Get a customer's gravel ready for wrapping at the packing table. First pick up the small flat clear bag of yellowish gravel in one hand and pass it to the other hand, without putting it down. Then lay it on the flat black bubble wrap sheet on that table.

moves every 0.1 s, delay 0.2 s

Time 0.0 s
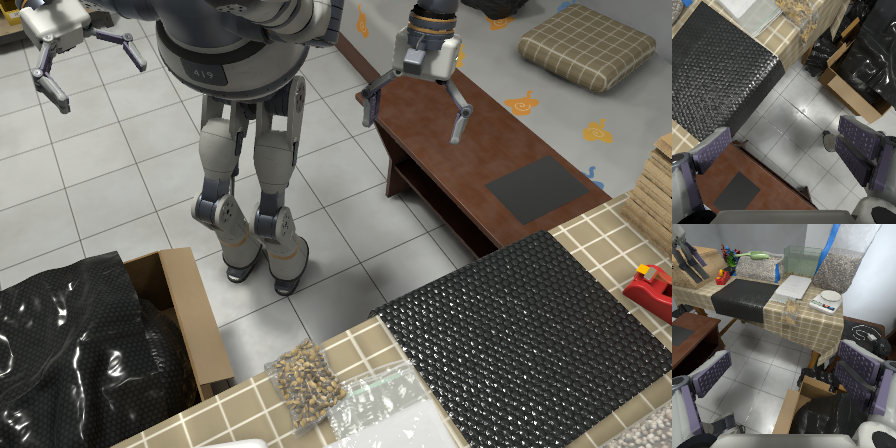C553 R416630414561551439431497428120e323598484 L531641401490594468407503537120e469585413

hold
R500503499 L500503500e499499503
R500511498501500500500e500507498 L500510499501500500500e499499507
R499522497502500499500e500515496 L499519499e499504509
R498534495504500499500e498524492 L500524500e499508509
R498545494506500498500e497531488 L500529500e501511509
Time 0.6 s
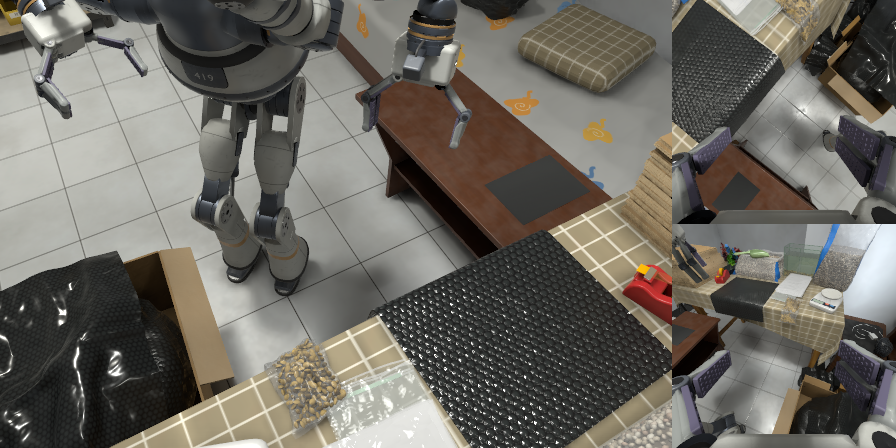C553 R416634413561551440431498428120e323601483 L531645400490595469407503537120e469586415

R499542495506500498500e497531488 L500526500e501513508
R499536497504500499500e497529491 L500522500e500514506
R499530498503500499500e497527493 L500520501e499517503
R499529497503500499500e498526493 L500520500e499521497
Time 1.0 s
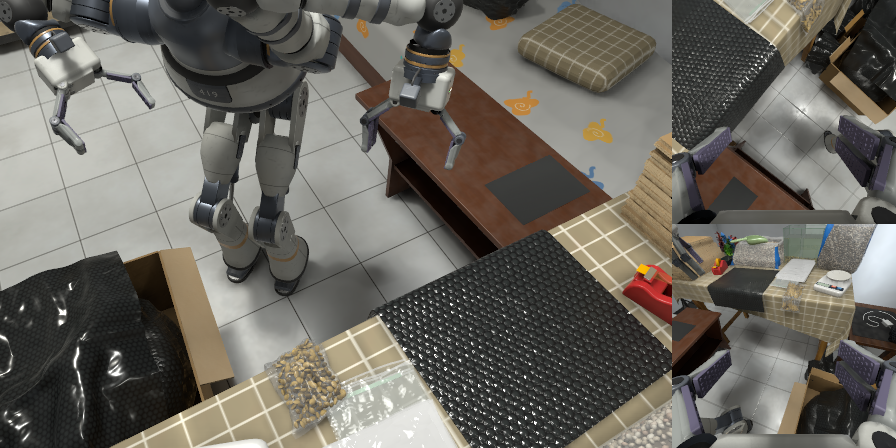C553 R415651411563554444431505428120e321613478 L531656400490595469407503537120e470591418

R499528497503500499500e498525493 L500521500e499524493
R499527497503500500500e498524494 L500520500e500524492
R500518499502500500500e499521497 L500514501499500500500e500522495
R500509500 Le500514497
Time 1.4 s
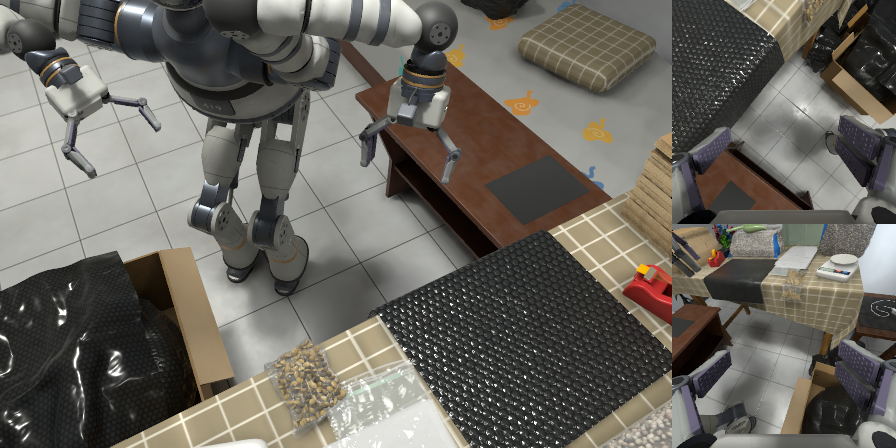C553 R414663410563556446431509428120e321624476 L531664401490595469407503537120e470600416

hold
hold
hold
hold
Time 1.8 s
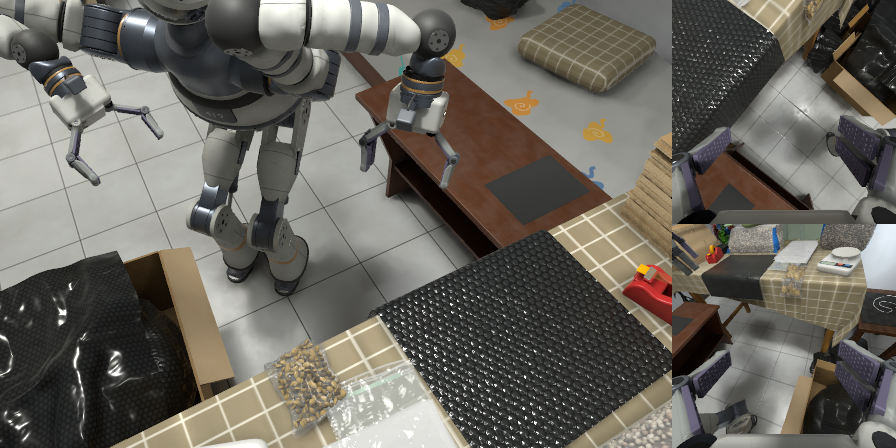C553 R414665410563556447431510428120e320627475 L531666401490594468407503537120e470603415

hold
R508504491499501499486e504501485 L499500499498501501460
R518509482498502499500e509505466 L498500498495502503460e505499499
R528514473496503499500e514513448 L496500496492502504460e508500497
R533515468495504498500e520518442 L495499495491502505500e509500496
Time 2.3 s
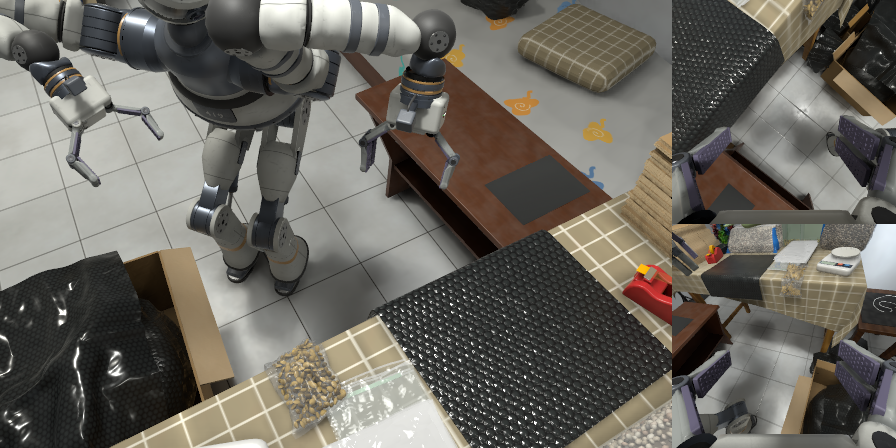C553 R416666408563555446430509429120e322627469 L531666401489594466407503538120e471603415

R537515464494505496500 L494499495490503506460e511499496
R539516464493505496500 L495499496490503506460e513499497
R539517464493505497500 L494499496490503506474e513500497
R538516464493505497500 L494499495490503506500e513500496
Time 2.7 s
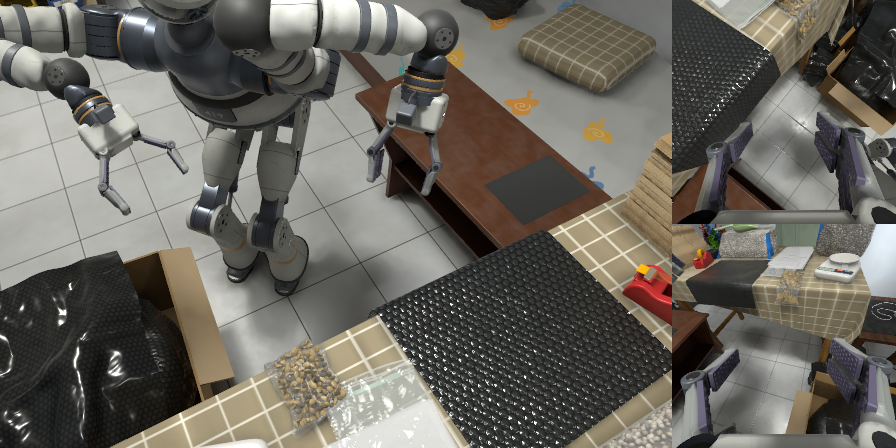C553 R430672394561551439427507432106e332635446 L529665399481587455409501541071e474603414

R537516463494505497500 L494499495490504506500e514500496
R538517463494505497500 L495499496490504506500e515500496
R538517464494506497500 L495499496489503506500e515501496
R538516465493506497500 L494499496489503506500e515501496
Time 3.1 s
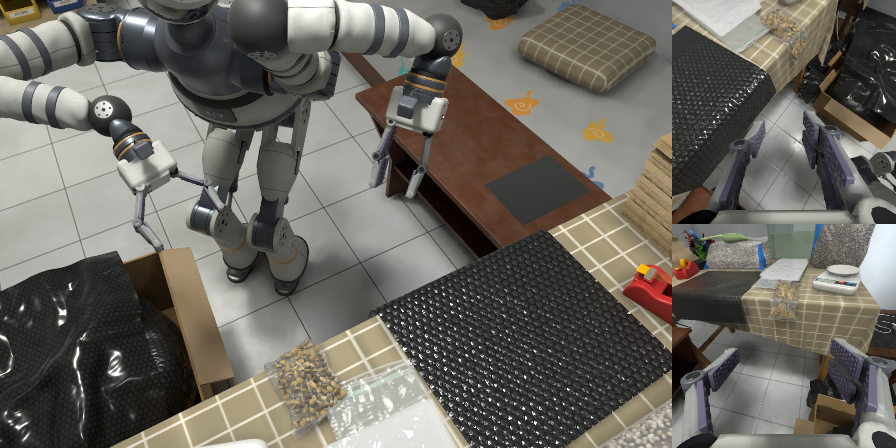C553 R446679379559544432423504436106e348646429 L526665397472578444411500545048e480603412

R538517464493505497500 L494499496490503506500e516501496
R538518463493505497500 L495499496490503506500e516501496
R536517465494505497500 L495499496491503505500e515502497
R533515468495504498500 L495499497492503505500e513502497
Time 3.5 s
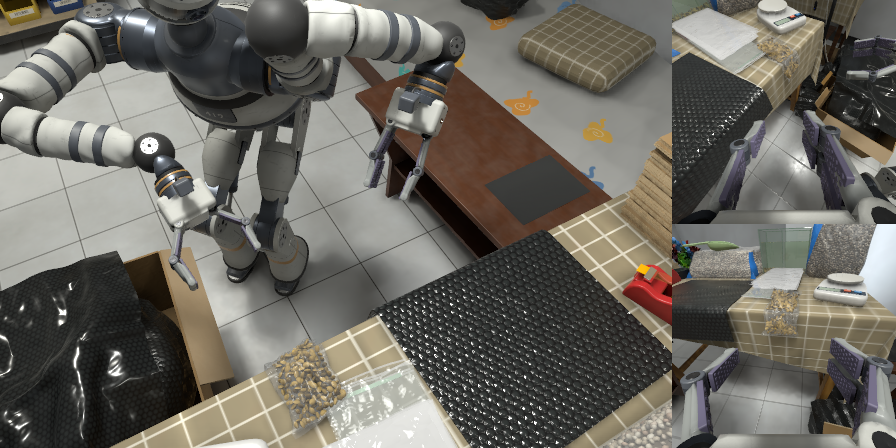C553 R461686365555535425419502441106e366657421 L524664395464567435412500548048e486603410

R526511475496503498500 L496499498494502504500e511501498
R519508483496503498500 L498499498496501503500e508501499
R510505491 L499500499498501501500
hold
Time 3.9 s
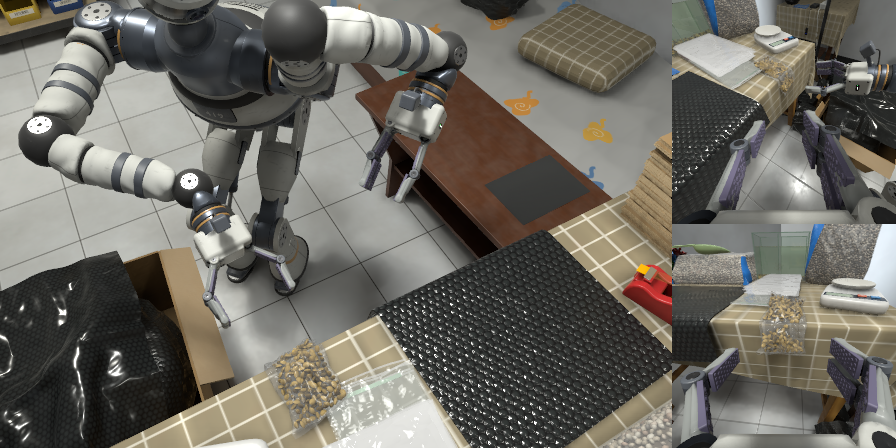C553 R473691353552529420416501446106e381665419 L522664394458557430414500551048e490604410

hold
hold
R507502491500502500500
R514505481500503500500
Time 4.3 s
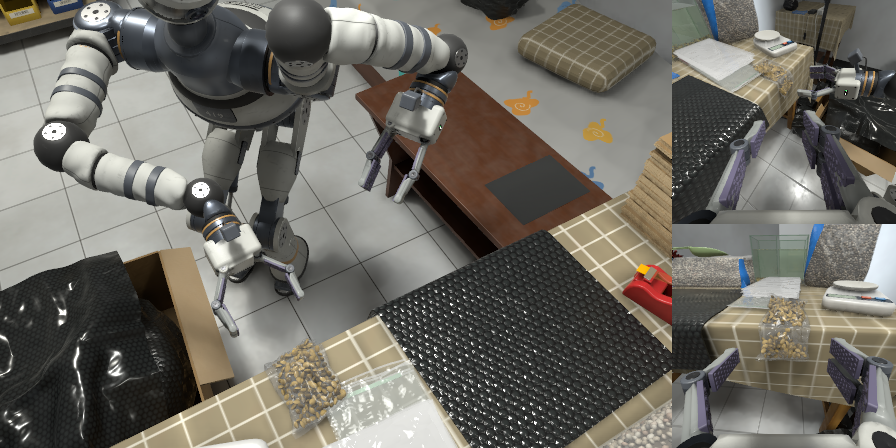C553 R475692351551527419415500447106e382666419 L522664394457556429414500552048e490604410

R519507474500504501500
R517508474500504501500 L500500500
R514506479
R509505484
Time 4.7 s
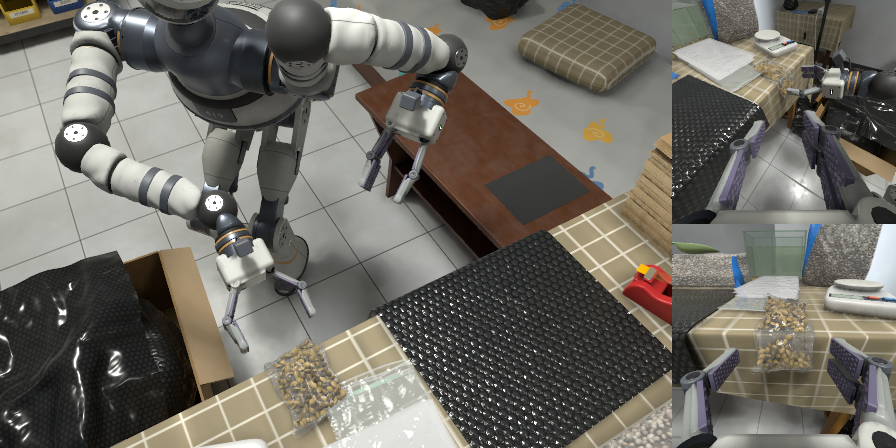C553 R481694342547528416413500451106e394667420 L522664394458557429414500552048e490604410

R505503492
hold
R500500500
hold
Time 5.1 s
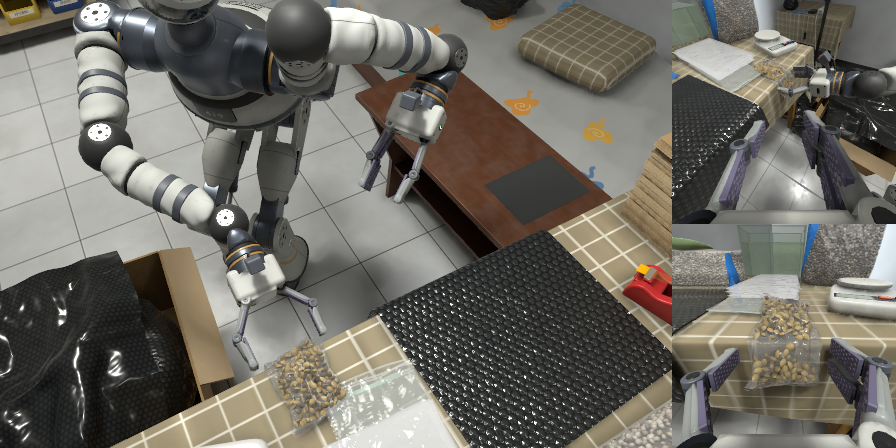C553 R484696338547528416413500451106e400668421 L522664394458557429414500552048e490604410

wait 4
R500500500500500500460
R500500500500500500460
R500500500500500500460
hold
R500500500500500500460
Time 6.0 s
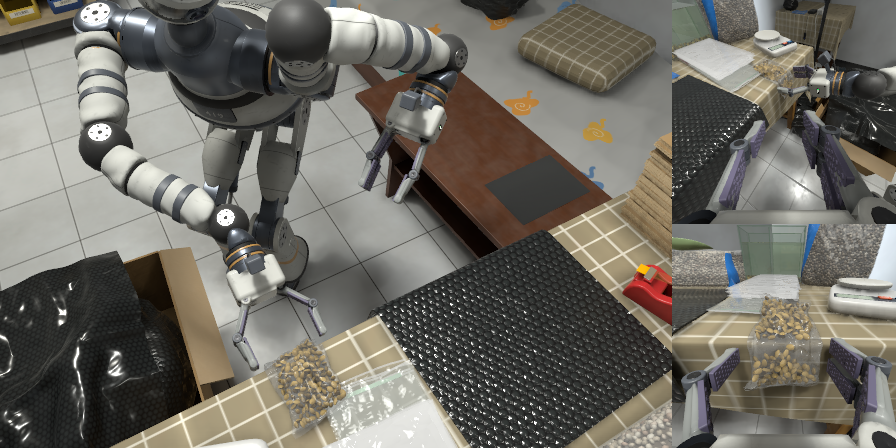C553 R484696338547528416413500451090e400668421 L522664394457557429414500552048e490604410

R500500500500500500490
R500501498500500500490
R500501498500500500490
R500501498500500500490
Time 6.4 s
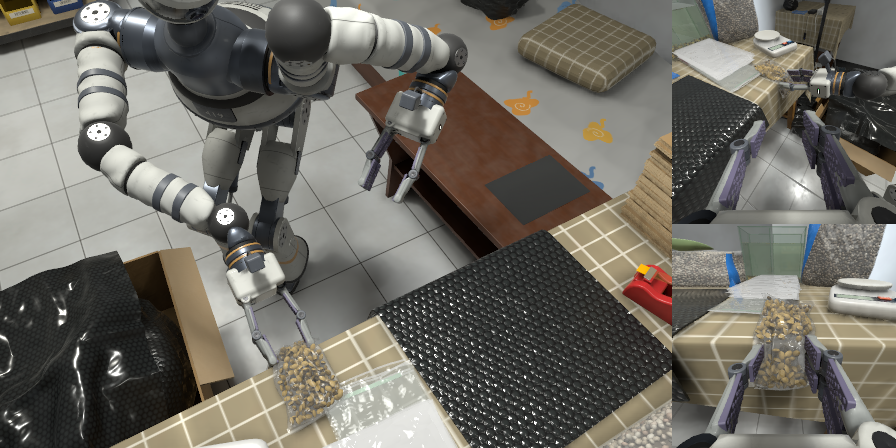C553 R484695338547528416413500451052e400668421 L522664394457557429414500552048e490604410

R500501498500501500490
R499502497500501500490
R500502497500501500490
R500502497500500500490
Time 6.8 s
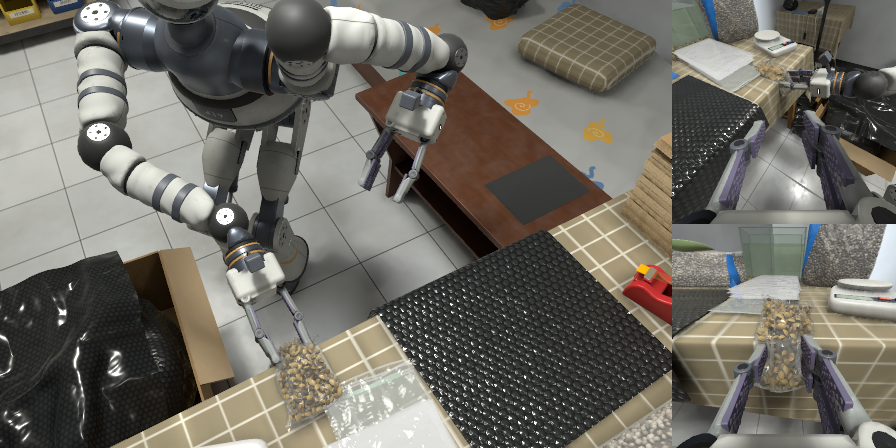C553 R484695339547527416413500451042e399668421 L522664394457556429414500552048e490604410

R501501498500500500490
R500501498500500500490
R500501497500501500490
R500501497500501500490
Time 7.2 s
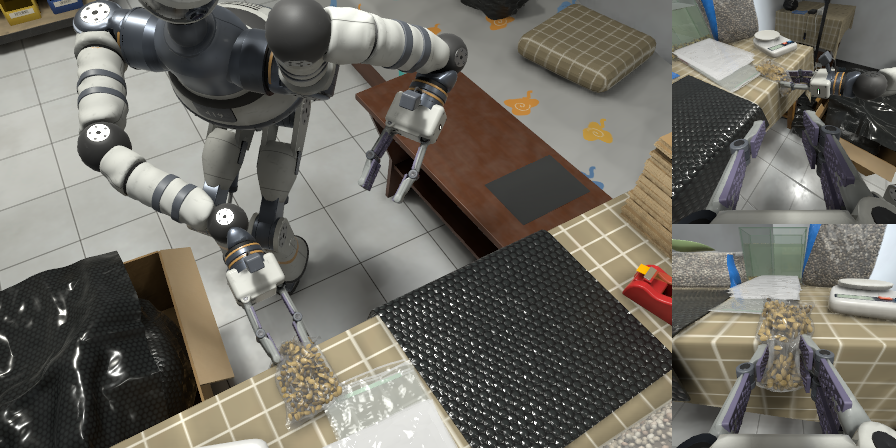C553 R484695339547527416413500451033e399669421 L522664394457556429414500552048e490604410

R500501497500501500490
R501501498500500500490
R501501498500500500490
R500501497500501501490
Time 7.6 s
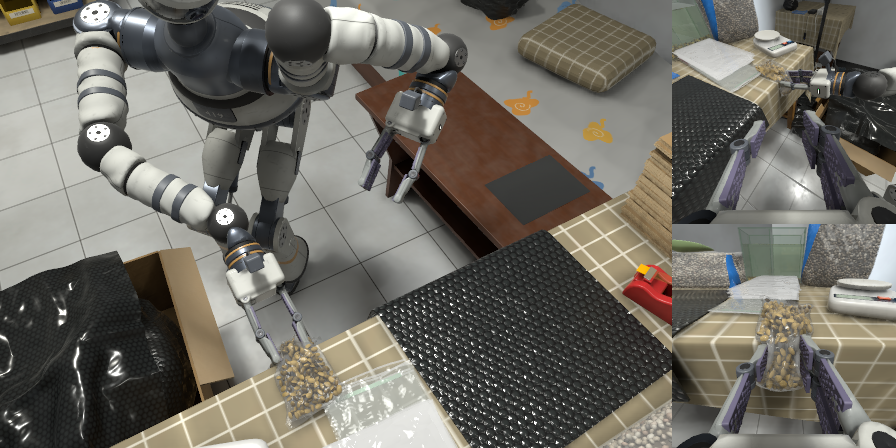C553 R484695339547527416413500451031e399669421 L522664394457556429414500552048e490604410

hold
R499502497
hold
hold
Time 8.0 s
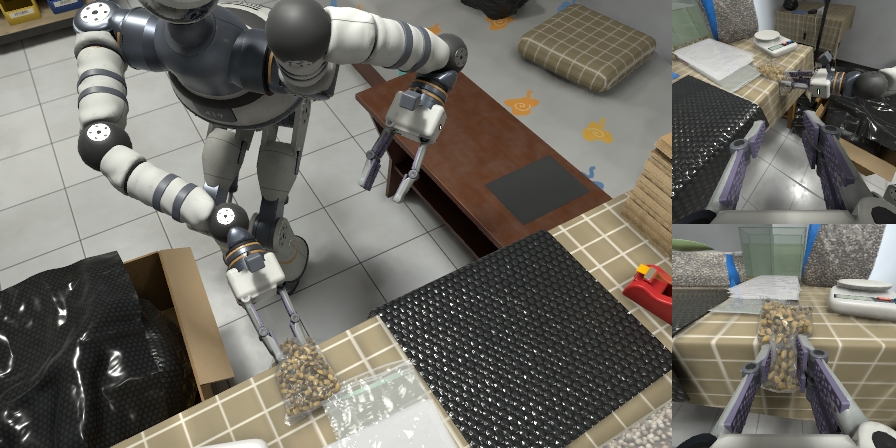C553 R484695339547527416413500451024e400668421 L522664394457556429414500552048e490604410

hold
R500502497501500500495
hold
hold
R500502497500501500500
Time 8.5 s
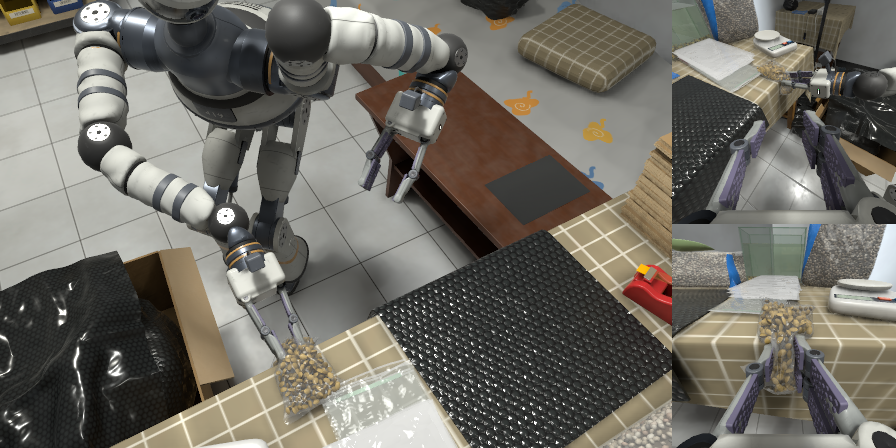C553 R484695339547528416413500451022e399668421 L522664394457556429414500552048e490604410

hold
hold
hold
hold
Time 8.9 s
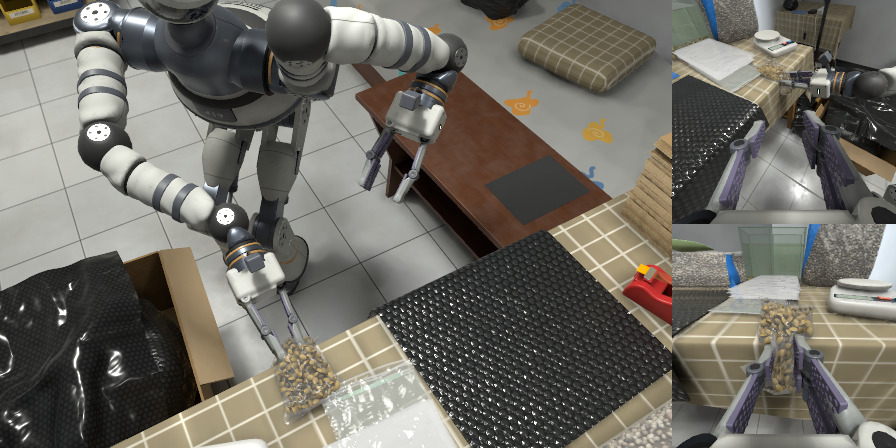C553 R484695339547527416413500451021e400668421 L522664394457556429414500552048e490604410

hold
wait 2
R500502497500500500496
R500502497500500500509
hold
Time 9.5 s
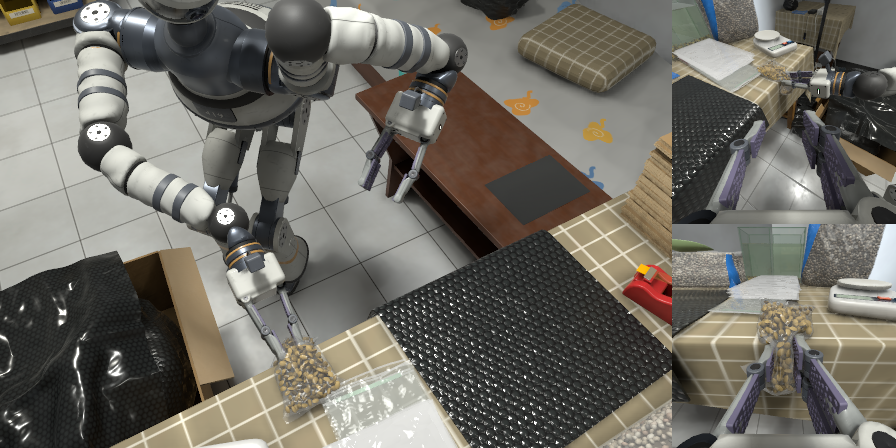C553 R484695339547527416413500451021e400668421 L522664394457556429414500552048e490604410

hold
hold
hold
hold
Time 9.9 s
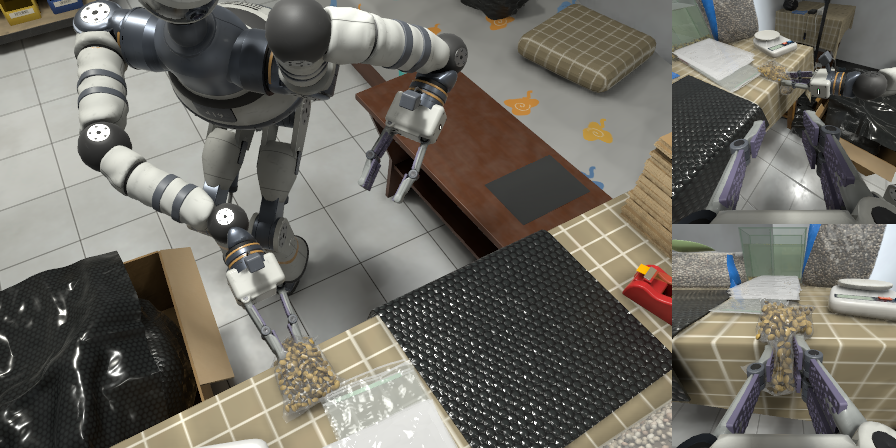C553 R484695339547527416413500451021e399669421 L522664394457556429414500552048e490604410

hold
hold
hold
hold
hold
hold
hold
hold
hold
hold
hold
hold
hold
hold
R500501497
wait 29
R500502498500501500490
R500501498500501500490
R500501498500500500490
hold
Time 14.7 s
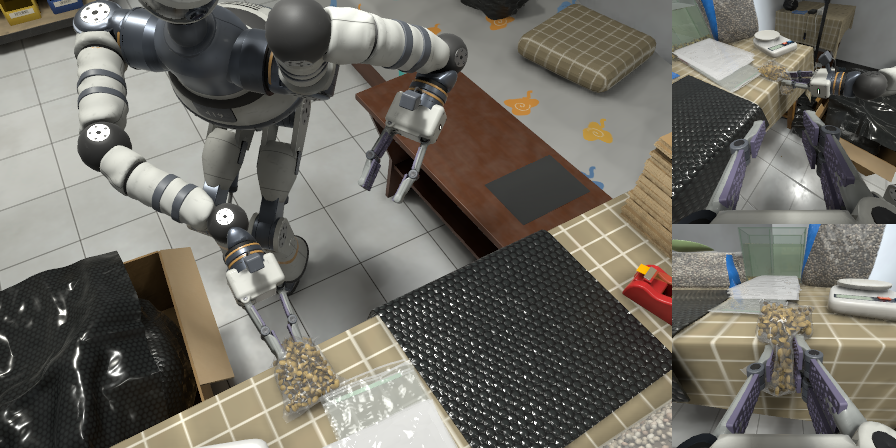C553 R484695339547527416413500452021e399669421 L522664394457556429414500552048e490604410

hold
hold
hold
R500501498500501500492
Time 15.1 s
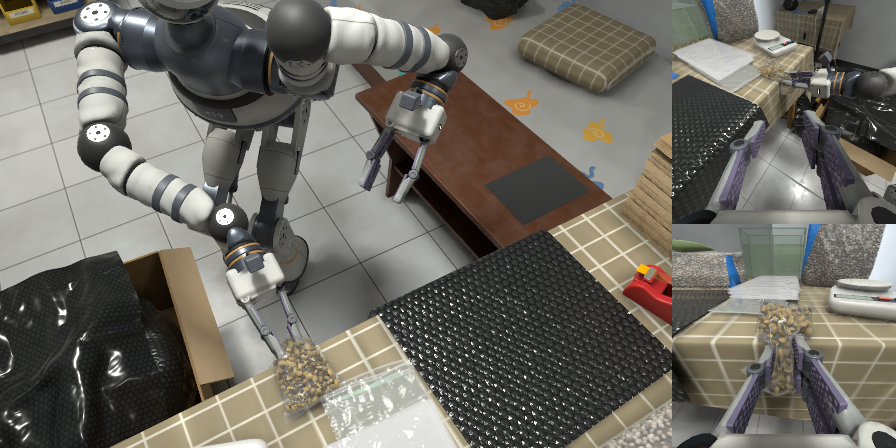C553 R484695339547527416413500451019e399669421 L522664394457557429414500552048e490604410

R500501497501501500492
R500501497501500500492
hold
hold
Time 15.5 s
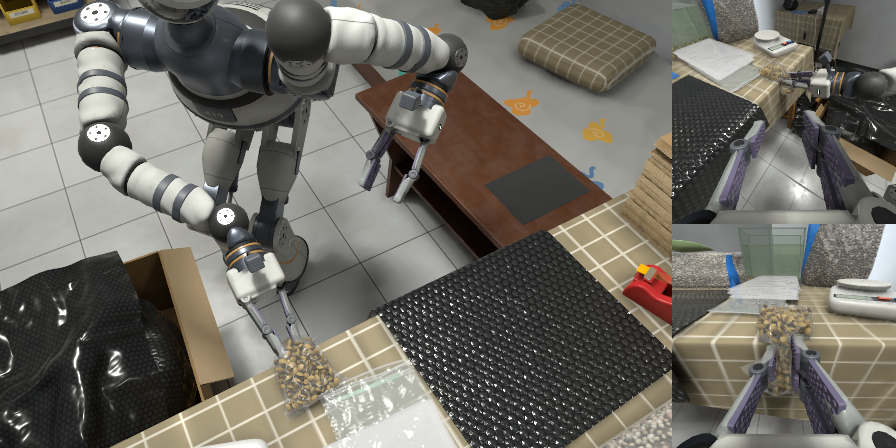C553 R484695339547528416413500451016e399668421 L522664394457556429414500552048e490604410

hold
hold
hold
hold
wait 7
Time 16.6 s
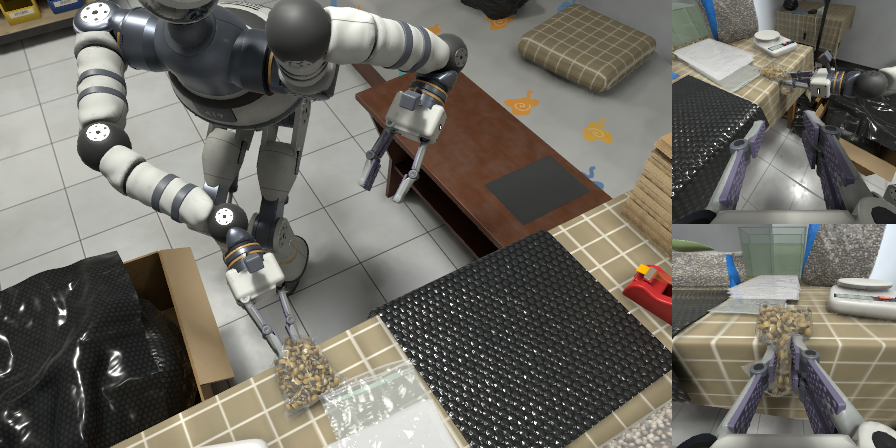C553 R484695339547528416413500451015e399668421 L522664394457557429414500552048e490604410

hold
hold
R501502498
hold
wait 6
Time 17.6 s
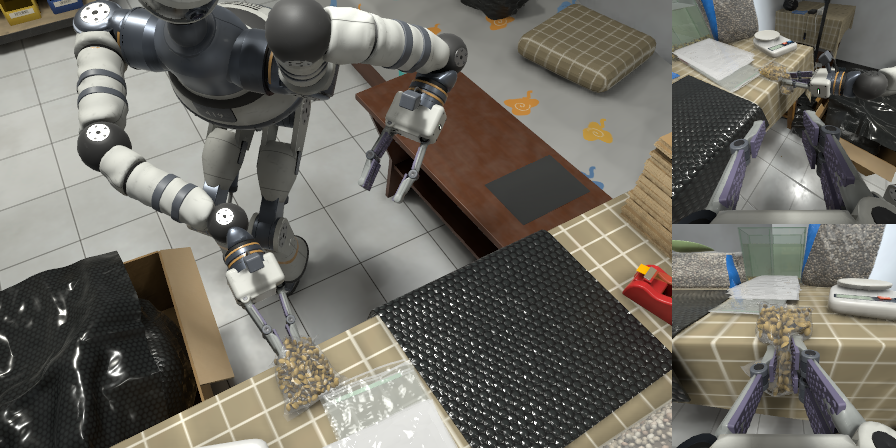C553 R484695339547527416413500451015e399668421 L522664394457556429414500552048e490604410

hold
hold
hold
hold
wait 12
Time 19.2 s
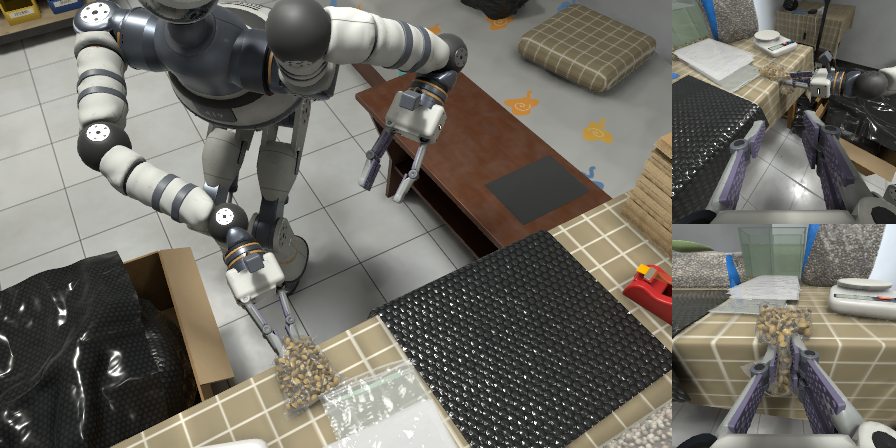C553 R484695339547527416413500451014e399668421 L522664394457556429414500552048e490604410

hold
hold
hold
hold
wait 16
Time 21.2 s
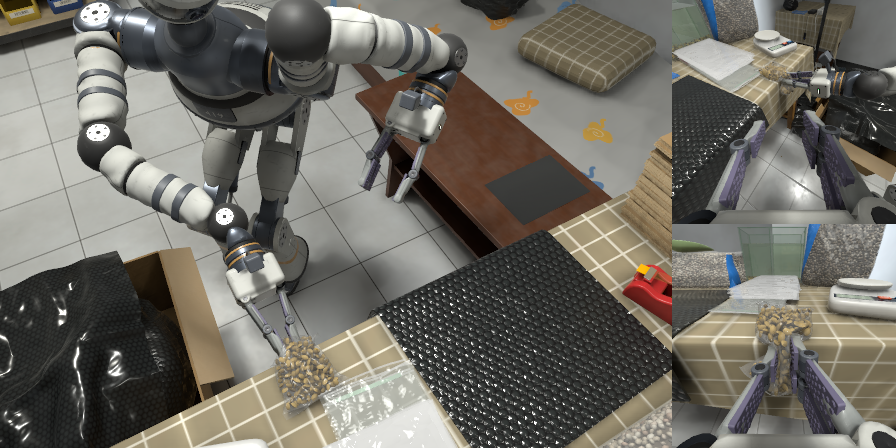C553 R484695339547528416413501451013e399668421 L522664394457556429414500552048e490604410

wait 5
R500501497500501501490
hold
hold
R500493498500499500500
R499481500500498500500
R499470502500496500500
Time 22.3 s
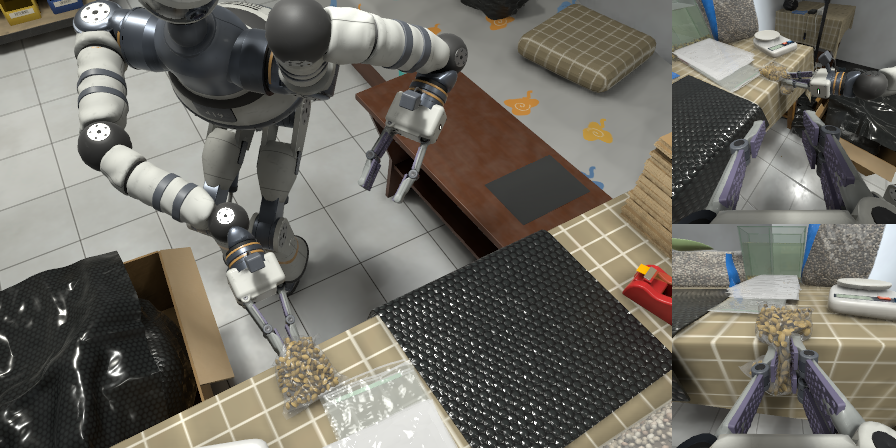C553 R484695339547528416413500451012e399668421 L522664394457556429414500552048e490604410

R500463504500495500500
R502460509500493500500
R506460516499491500500
R513464525499487499500
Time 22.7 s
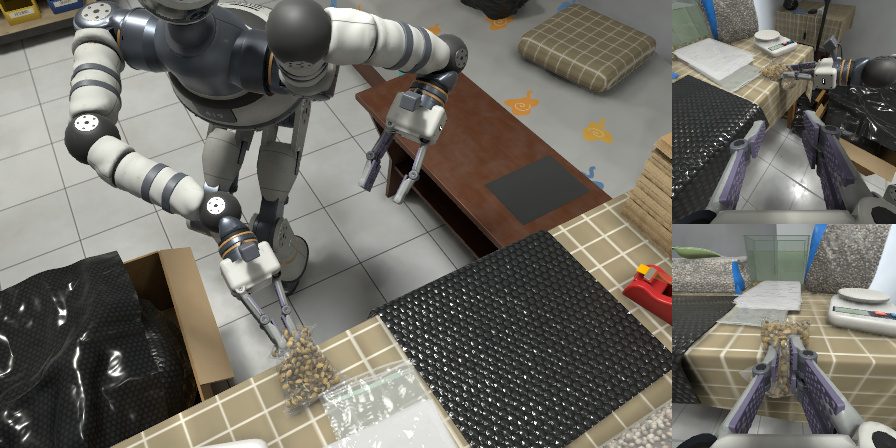C553 R483684339551529419415500447011e395658419 L522664394457557429414500552048e490604410

R519475530501484500495
R524482534501483501495
R527486537501482501495
R527487539500481500500
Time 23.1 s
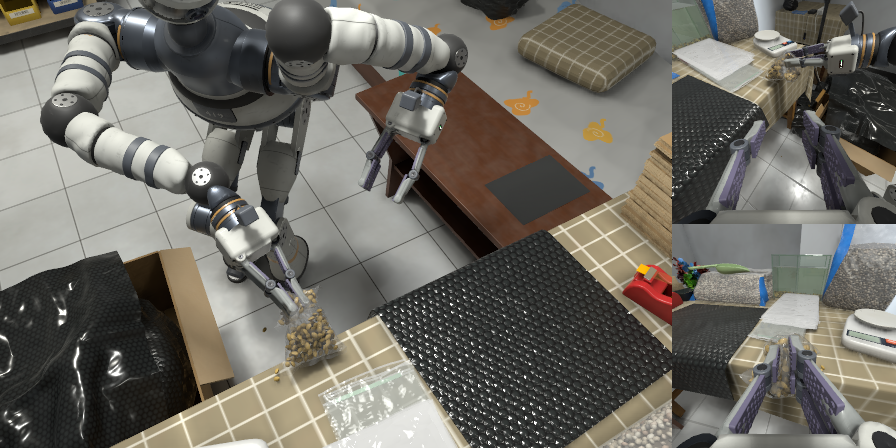C553 R489672350565530430426500432009e391648419 L522664394457557429414500552048e490604410

R526488537501481500500
R523490533501483501500
R518492525500487501500
R510495515500492500500
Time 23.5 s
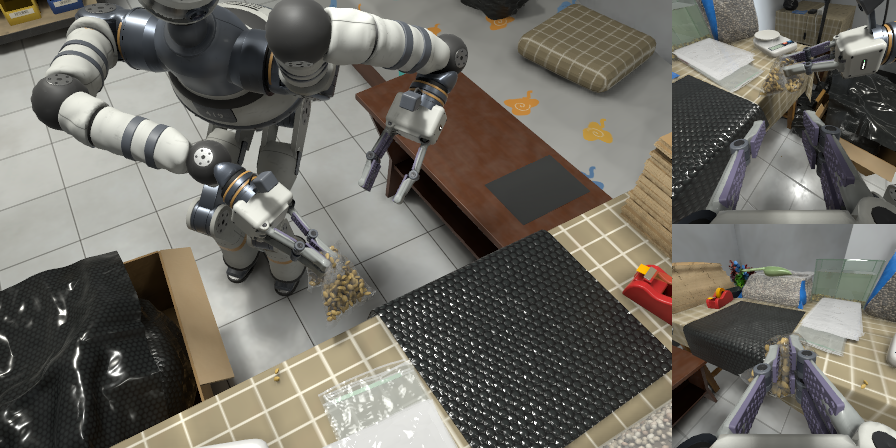C553 R500666365580531448446500416009e393638421 L522664394457557429414500552048e490604410

hold
hold
R500500500
hold
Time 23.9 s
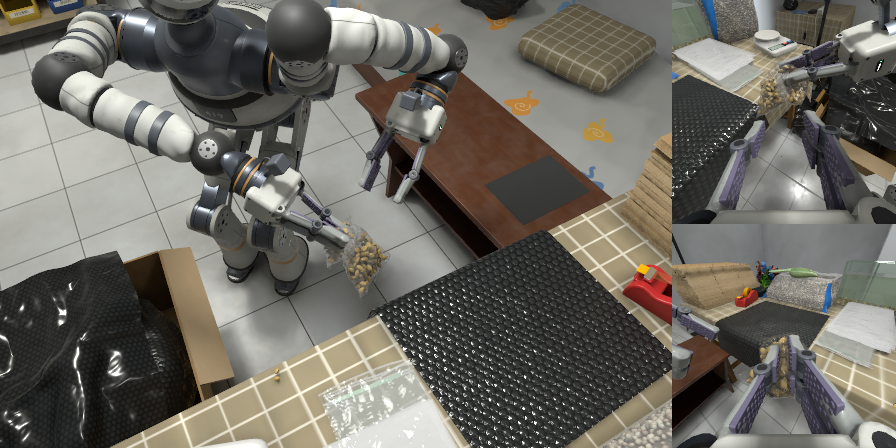C553 R504665370584531456454500411009e395634423 L522664394457557429414500552048e490604410

hold
hold
R500499500
hold
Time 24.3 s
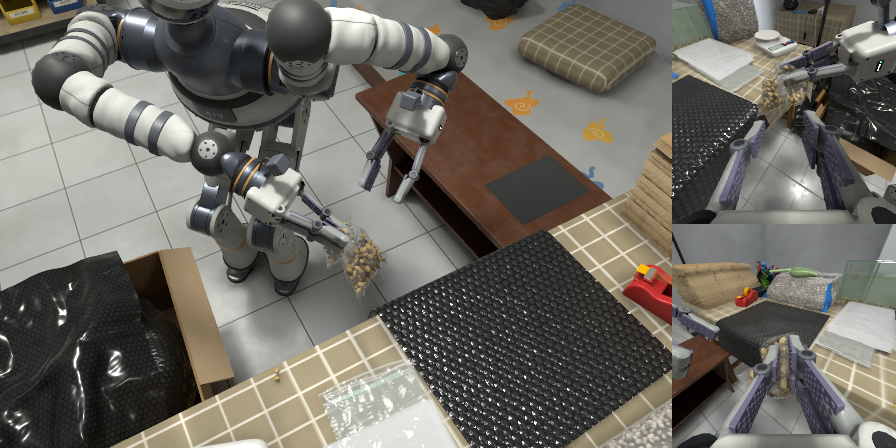C553 R504665370584531456454500411009e395634423 L522664394457557429414500552048e490604410

hold
hold
hold
hold
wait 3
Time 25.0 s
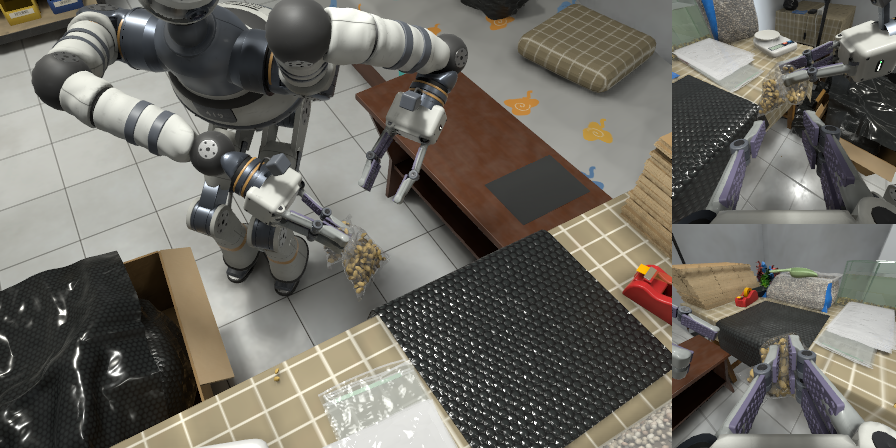C553 R504665370584531456454500411009e395634423 L522664394457557429414500552048e490604410

hold
hold
hold
hold
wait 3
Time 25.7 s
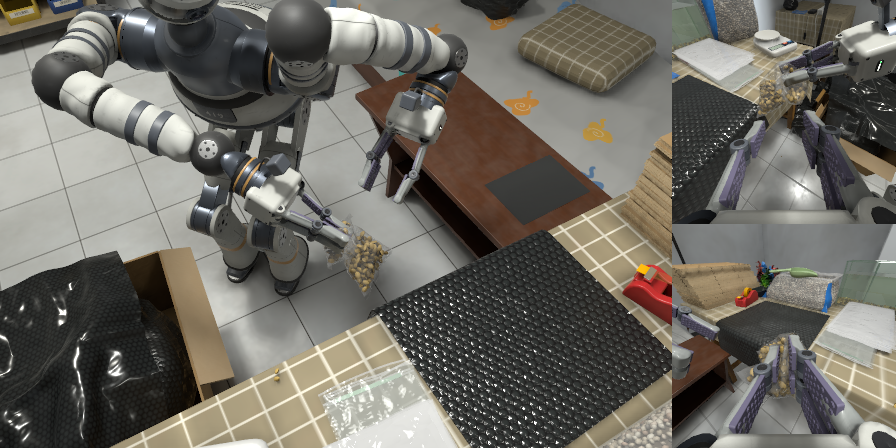C553 R504665370584531456454500411009e395634423 L522664394457557429414500552048e490604410

hold
hold
hold
hold
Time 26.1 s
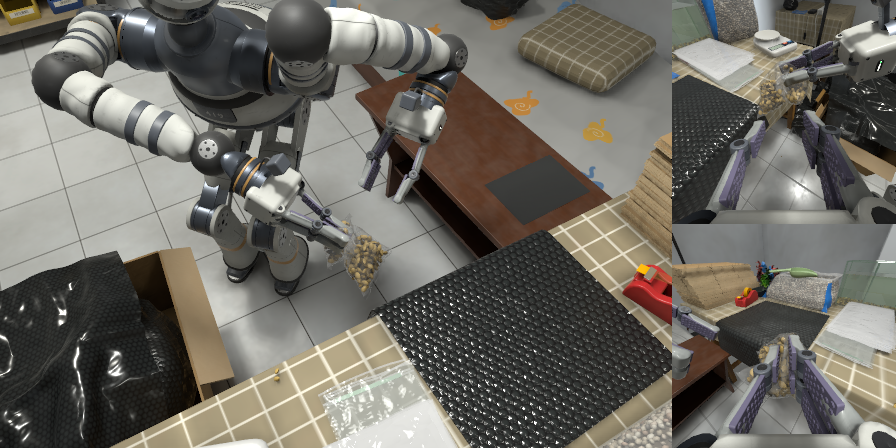C553 R504665370584531456454500411009e395634423 L522664394457557429414500552048e490604410

hold
hold
hold
hold
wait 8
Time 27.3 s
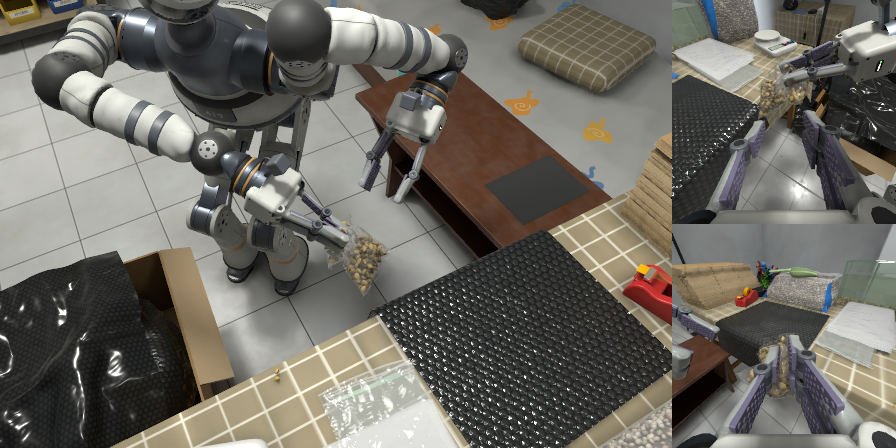C553 R504665370584531456454500411009e395634423 L522664394457557429414500552048e490604410

hold
hold
hold
hold
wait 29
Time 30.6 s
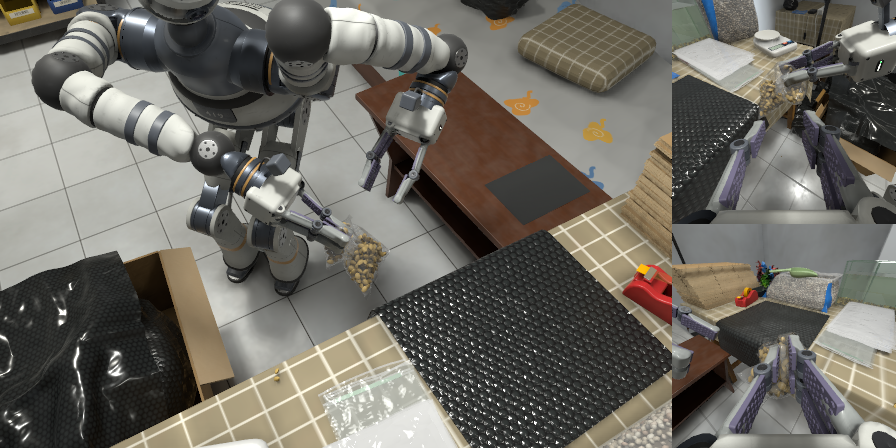C553 R504665370584531456454500411009e395634423 L522664394457557429414500552048e490604410

hold
hold
hold
hold
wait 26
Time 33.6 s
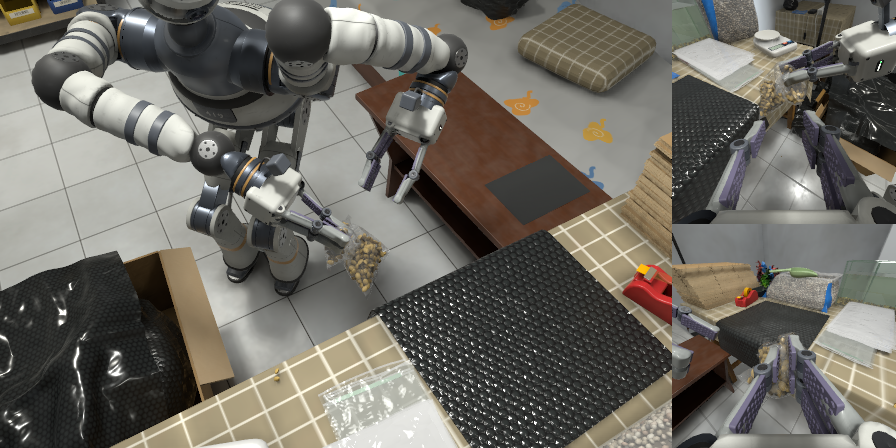C553 R504665370584531456454500411009e395634423 L522664394457557429414500552048e490604410

hold
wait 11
L499503488500500500516
L498507475
L496511465
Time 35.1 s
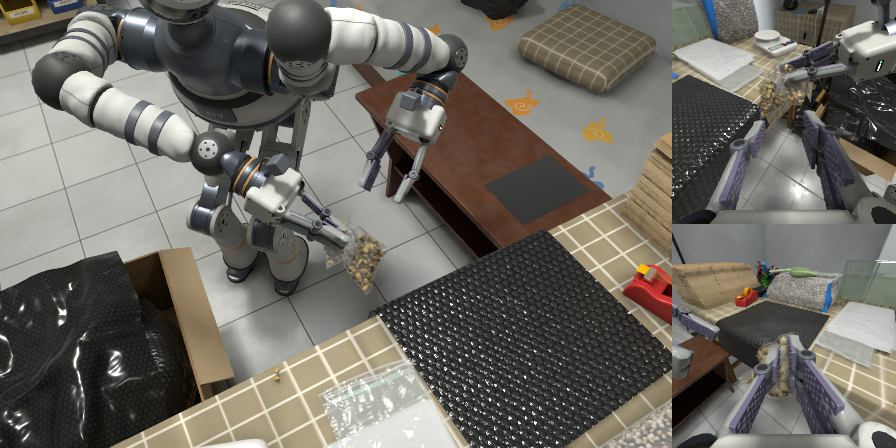C553 R504665370584531456454500411009e395634423 L522664394457556429414500552048e490604409

L496512464
L494513469499499500500
L492513475
L491513480
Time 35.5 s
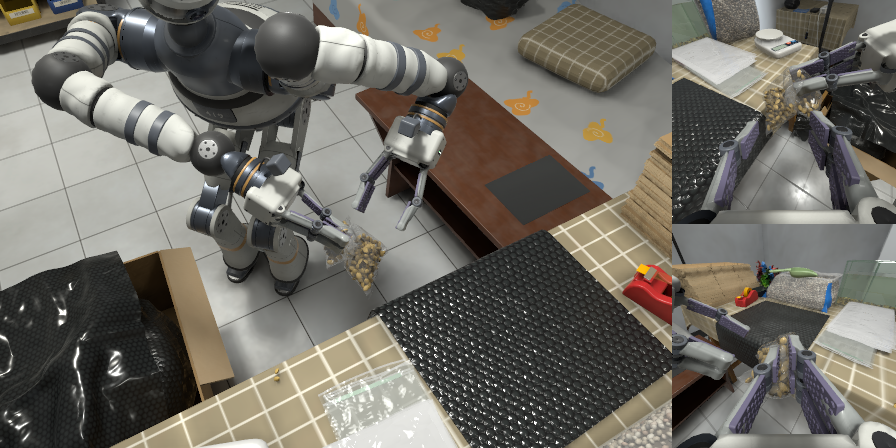C553 R504665370584531456454500411009e395634423 L521668380457557430415499552064e485609405

L490513482
L490513484
R501499501 L491511486
L494507491
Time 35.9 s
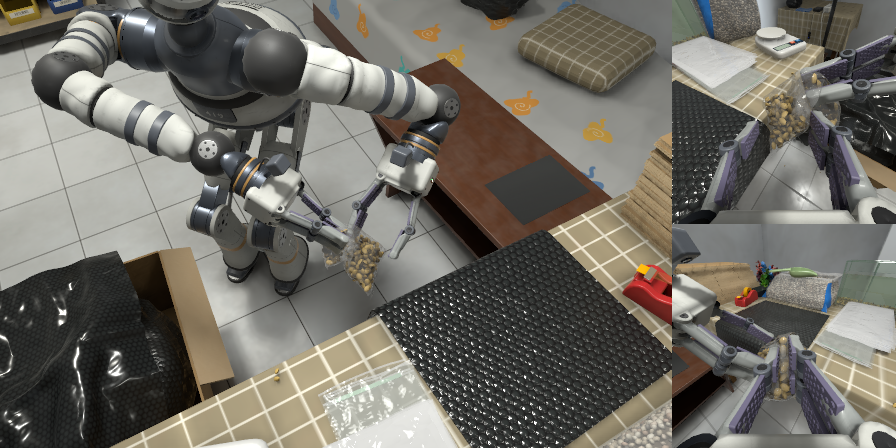C553 R503665370584532456453499412009e394634423 L517674372457556429414500552064e481613402

L497503495
hold
hold
hold
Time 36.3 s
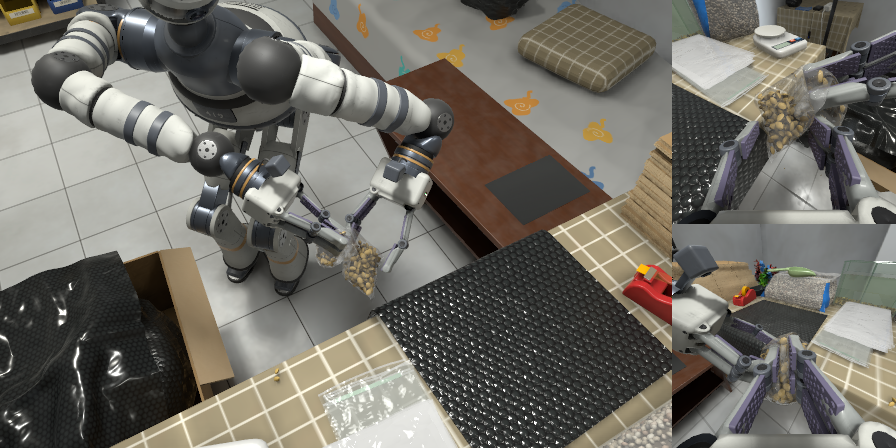C553 R503665369583532455453498412009e395634423 L515676369457556429415500552063e480614402

hold
hold
hold
hold
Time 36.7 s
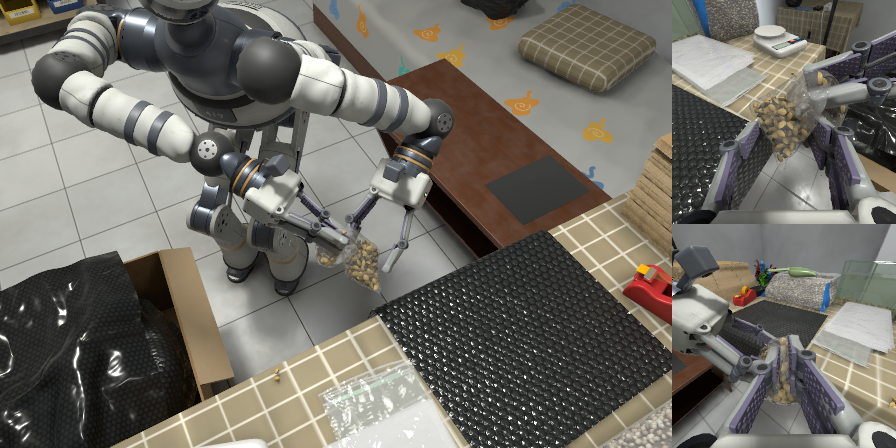C553 R503665369584532455453498412009e395634423 L515676369457556429415500552063e480614402

hold
hold
hold
hold
hold
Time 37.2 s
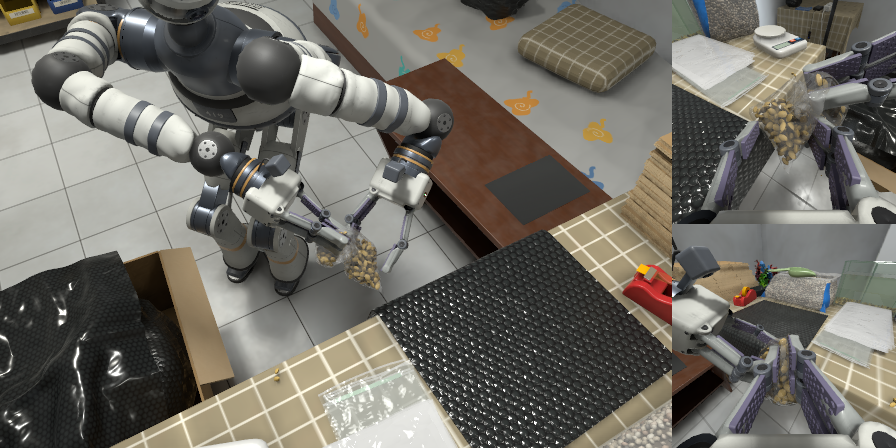C553 R503665369584532455453499412009e395634423 L515676369457556429415500552063e480614402

hold
hold
hold
hold
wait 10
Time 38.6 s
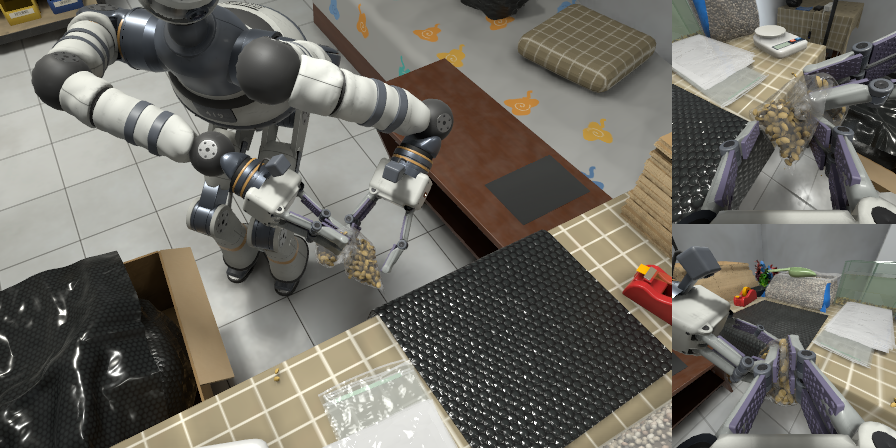C553 R503665370584532455453499412009e395634423 L515676369457556429414500552063e480614402

hold
hold
hold
hold
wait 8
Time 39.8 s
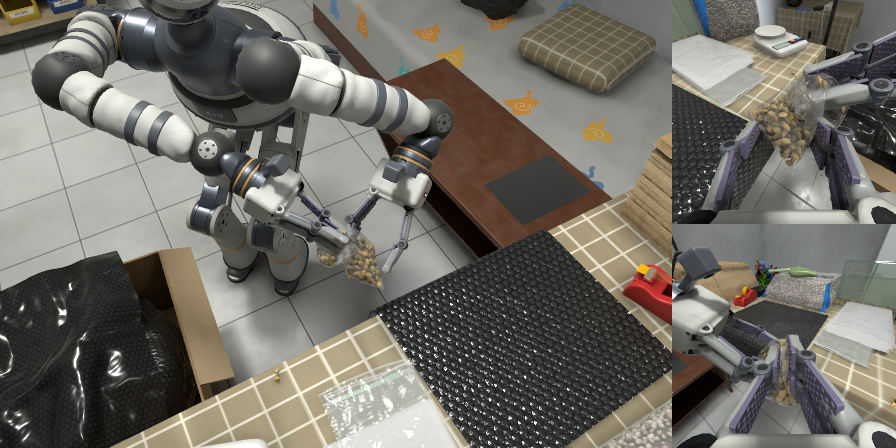C553 R503665370584532455453499412010e395634423 L515676369457556429414500552063e480614402

hold
hold
L500500499500500500500
hold
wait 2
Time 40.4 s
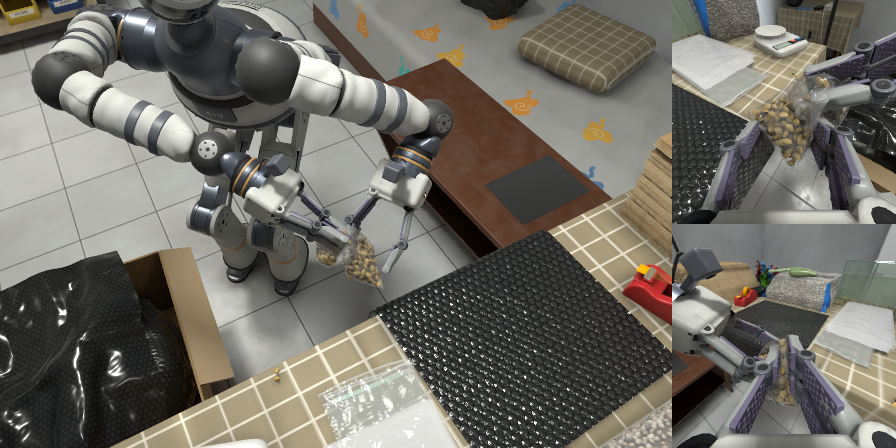C553 R503665370584532456453499412008e395634423 L515676369457556429414500552063e480614402

hold
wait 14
L499500500500500500490
L499500500500500500490
L500500499500499500490
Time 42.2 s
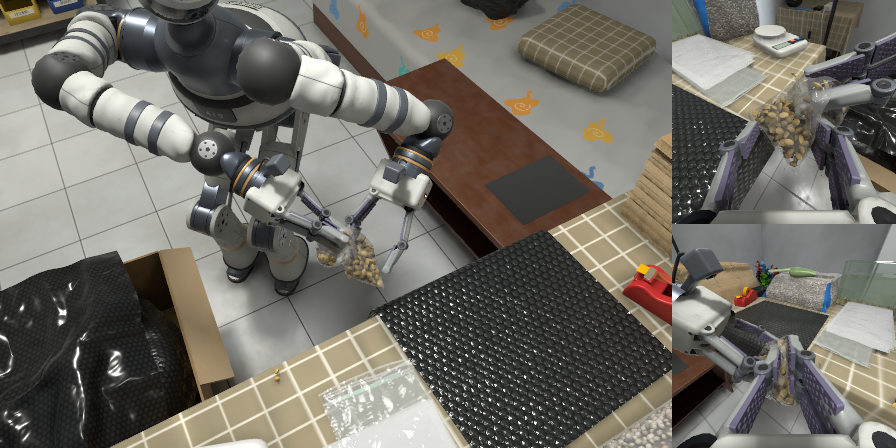C553 R503665370584532456453499412008e395634423 L515676369457556429415500552063e480614402

L500500499
L500500499500499499490
L500500500500500499490
L500500499500500500490
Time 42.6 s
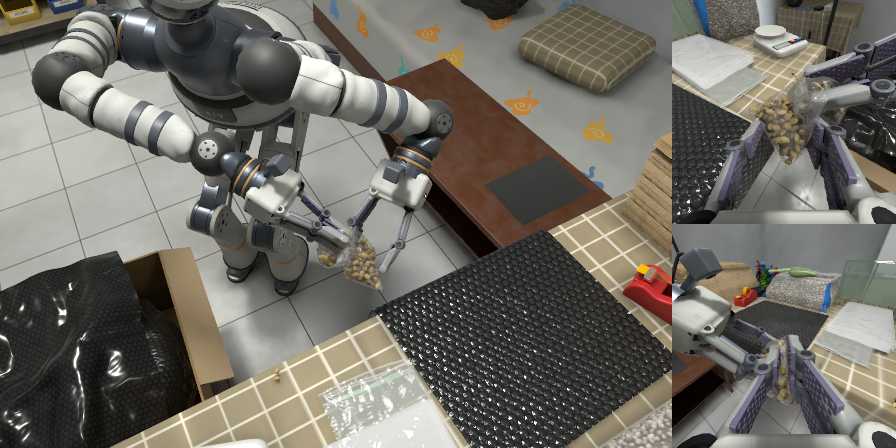C553 R504665370584532456453499412008e395634423 L515676369457556429414499552050e480614402

L500500499500500500490
L500500499500499500490
L500500500500499499490
L500501499500499500490
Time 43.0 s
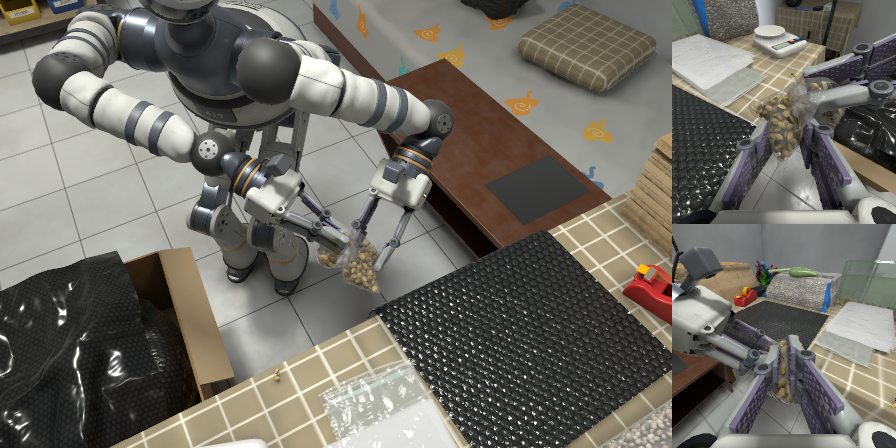C553 R504665370584532456453499412008e395634423 L515676369457556429415499552035e480614402

L500501499500500500490
L501500499500500500490
L501500500500500499490
L500500500500500500490
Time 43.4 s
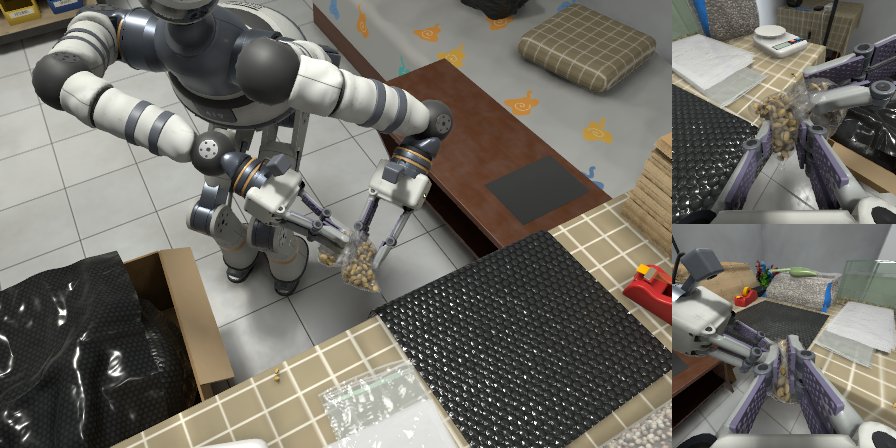C553 R504665370584532456453499411008e395634423 L515676369457556429414499552026e480614402

L500500500500500500490
L500500499500499500490
L500500499500499500490
hold
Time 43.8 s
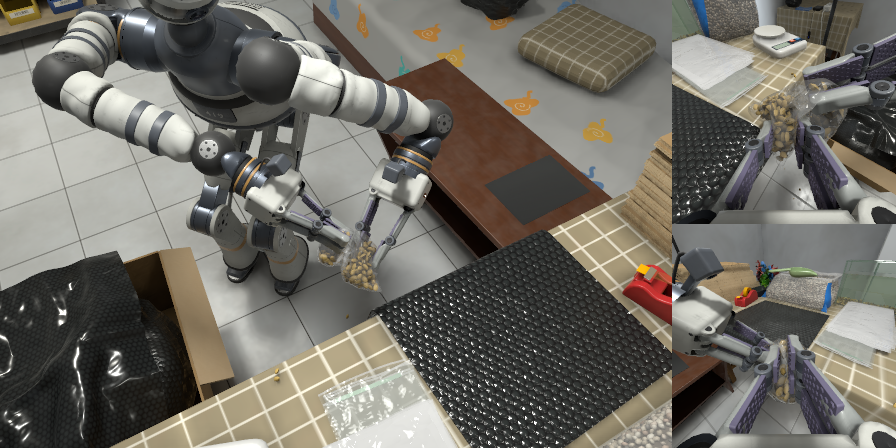C553 R504665370584532456454499411008e395634423 L515676369457556429414500552023e480614402

L501501500500500500500
hold
hold
hold
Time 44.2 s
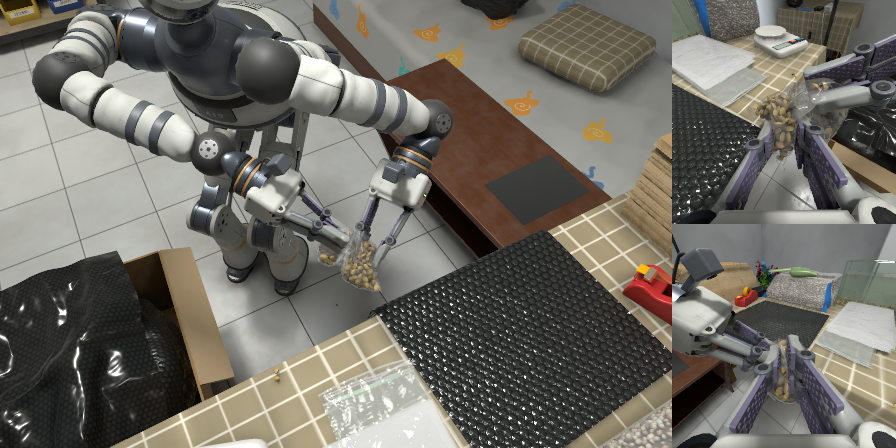C553 R504665370584532456454499411008e395634423 L515676369457556429414500552023e480614402

hold
hold
hold
hold
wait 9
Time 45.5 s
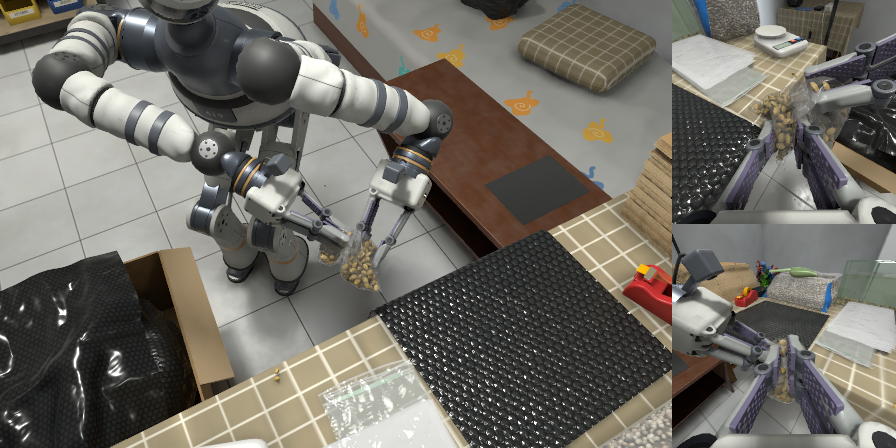C553 R504665370584532456454500411008e395634423 L515676369457556429414500551021e480614402

hold
L499500500500500500490
hold
hold
L500500499
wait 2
L500500500
hold
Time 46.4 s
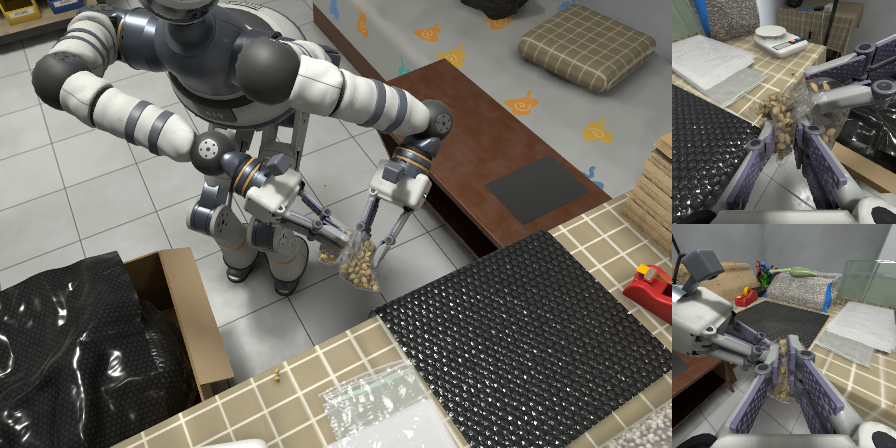C553 R504665370584532456454500411008e395634423 L515676369457556429414500552020e480614402

hold
L500500500500500500490
hold
hold
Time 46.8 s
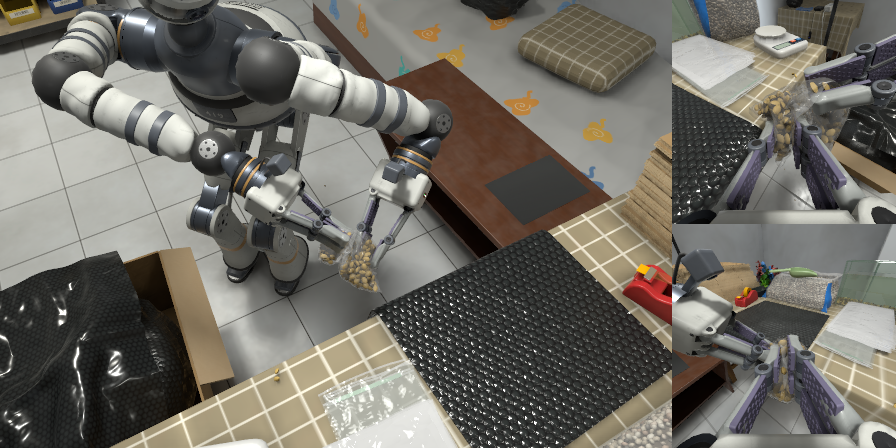C553 R504665370584532456454500411007e395634423 L515676369457556429414500552018e480614402

hold
hold
hold
hold
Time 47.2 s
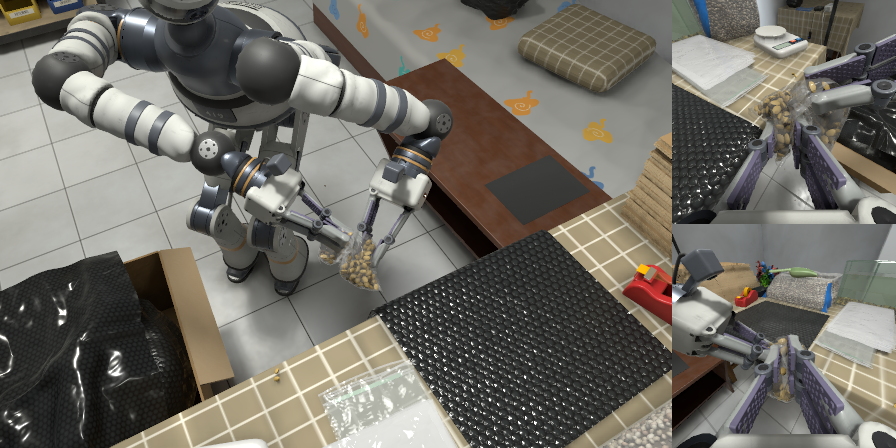C553 R504665370584532456454500411007e395634423 L515676369457556429414500552017e480614402

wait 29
R500500500500500500526
hold
hold
hold
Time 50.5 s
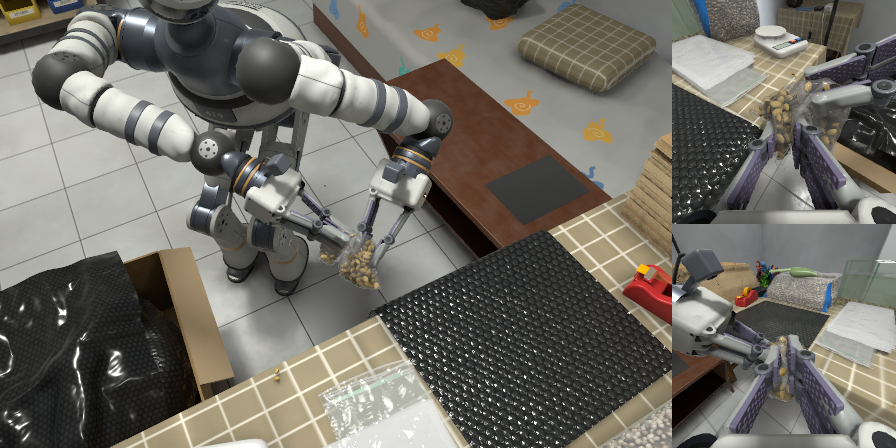C553 R504665370584532456454500411007e395634423 L515676369457556429414500551017e480614402

hold
hold
hold
hold
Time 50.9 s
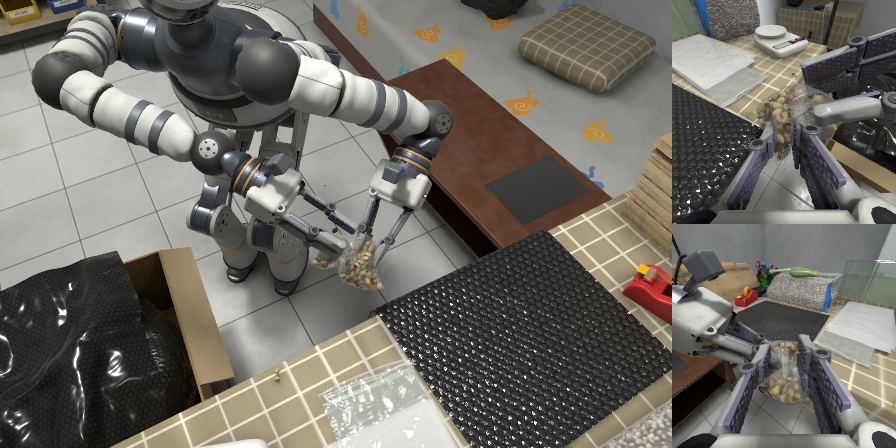C553 R504665370584532456454500411034e395634423 L515676369457556429414500551017e480614402

hold
hold
R497499502
R489494506
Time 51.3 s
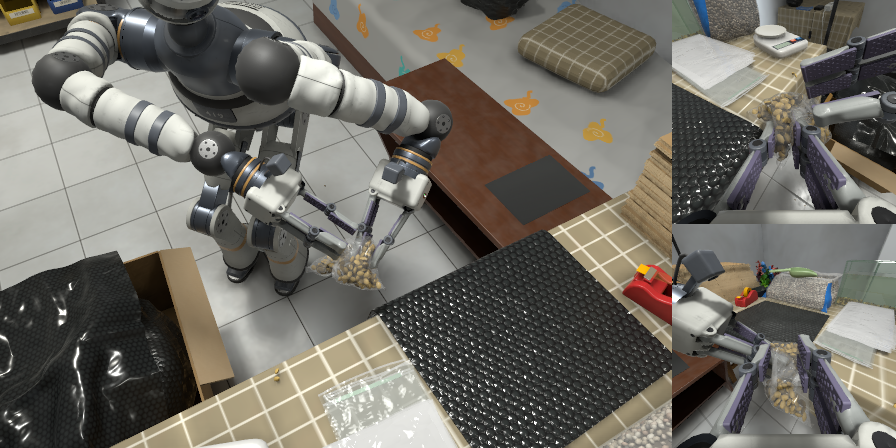C553 R504665370584532456454500411034e395634423 L515676369457556429414500552017e480614402

R479490511 L501496500500499500500
R469489513 L502484501501495500500
R462492514 L505471502502490500500
R458496512e457495505 L508461502504485500500
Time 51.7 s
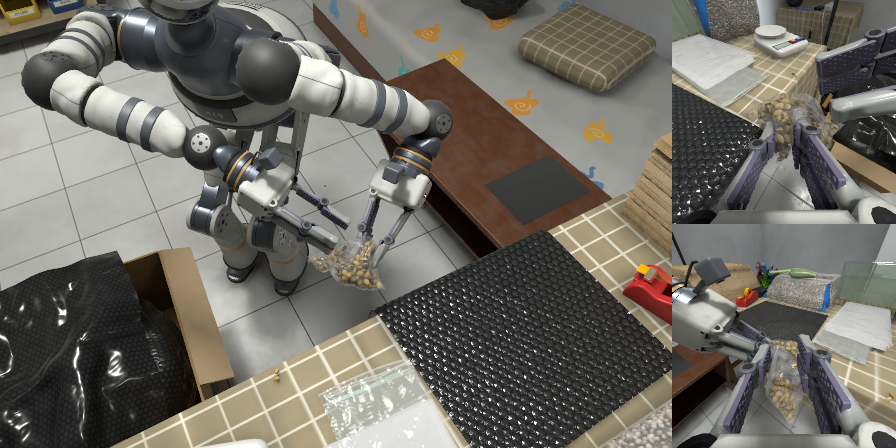C553 R498662373584531456453499411034e385633422 L515675369458556429414500551017e478613403

R460500509e460497507 L511459500504483500500e471494515
R467503507e468498507 L516465495504481500500e475506504
R478503505 L520476489504481500500e483512497
R489502502 L526486484504480500500e490513493
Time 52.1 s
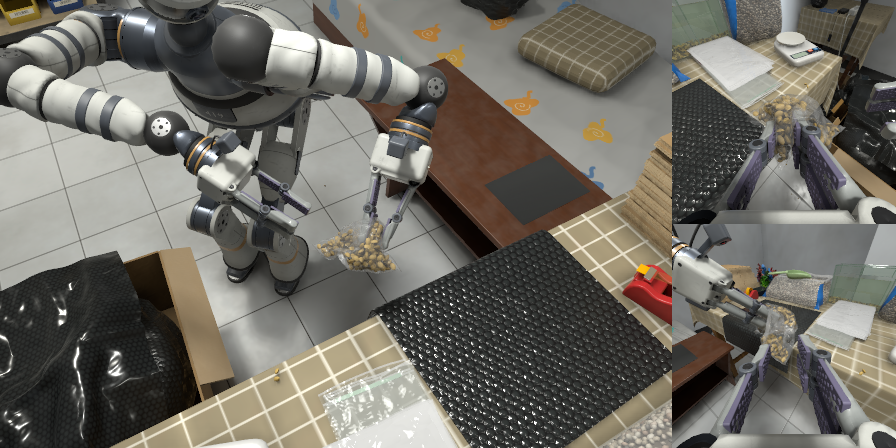C553 R482661378584531455453499412034e369633424 L519660369473561425405498532017e468610408

L529494481504480500500e495519487
L530499479504480500500e499523483
L531502477504480499500e501522485
L531502478503481499500e502513491
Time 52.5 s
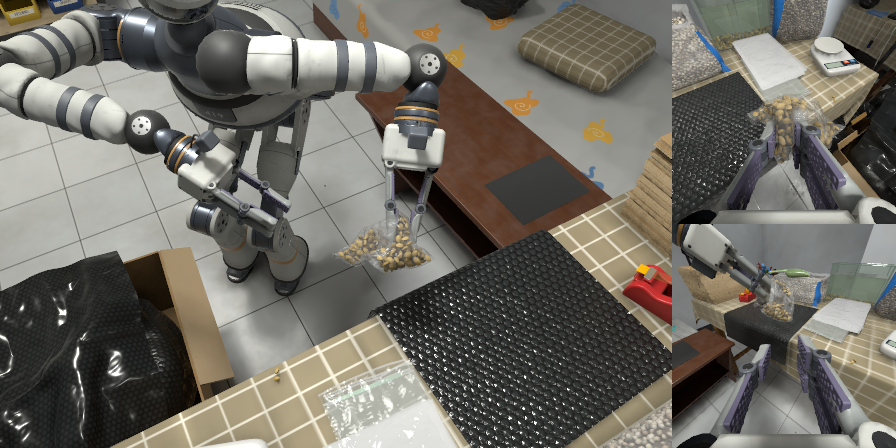C553 R478661378584531456454500411034e366633425 L529655363494566425400496505017e466617403

L531502478503481499500e504507494
L531502478504480499500e506501497
L533504478504480499500e509502495
L535507477504480499500e513506492
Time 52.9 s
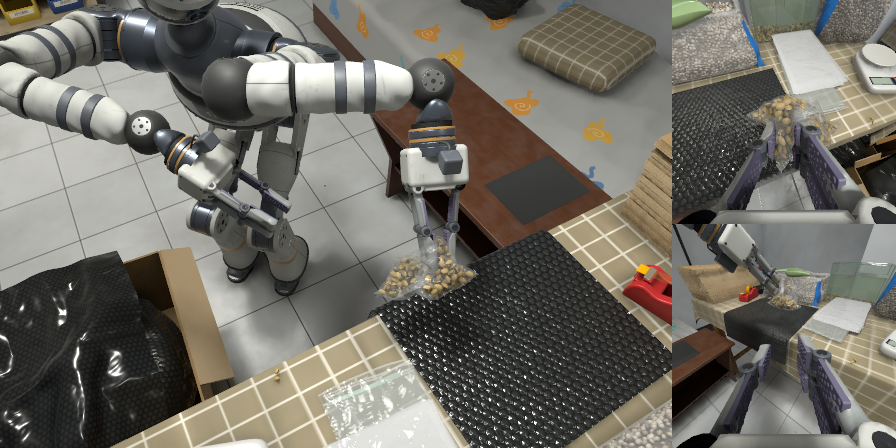C553 R478661378584531456454500411034e366633425 L542656354513570430402497479017e468621400

L536512478503483499500
R500500500 L534518480502487499500
L531524485501492499500
L527527491
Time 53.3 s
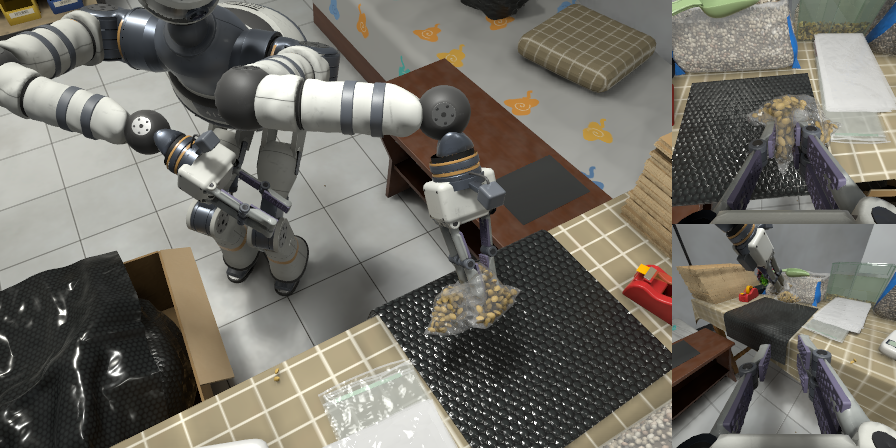C553 R478662378584532456454500411034e366633425 L556659344530575440411500455017e475625396

L524528496
L521526501
L519524505
L516522508
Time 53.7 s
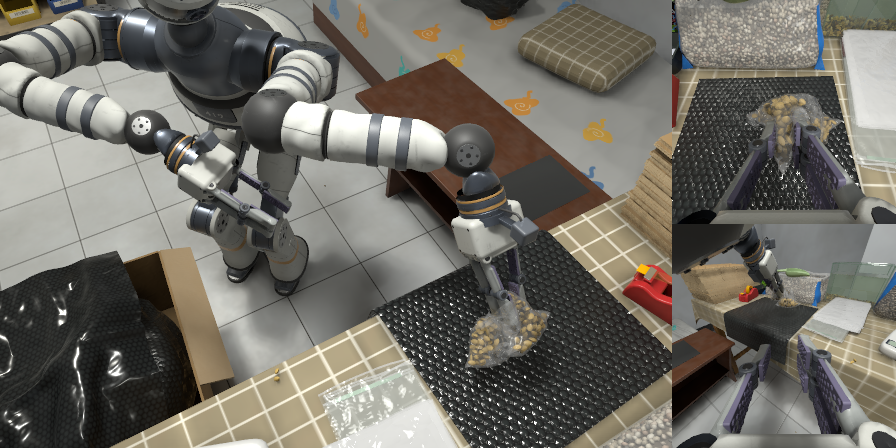C553 R478662378584532456454500411034e366633425 L566670341533575442413500451017e483630392

L515520509
L514517509
L511514507
L506509505
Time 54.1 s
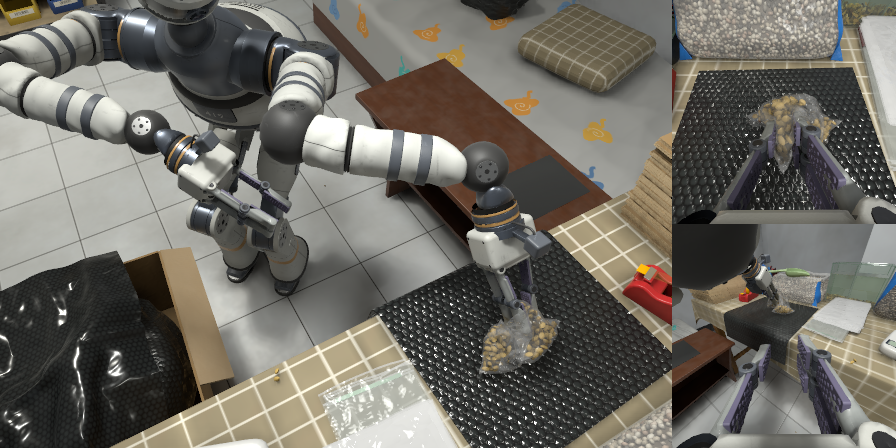C553 R478662378584532456454500411034e366633425 L573678343533575442413500451017e488633391

hold
hold
L500499500
hold
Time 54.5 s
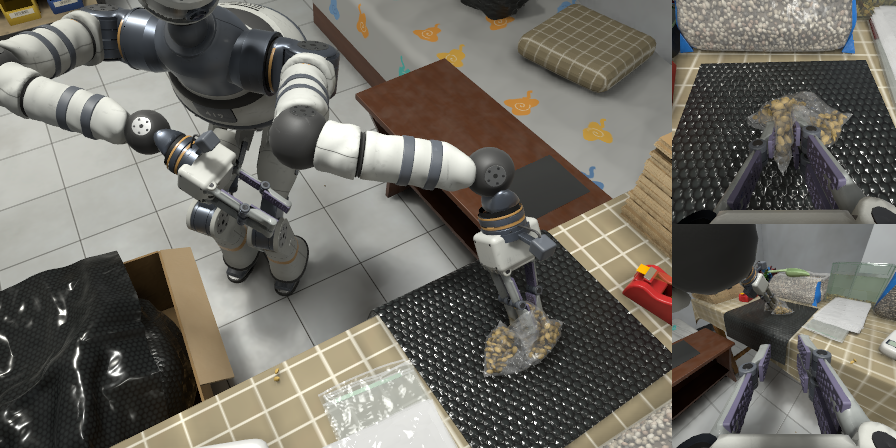C553 R478661378584532456454500411034e366633425 L575681345533575442413500451017e490634390

hold
hold
hold
hold
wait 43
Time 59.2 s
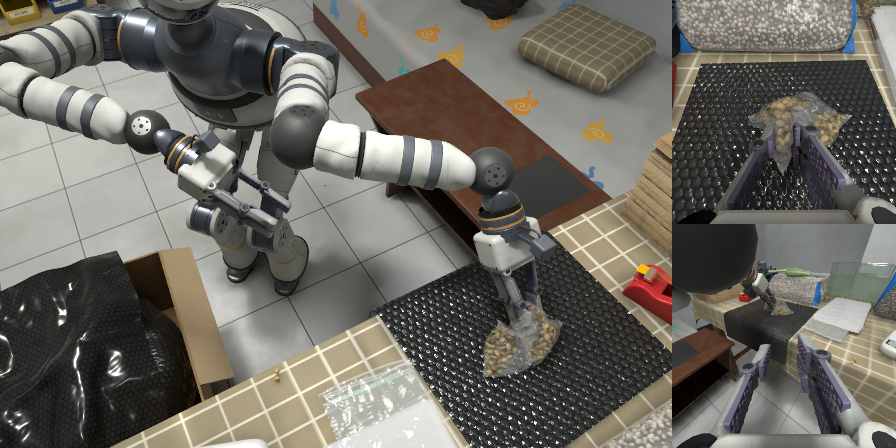C553 R478662378584532456454500411034e366633425 L575681345533575442413500451017e490634390

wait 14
L500500500500500500539
hold
hold
hold
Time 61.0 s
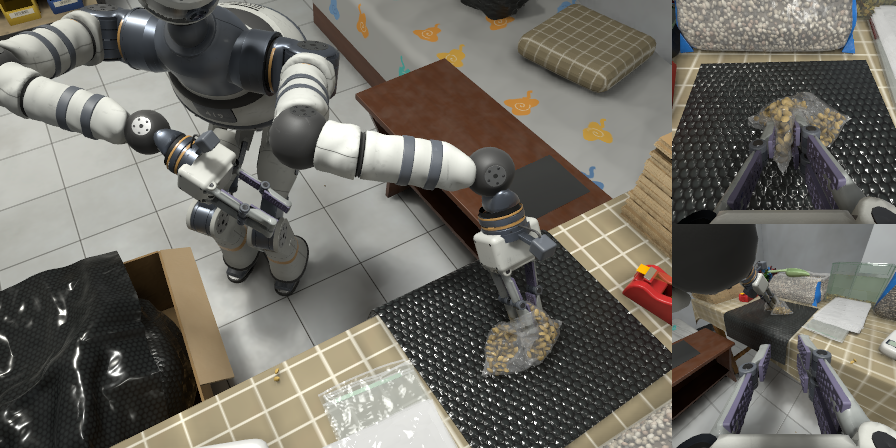C553 R478662378584532456454500411034e366633425 L575681345533575442413500451016e490634390

hold
hold
hold
hold
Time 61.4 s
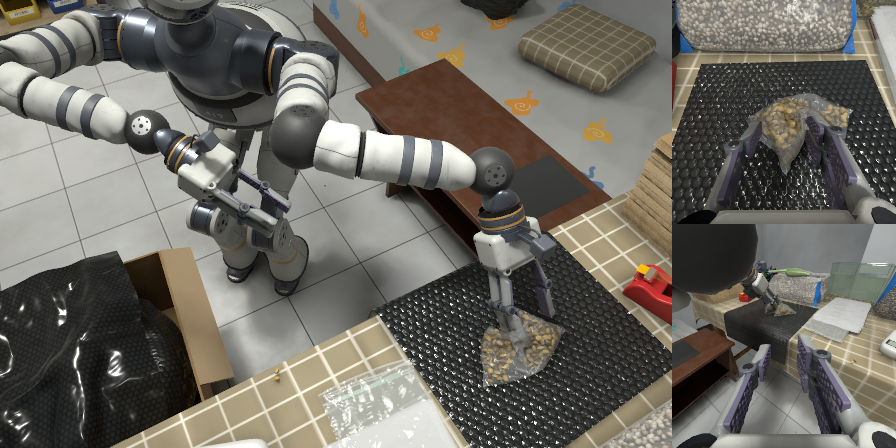C553 R478661378584532456454500411034e366633425 L575681345533575442413500451056e490634390

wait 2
L499497502
L496490508
L493483513
L491477516
L490472517
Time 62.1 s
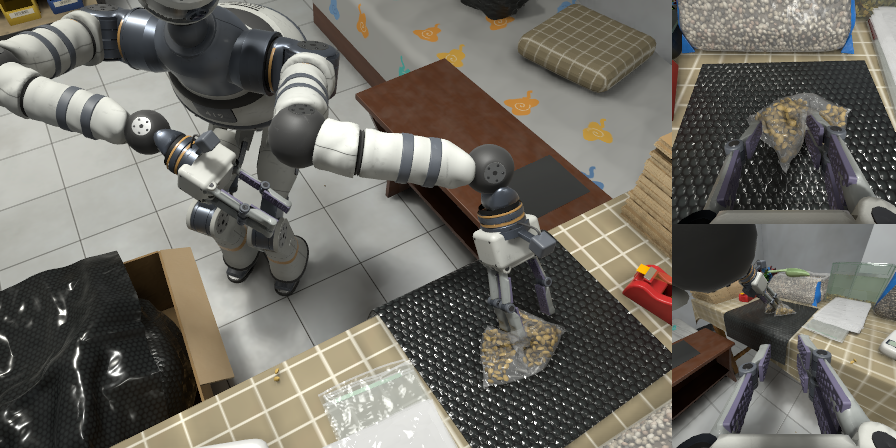C553 R478662378584532456454500411034e366633425 L574679347533575442413500451056e488631391

L489466518
L489462518
L490461517
L492465515
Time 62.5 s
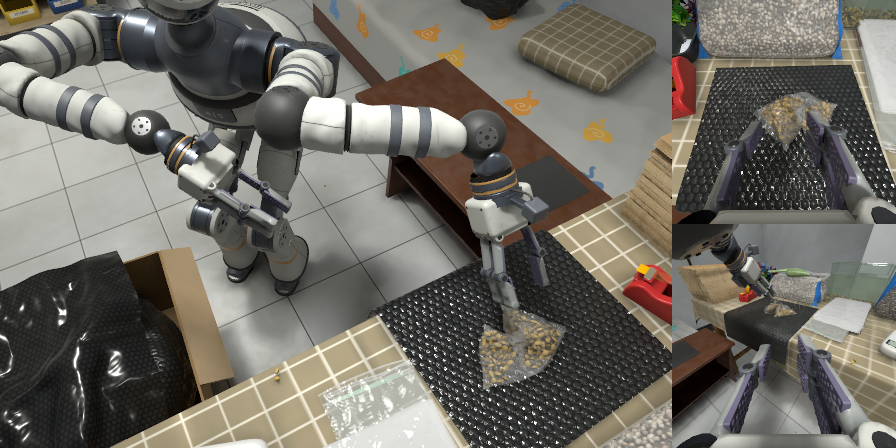C553 R478661378584531456454500411034e366633425 L570667354533574442413501451056e483624395

L494474512
L496483507
L498492503
L499498501
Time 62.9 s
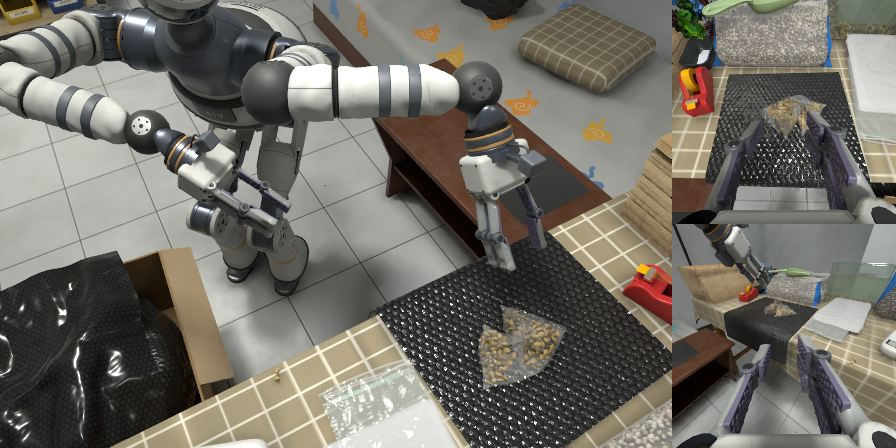C553 R478661378584531456454500411034e366633425 L567654360533574442413500451056e481618398

hold
hold
hold
hold
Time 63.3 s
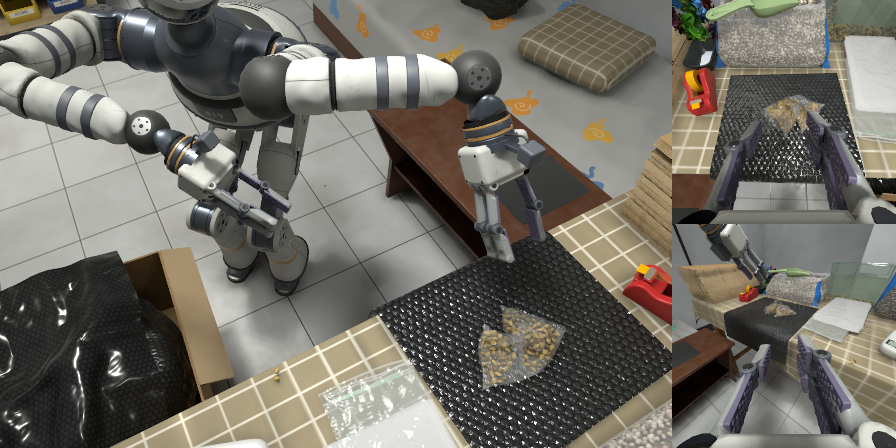C553 R478661378584532456454500411034e366633425 L566653360533575442413500451056e480618399

hold
hold
hold
hold
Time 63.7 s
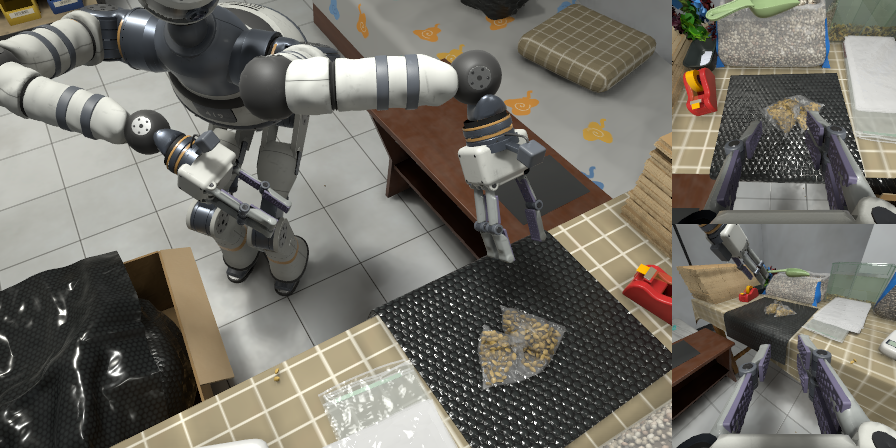C553 R478661378584532456454500411034e366633425 L566653360533575442413500451056e481618399

hold
hold
hold
hold
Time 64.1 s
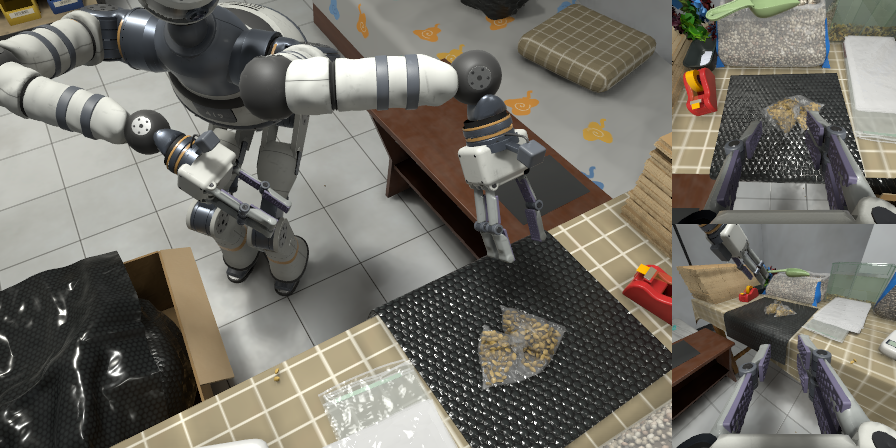C553 R478661378584532456454500411034e366633425 L566653360533575442413500451056e481618399

done
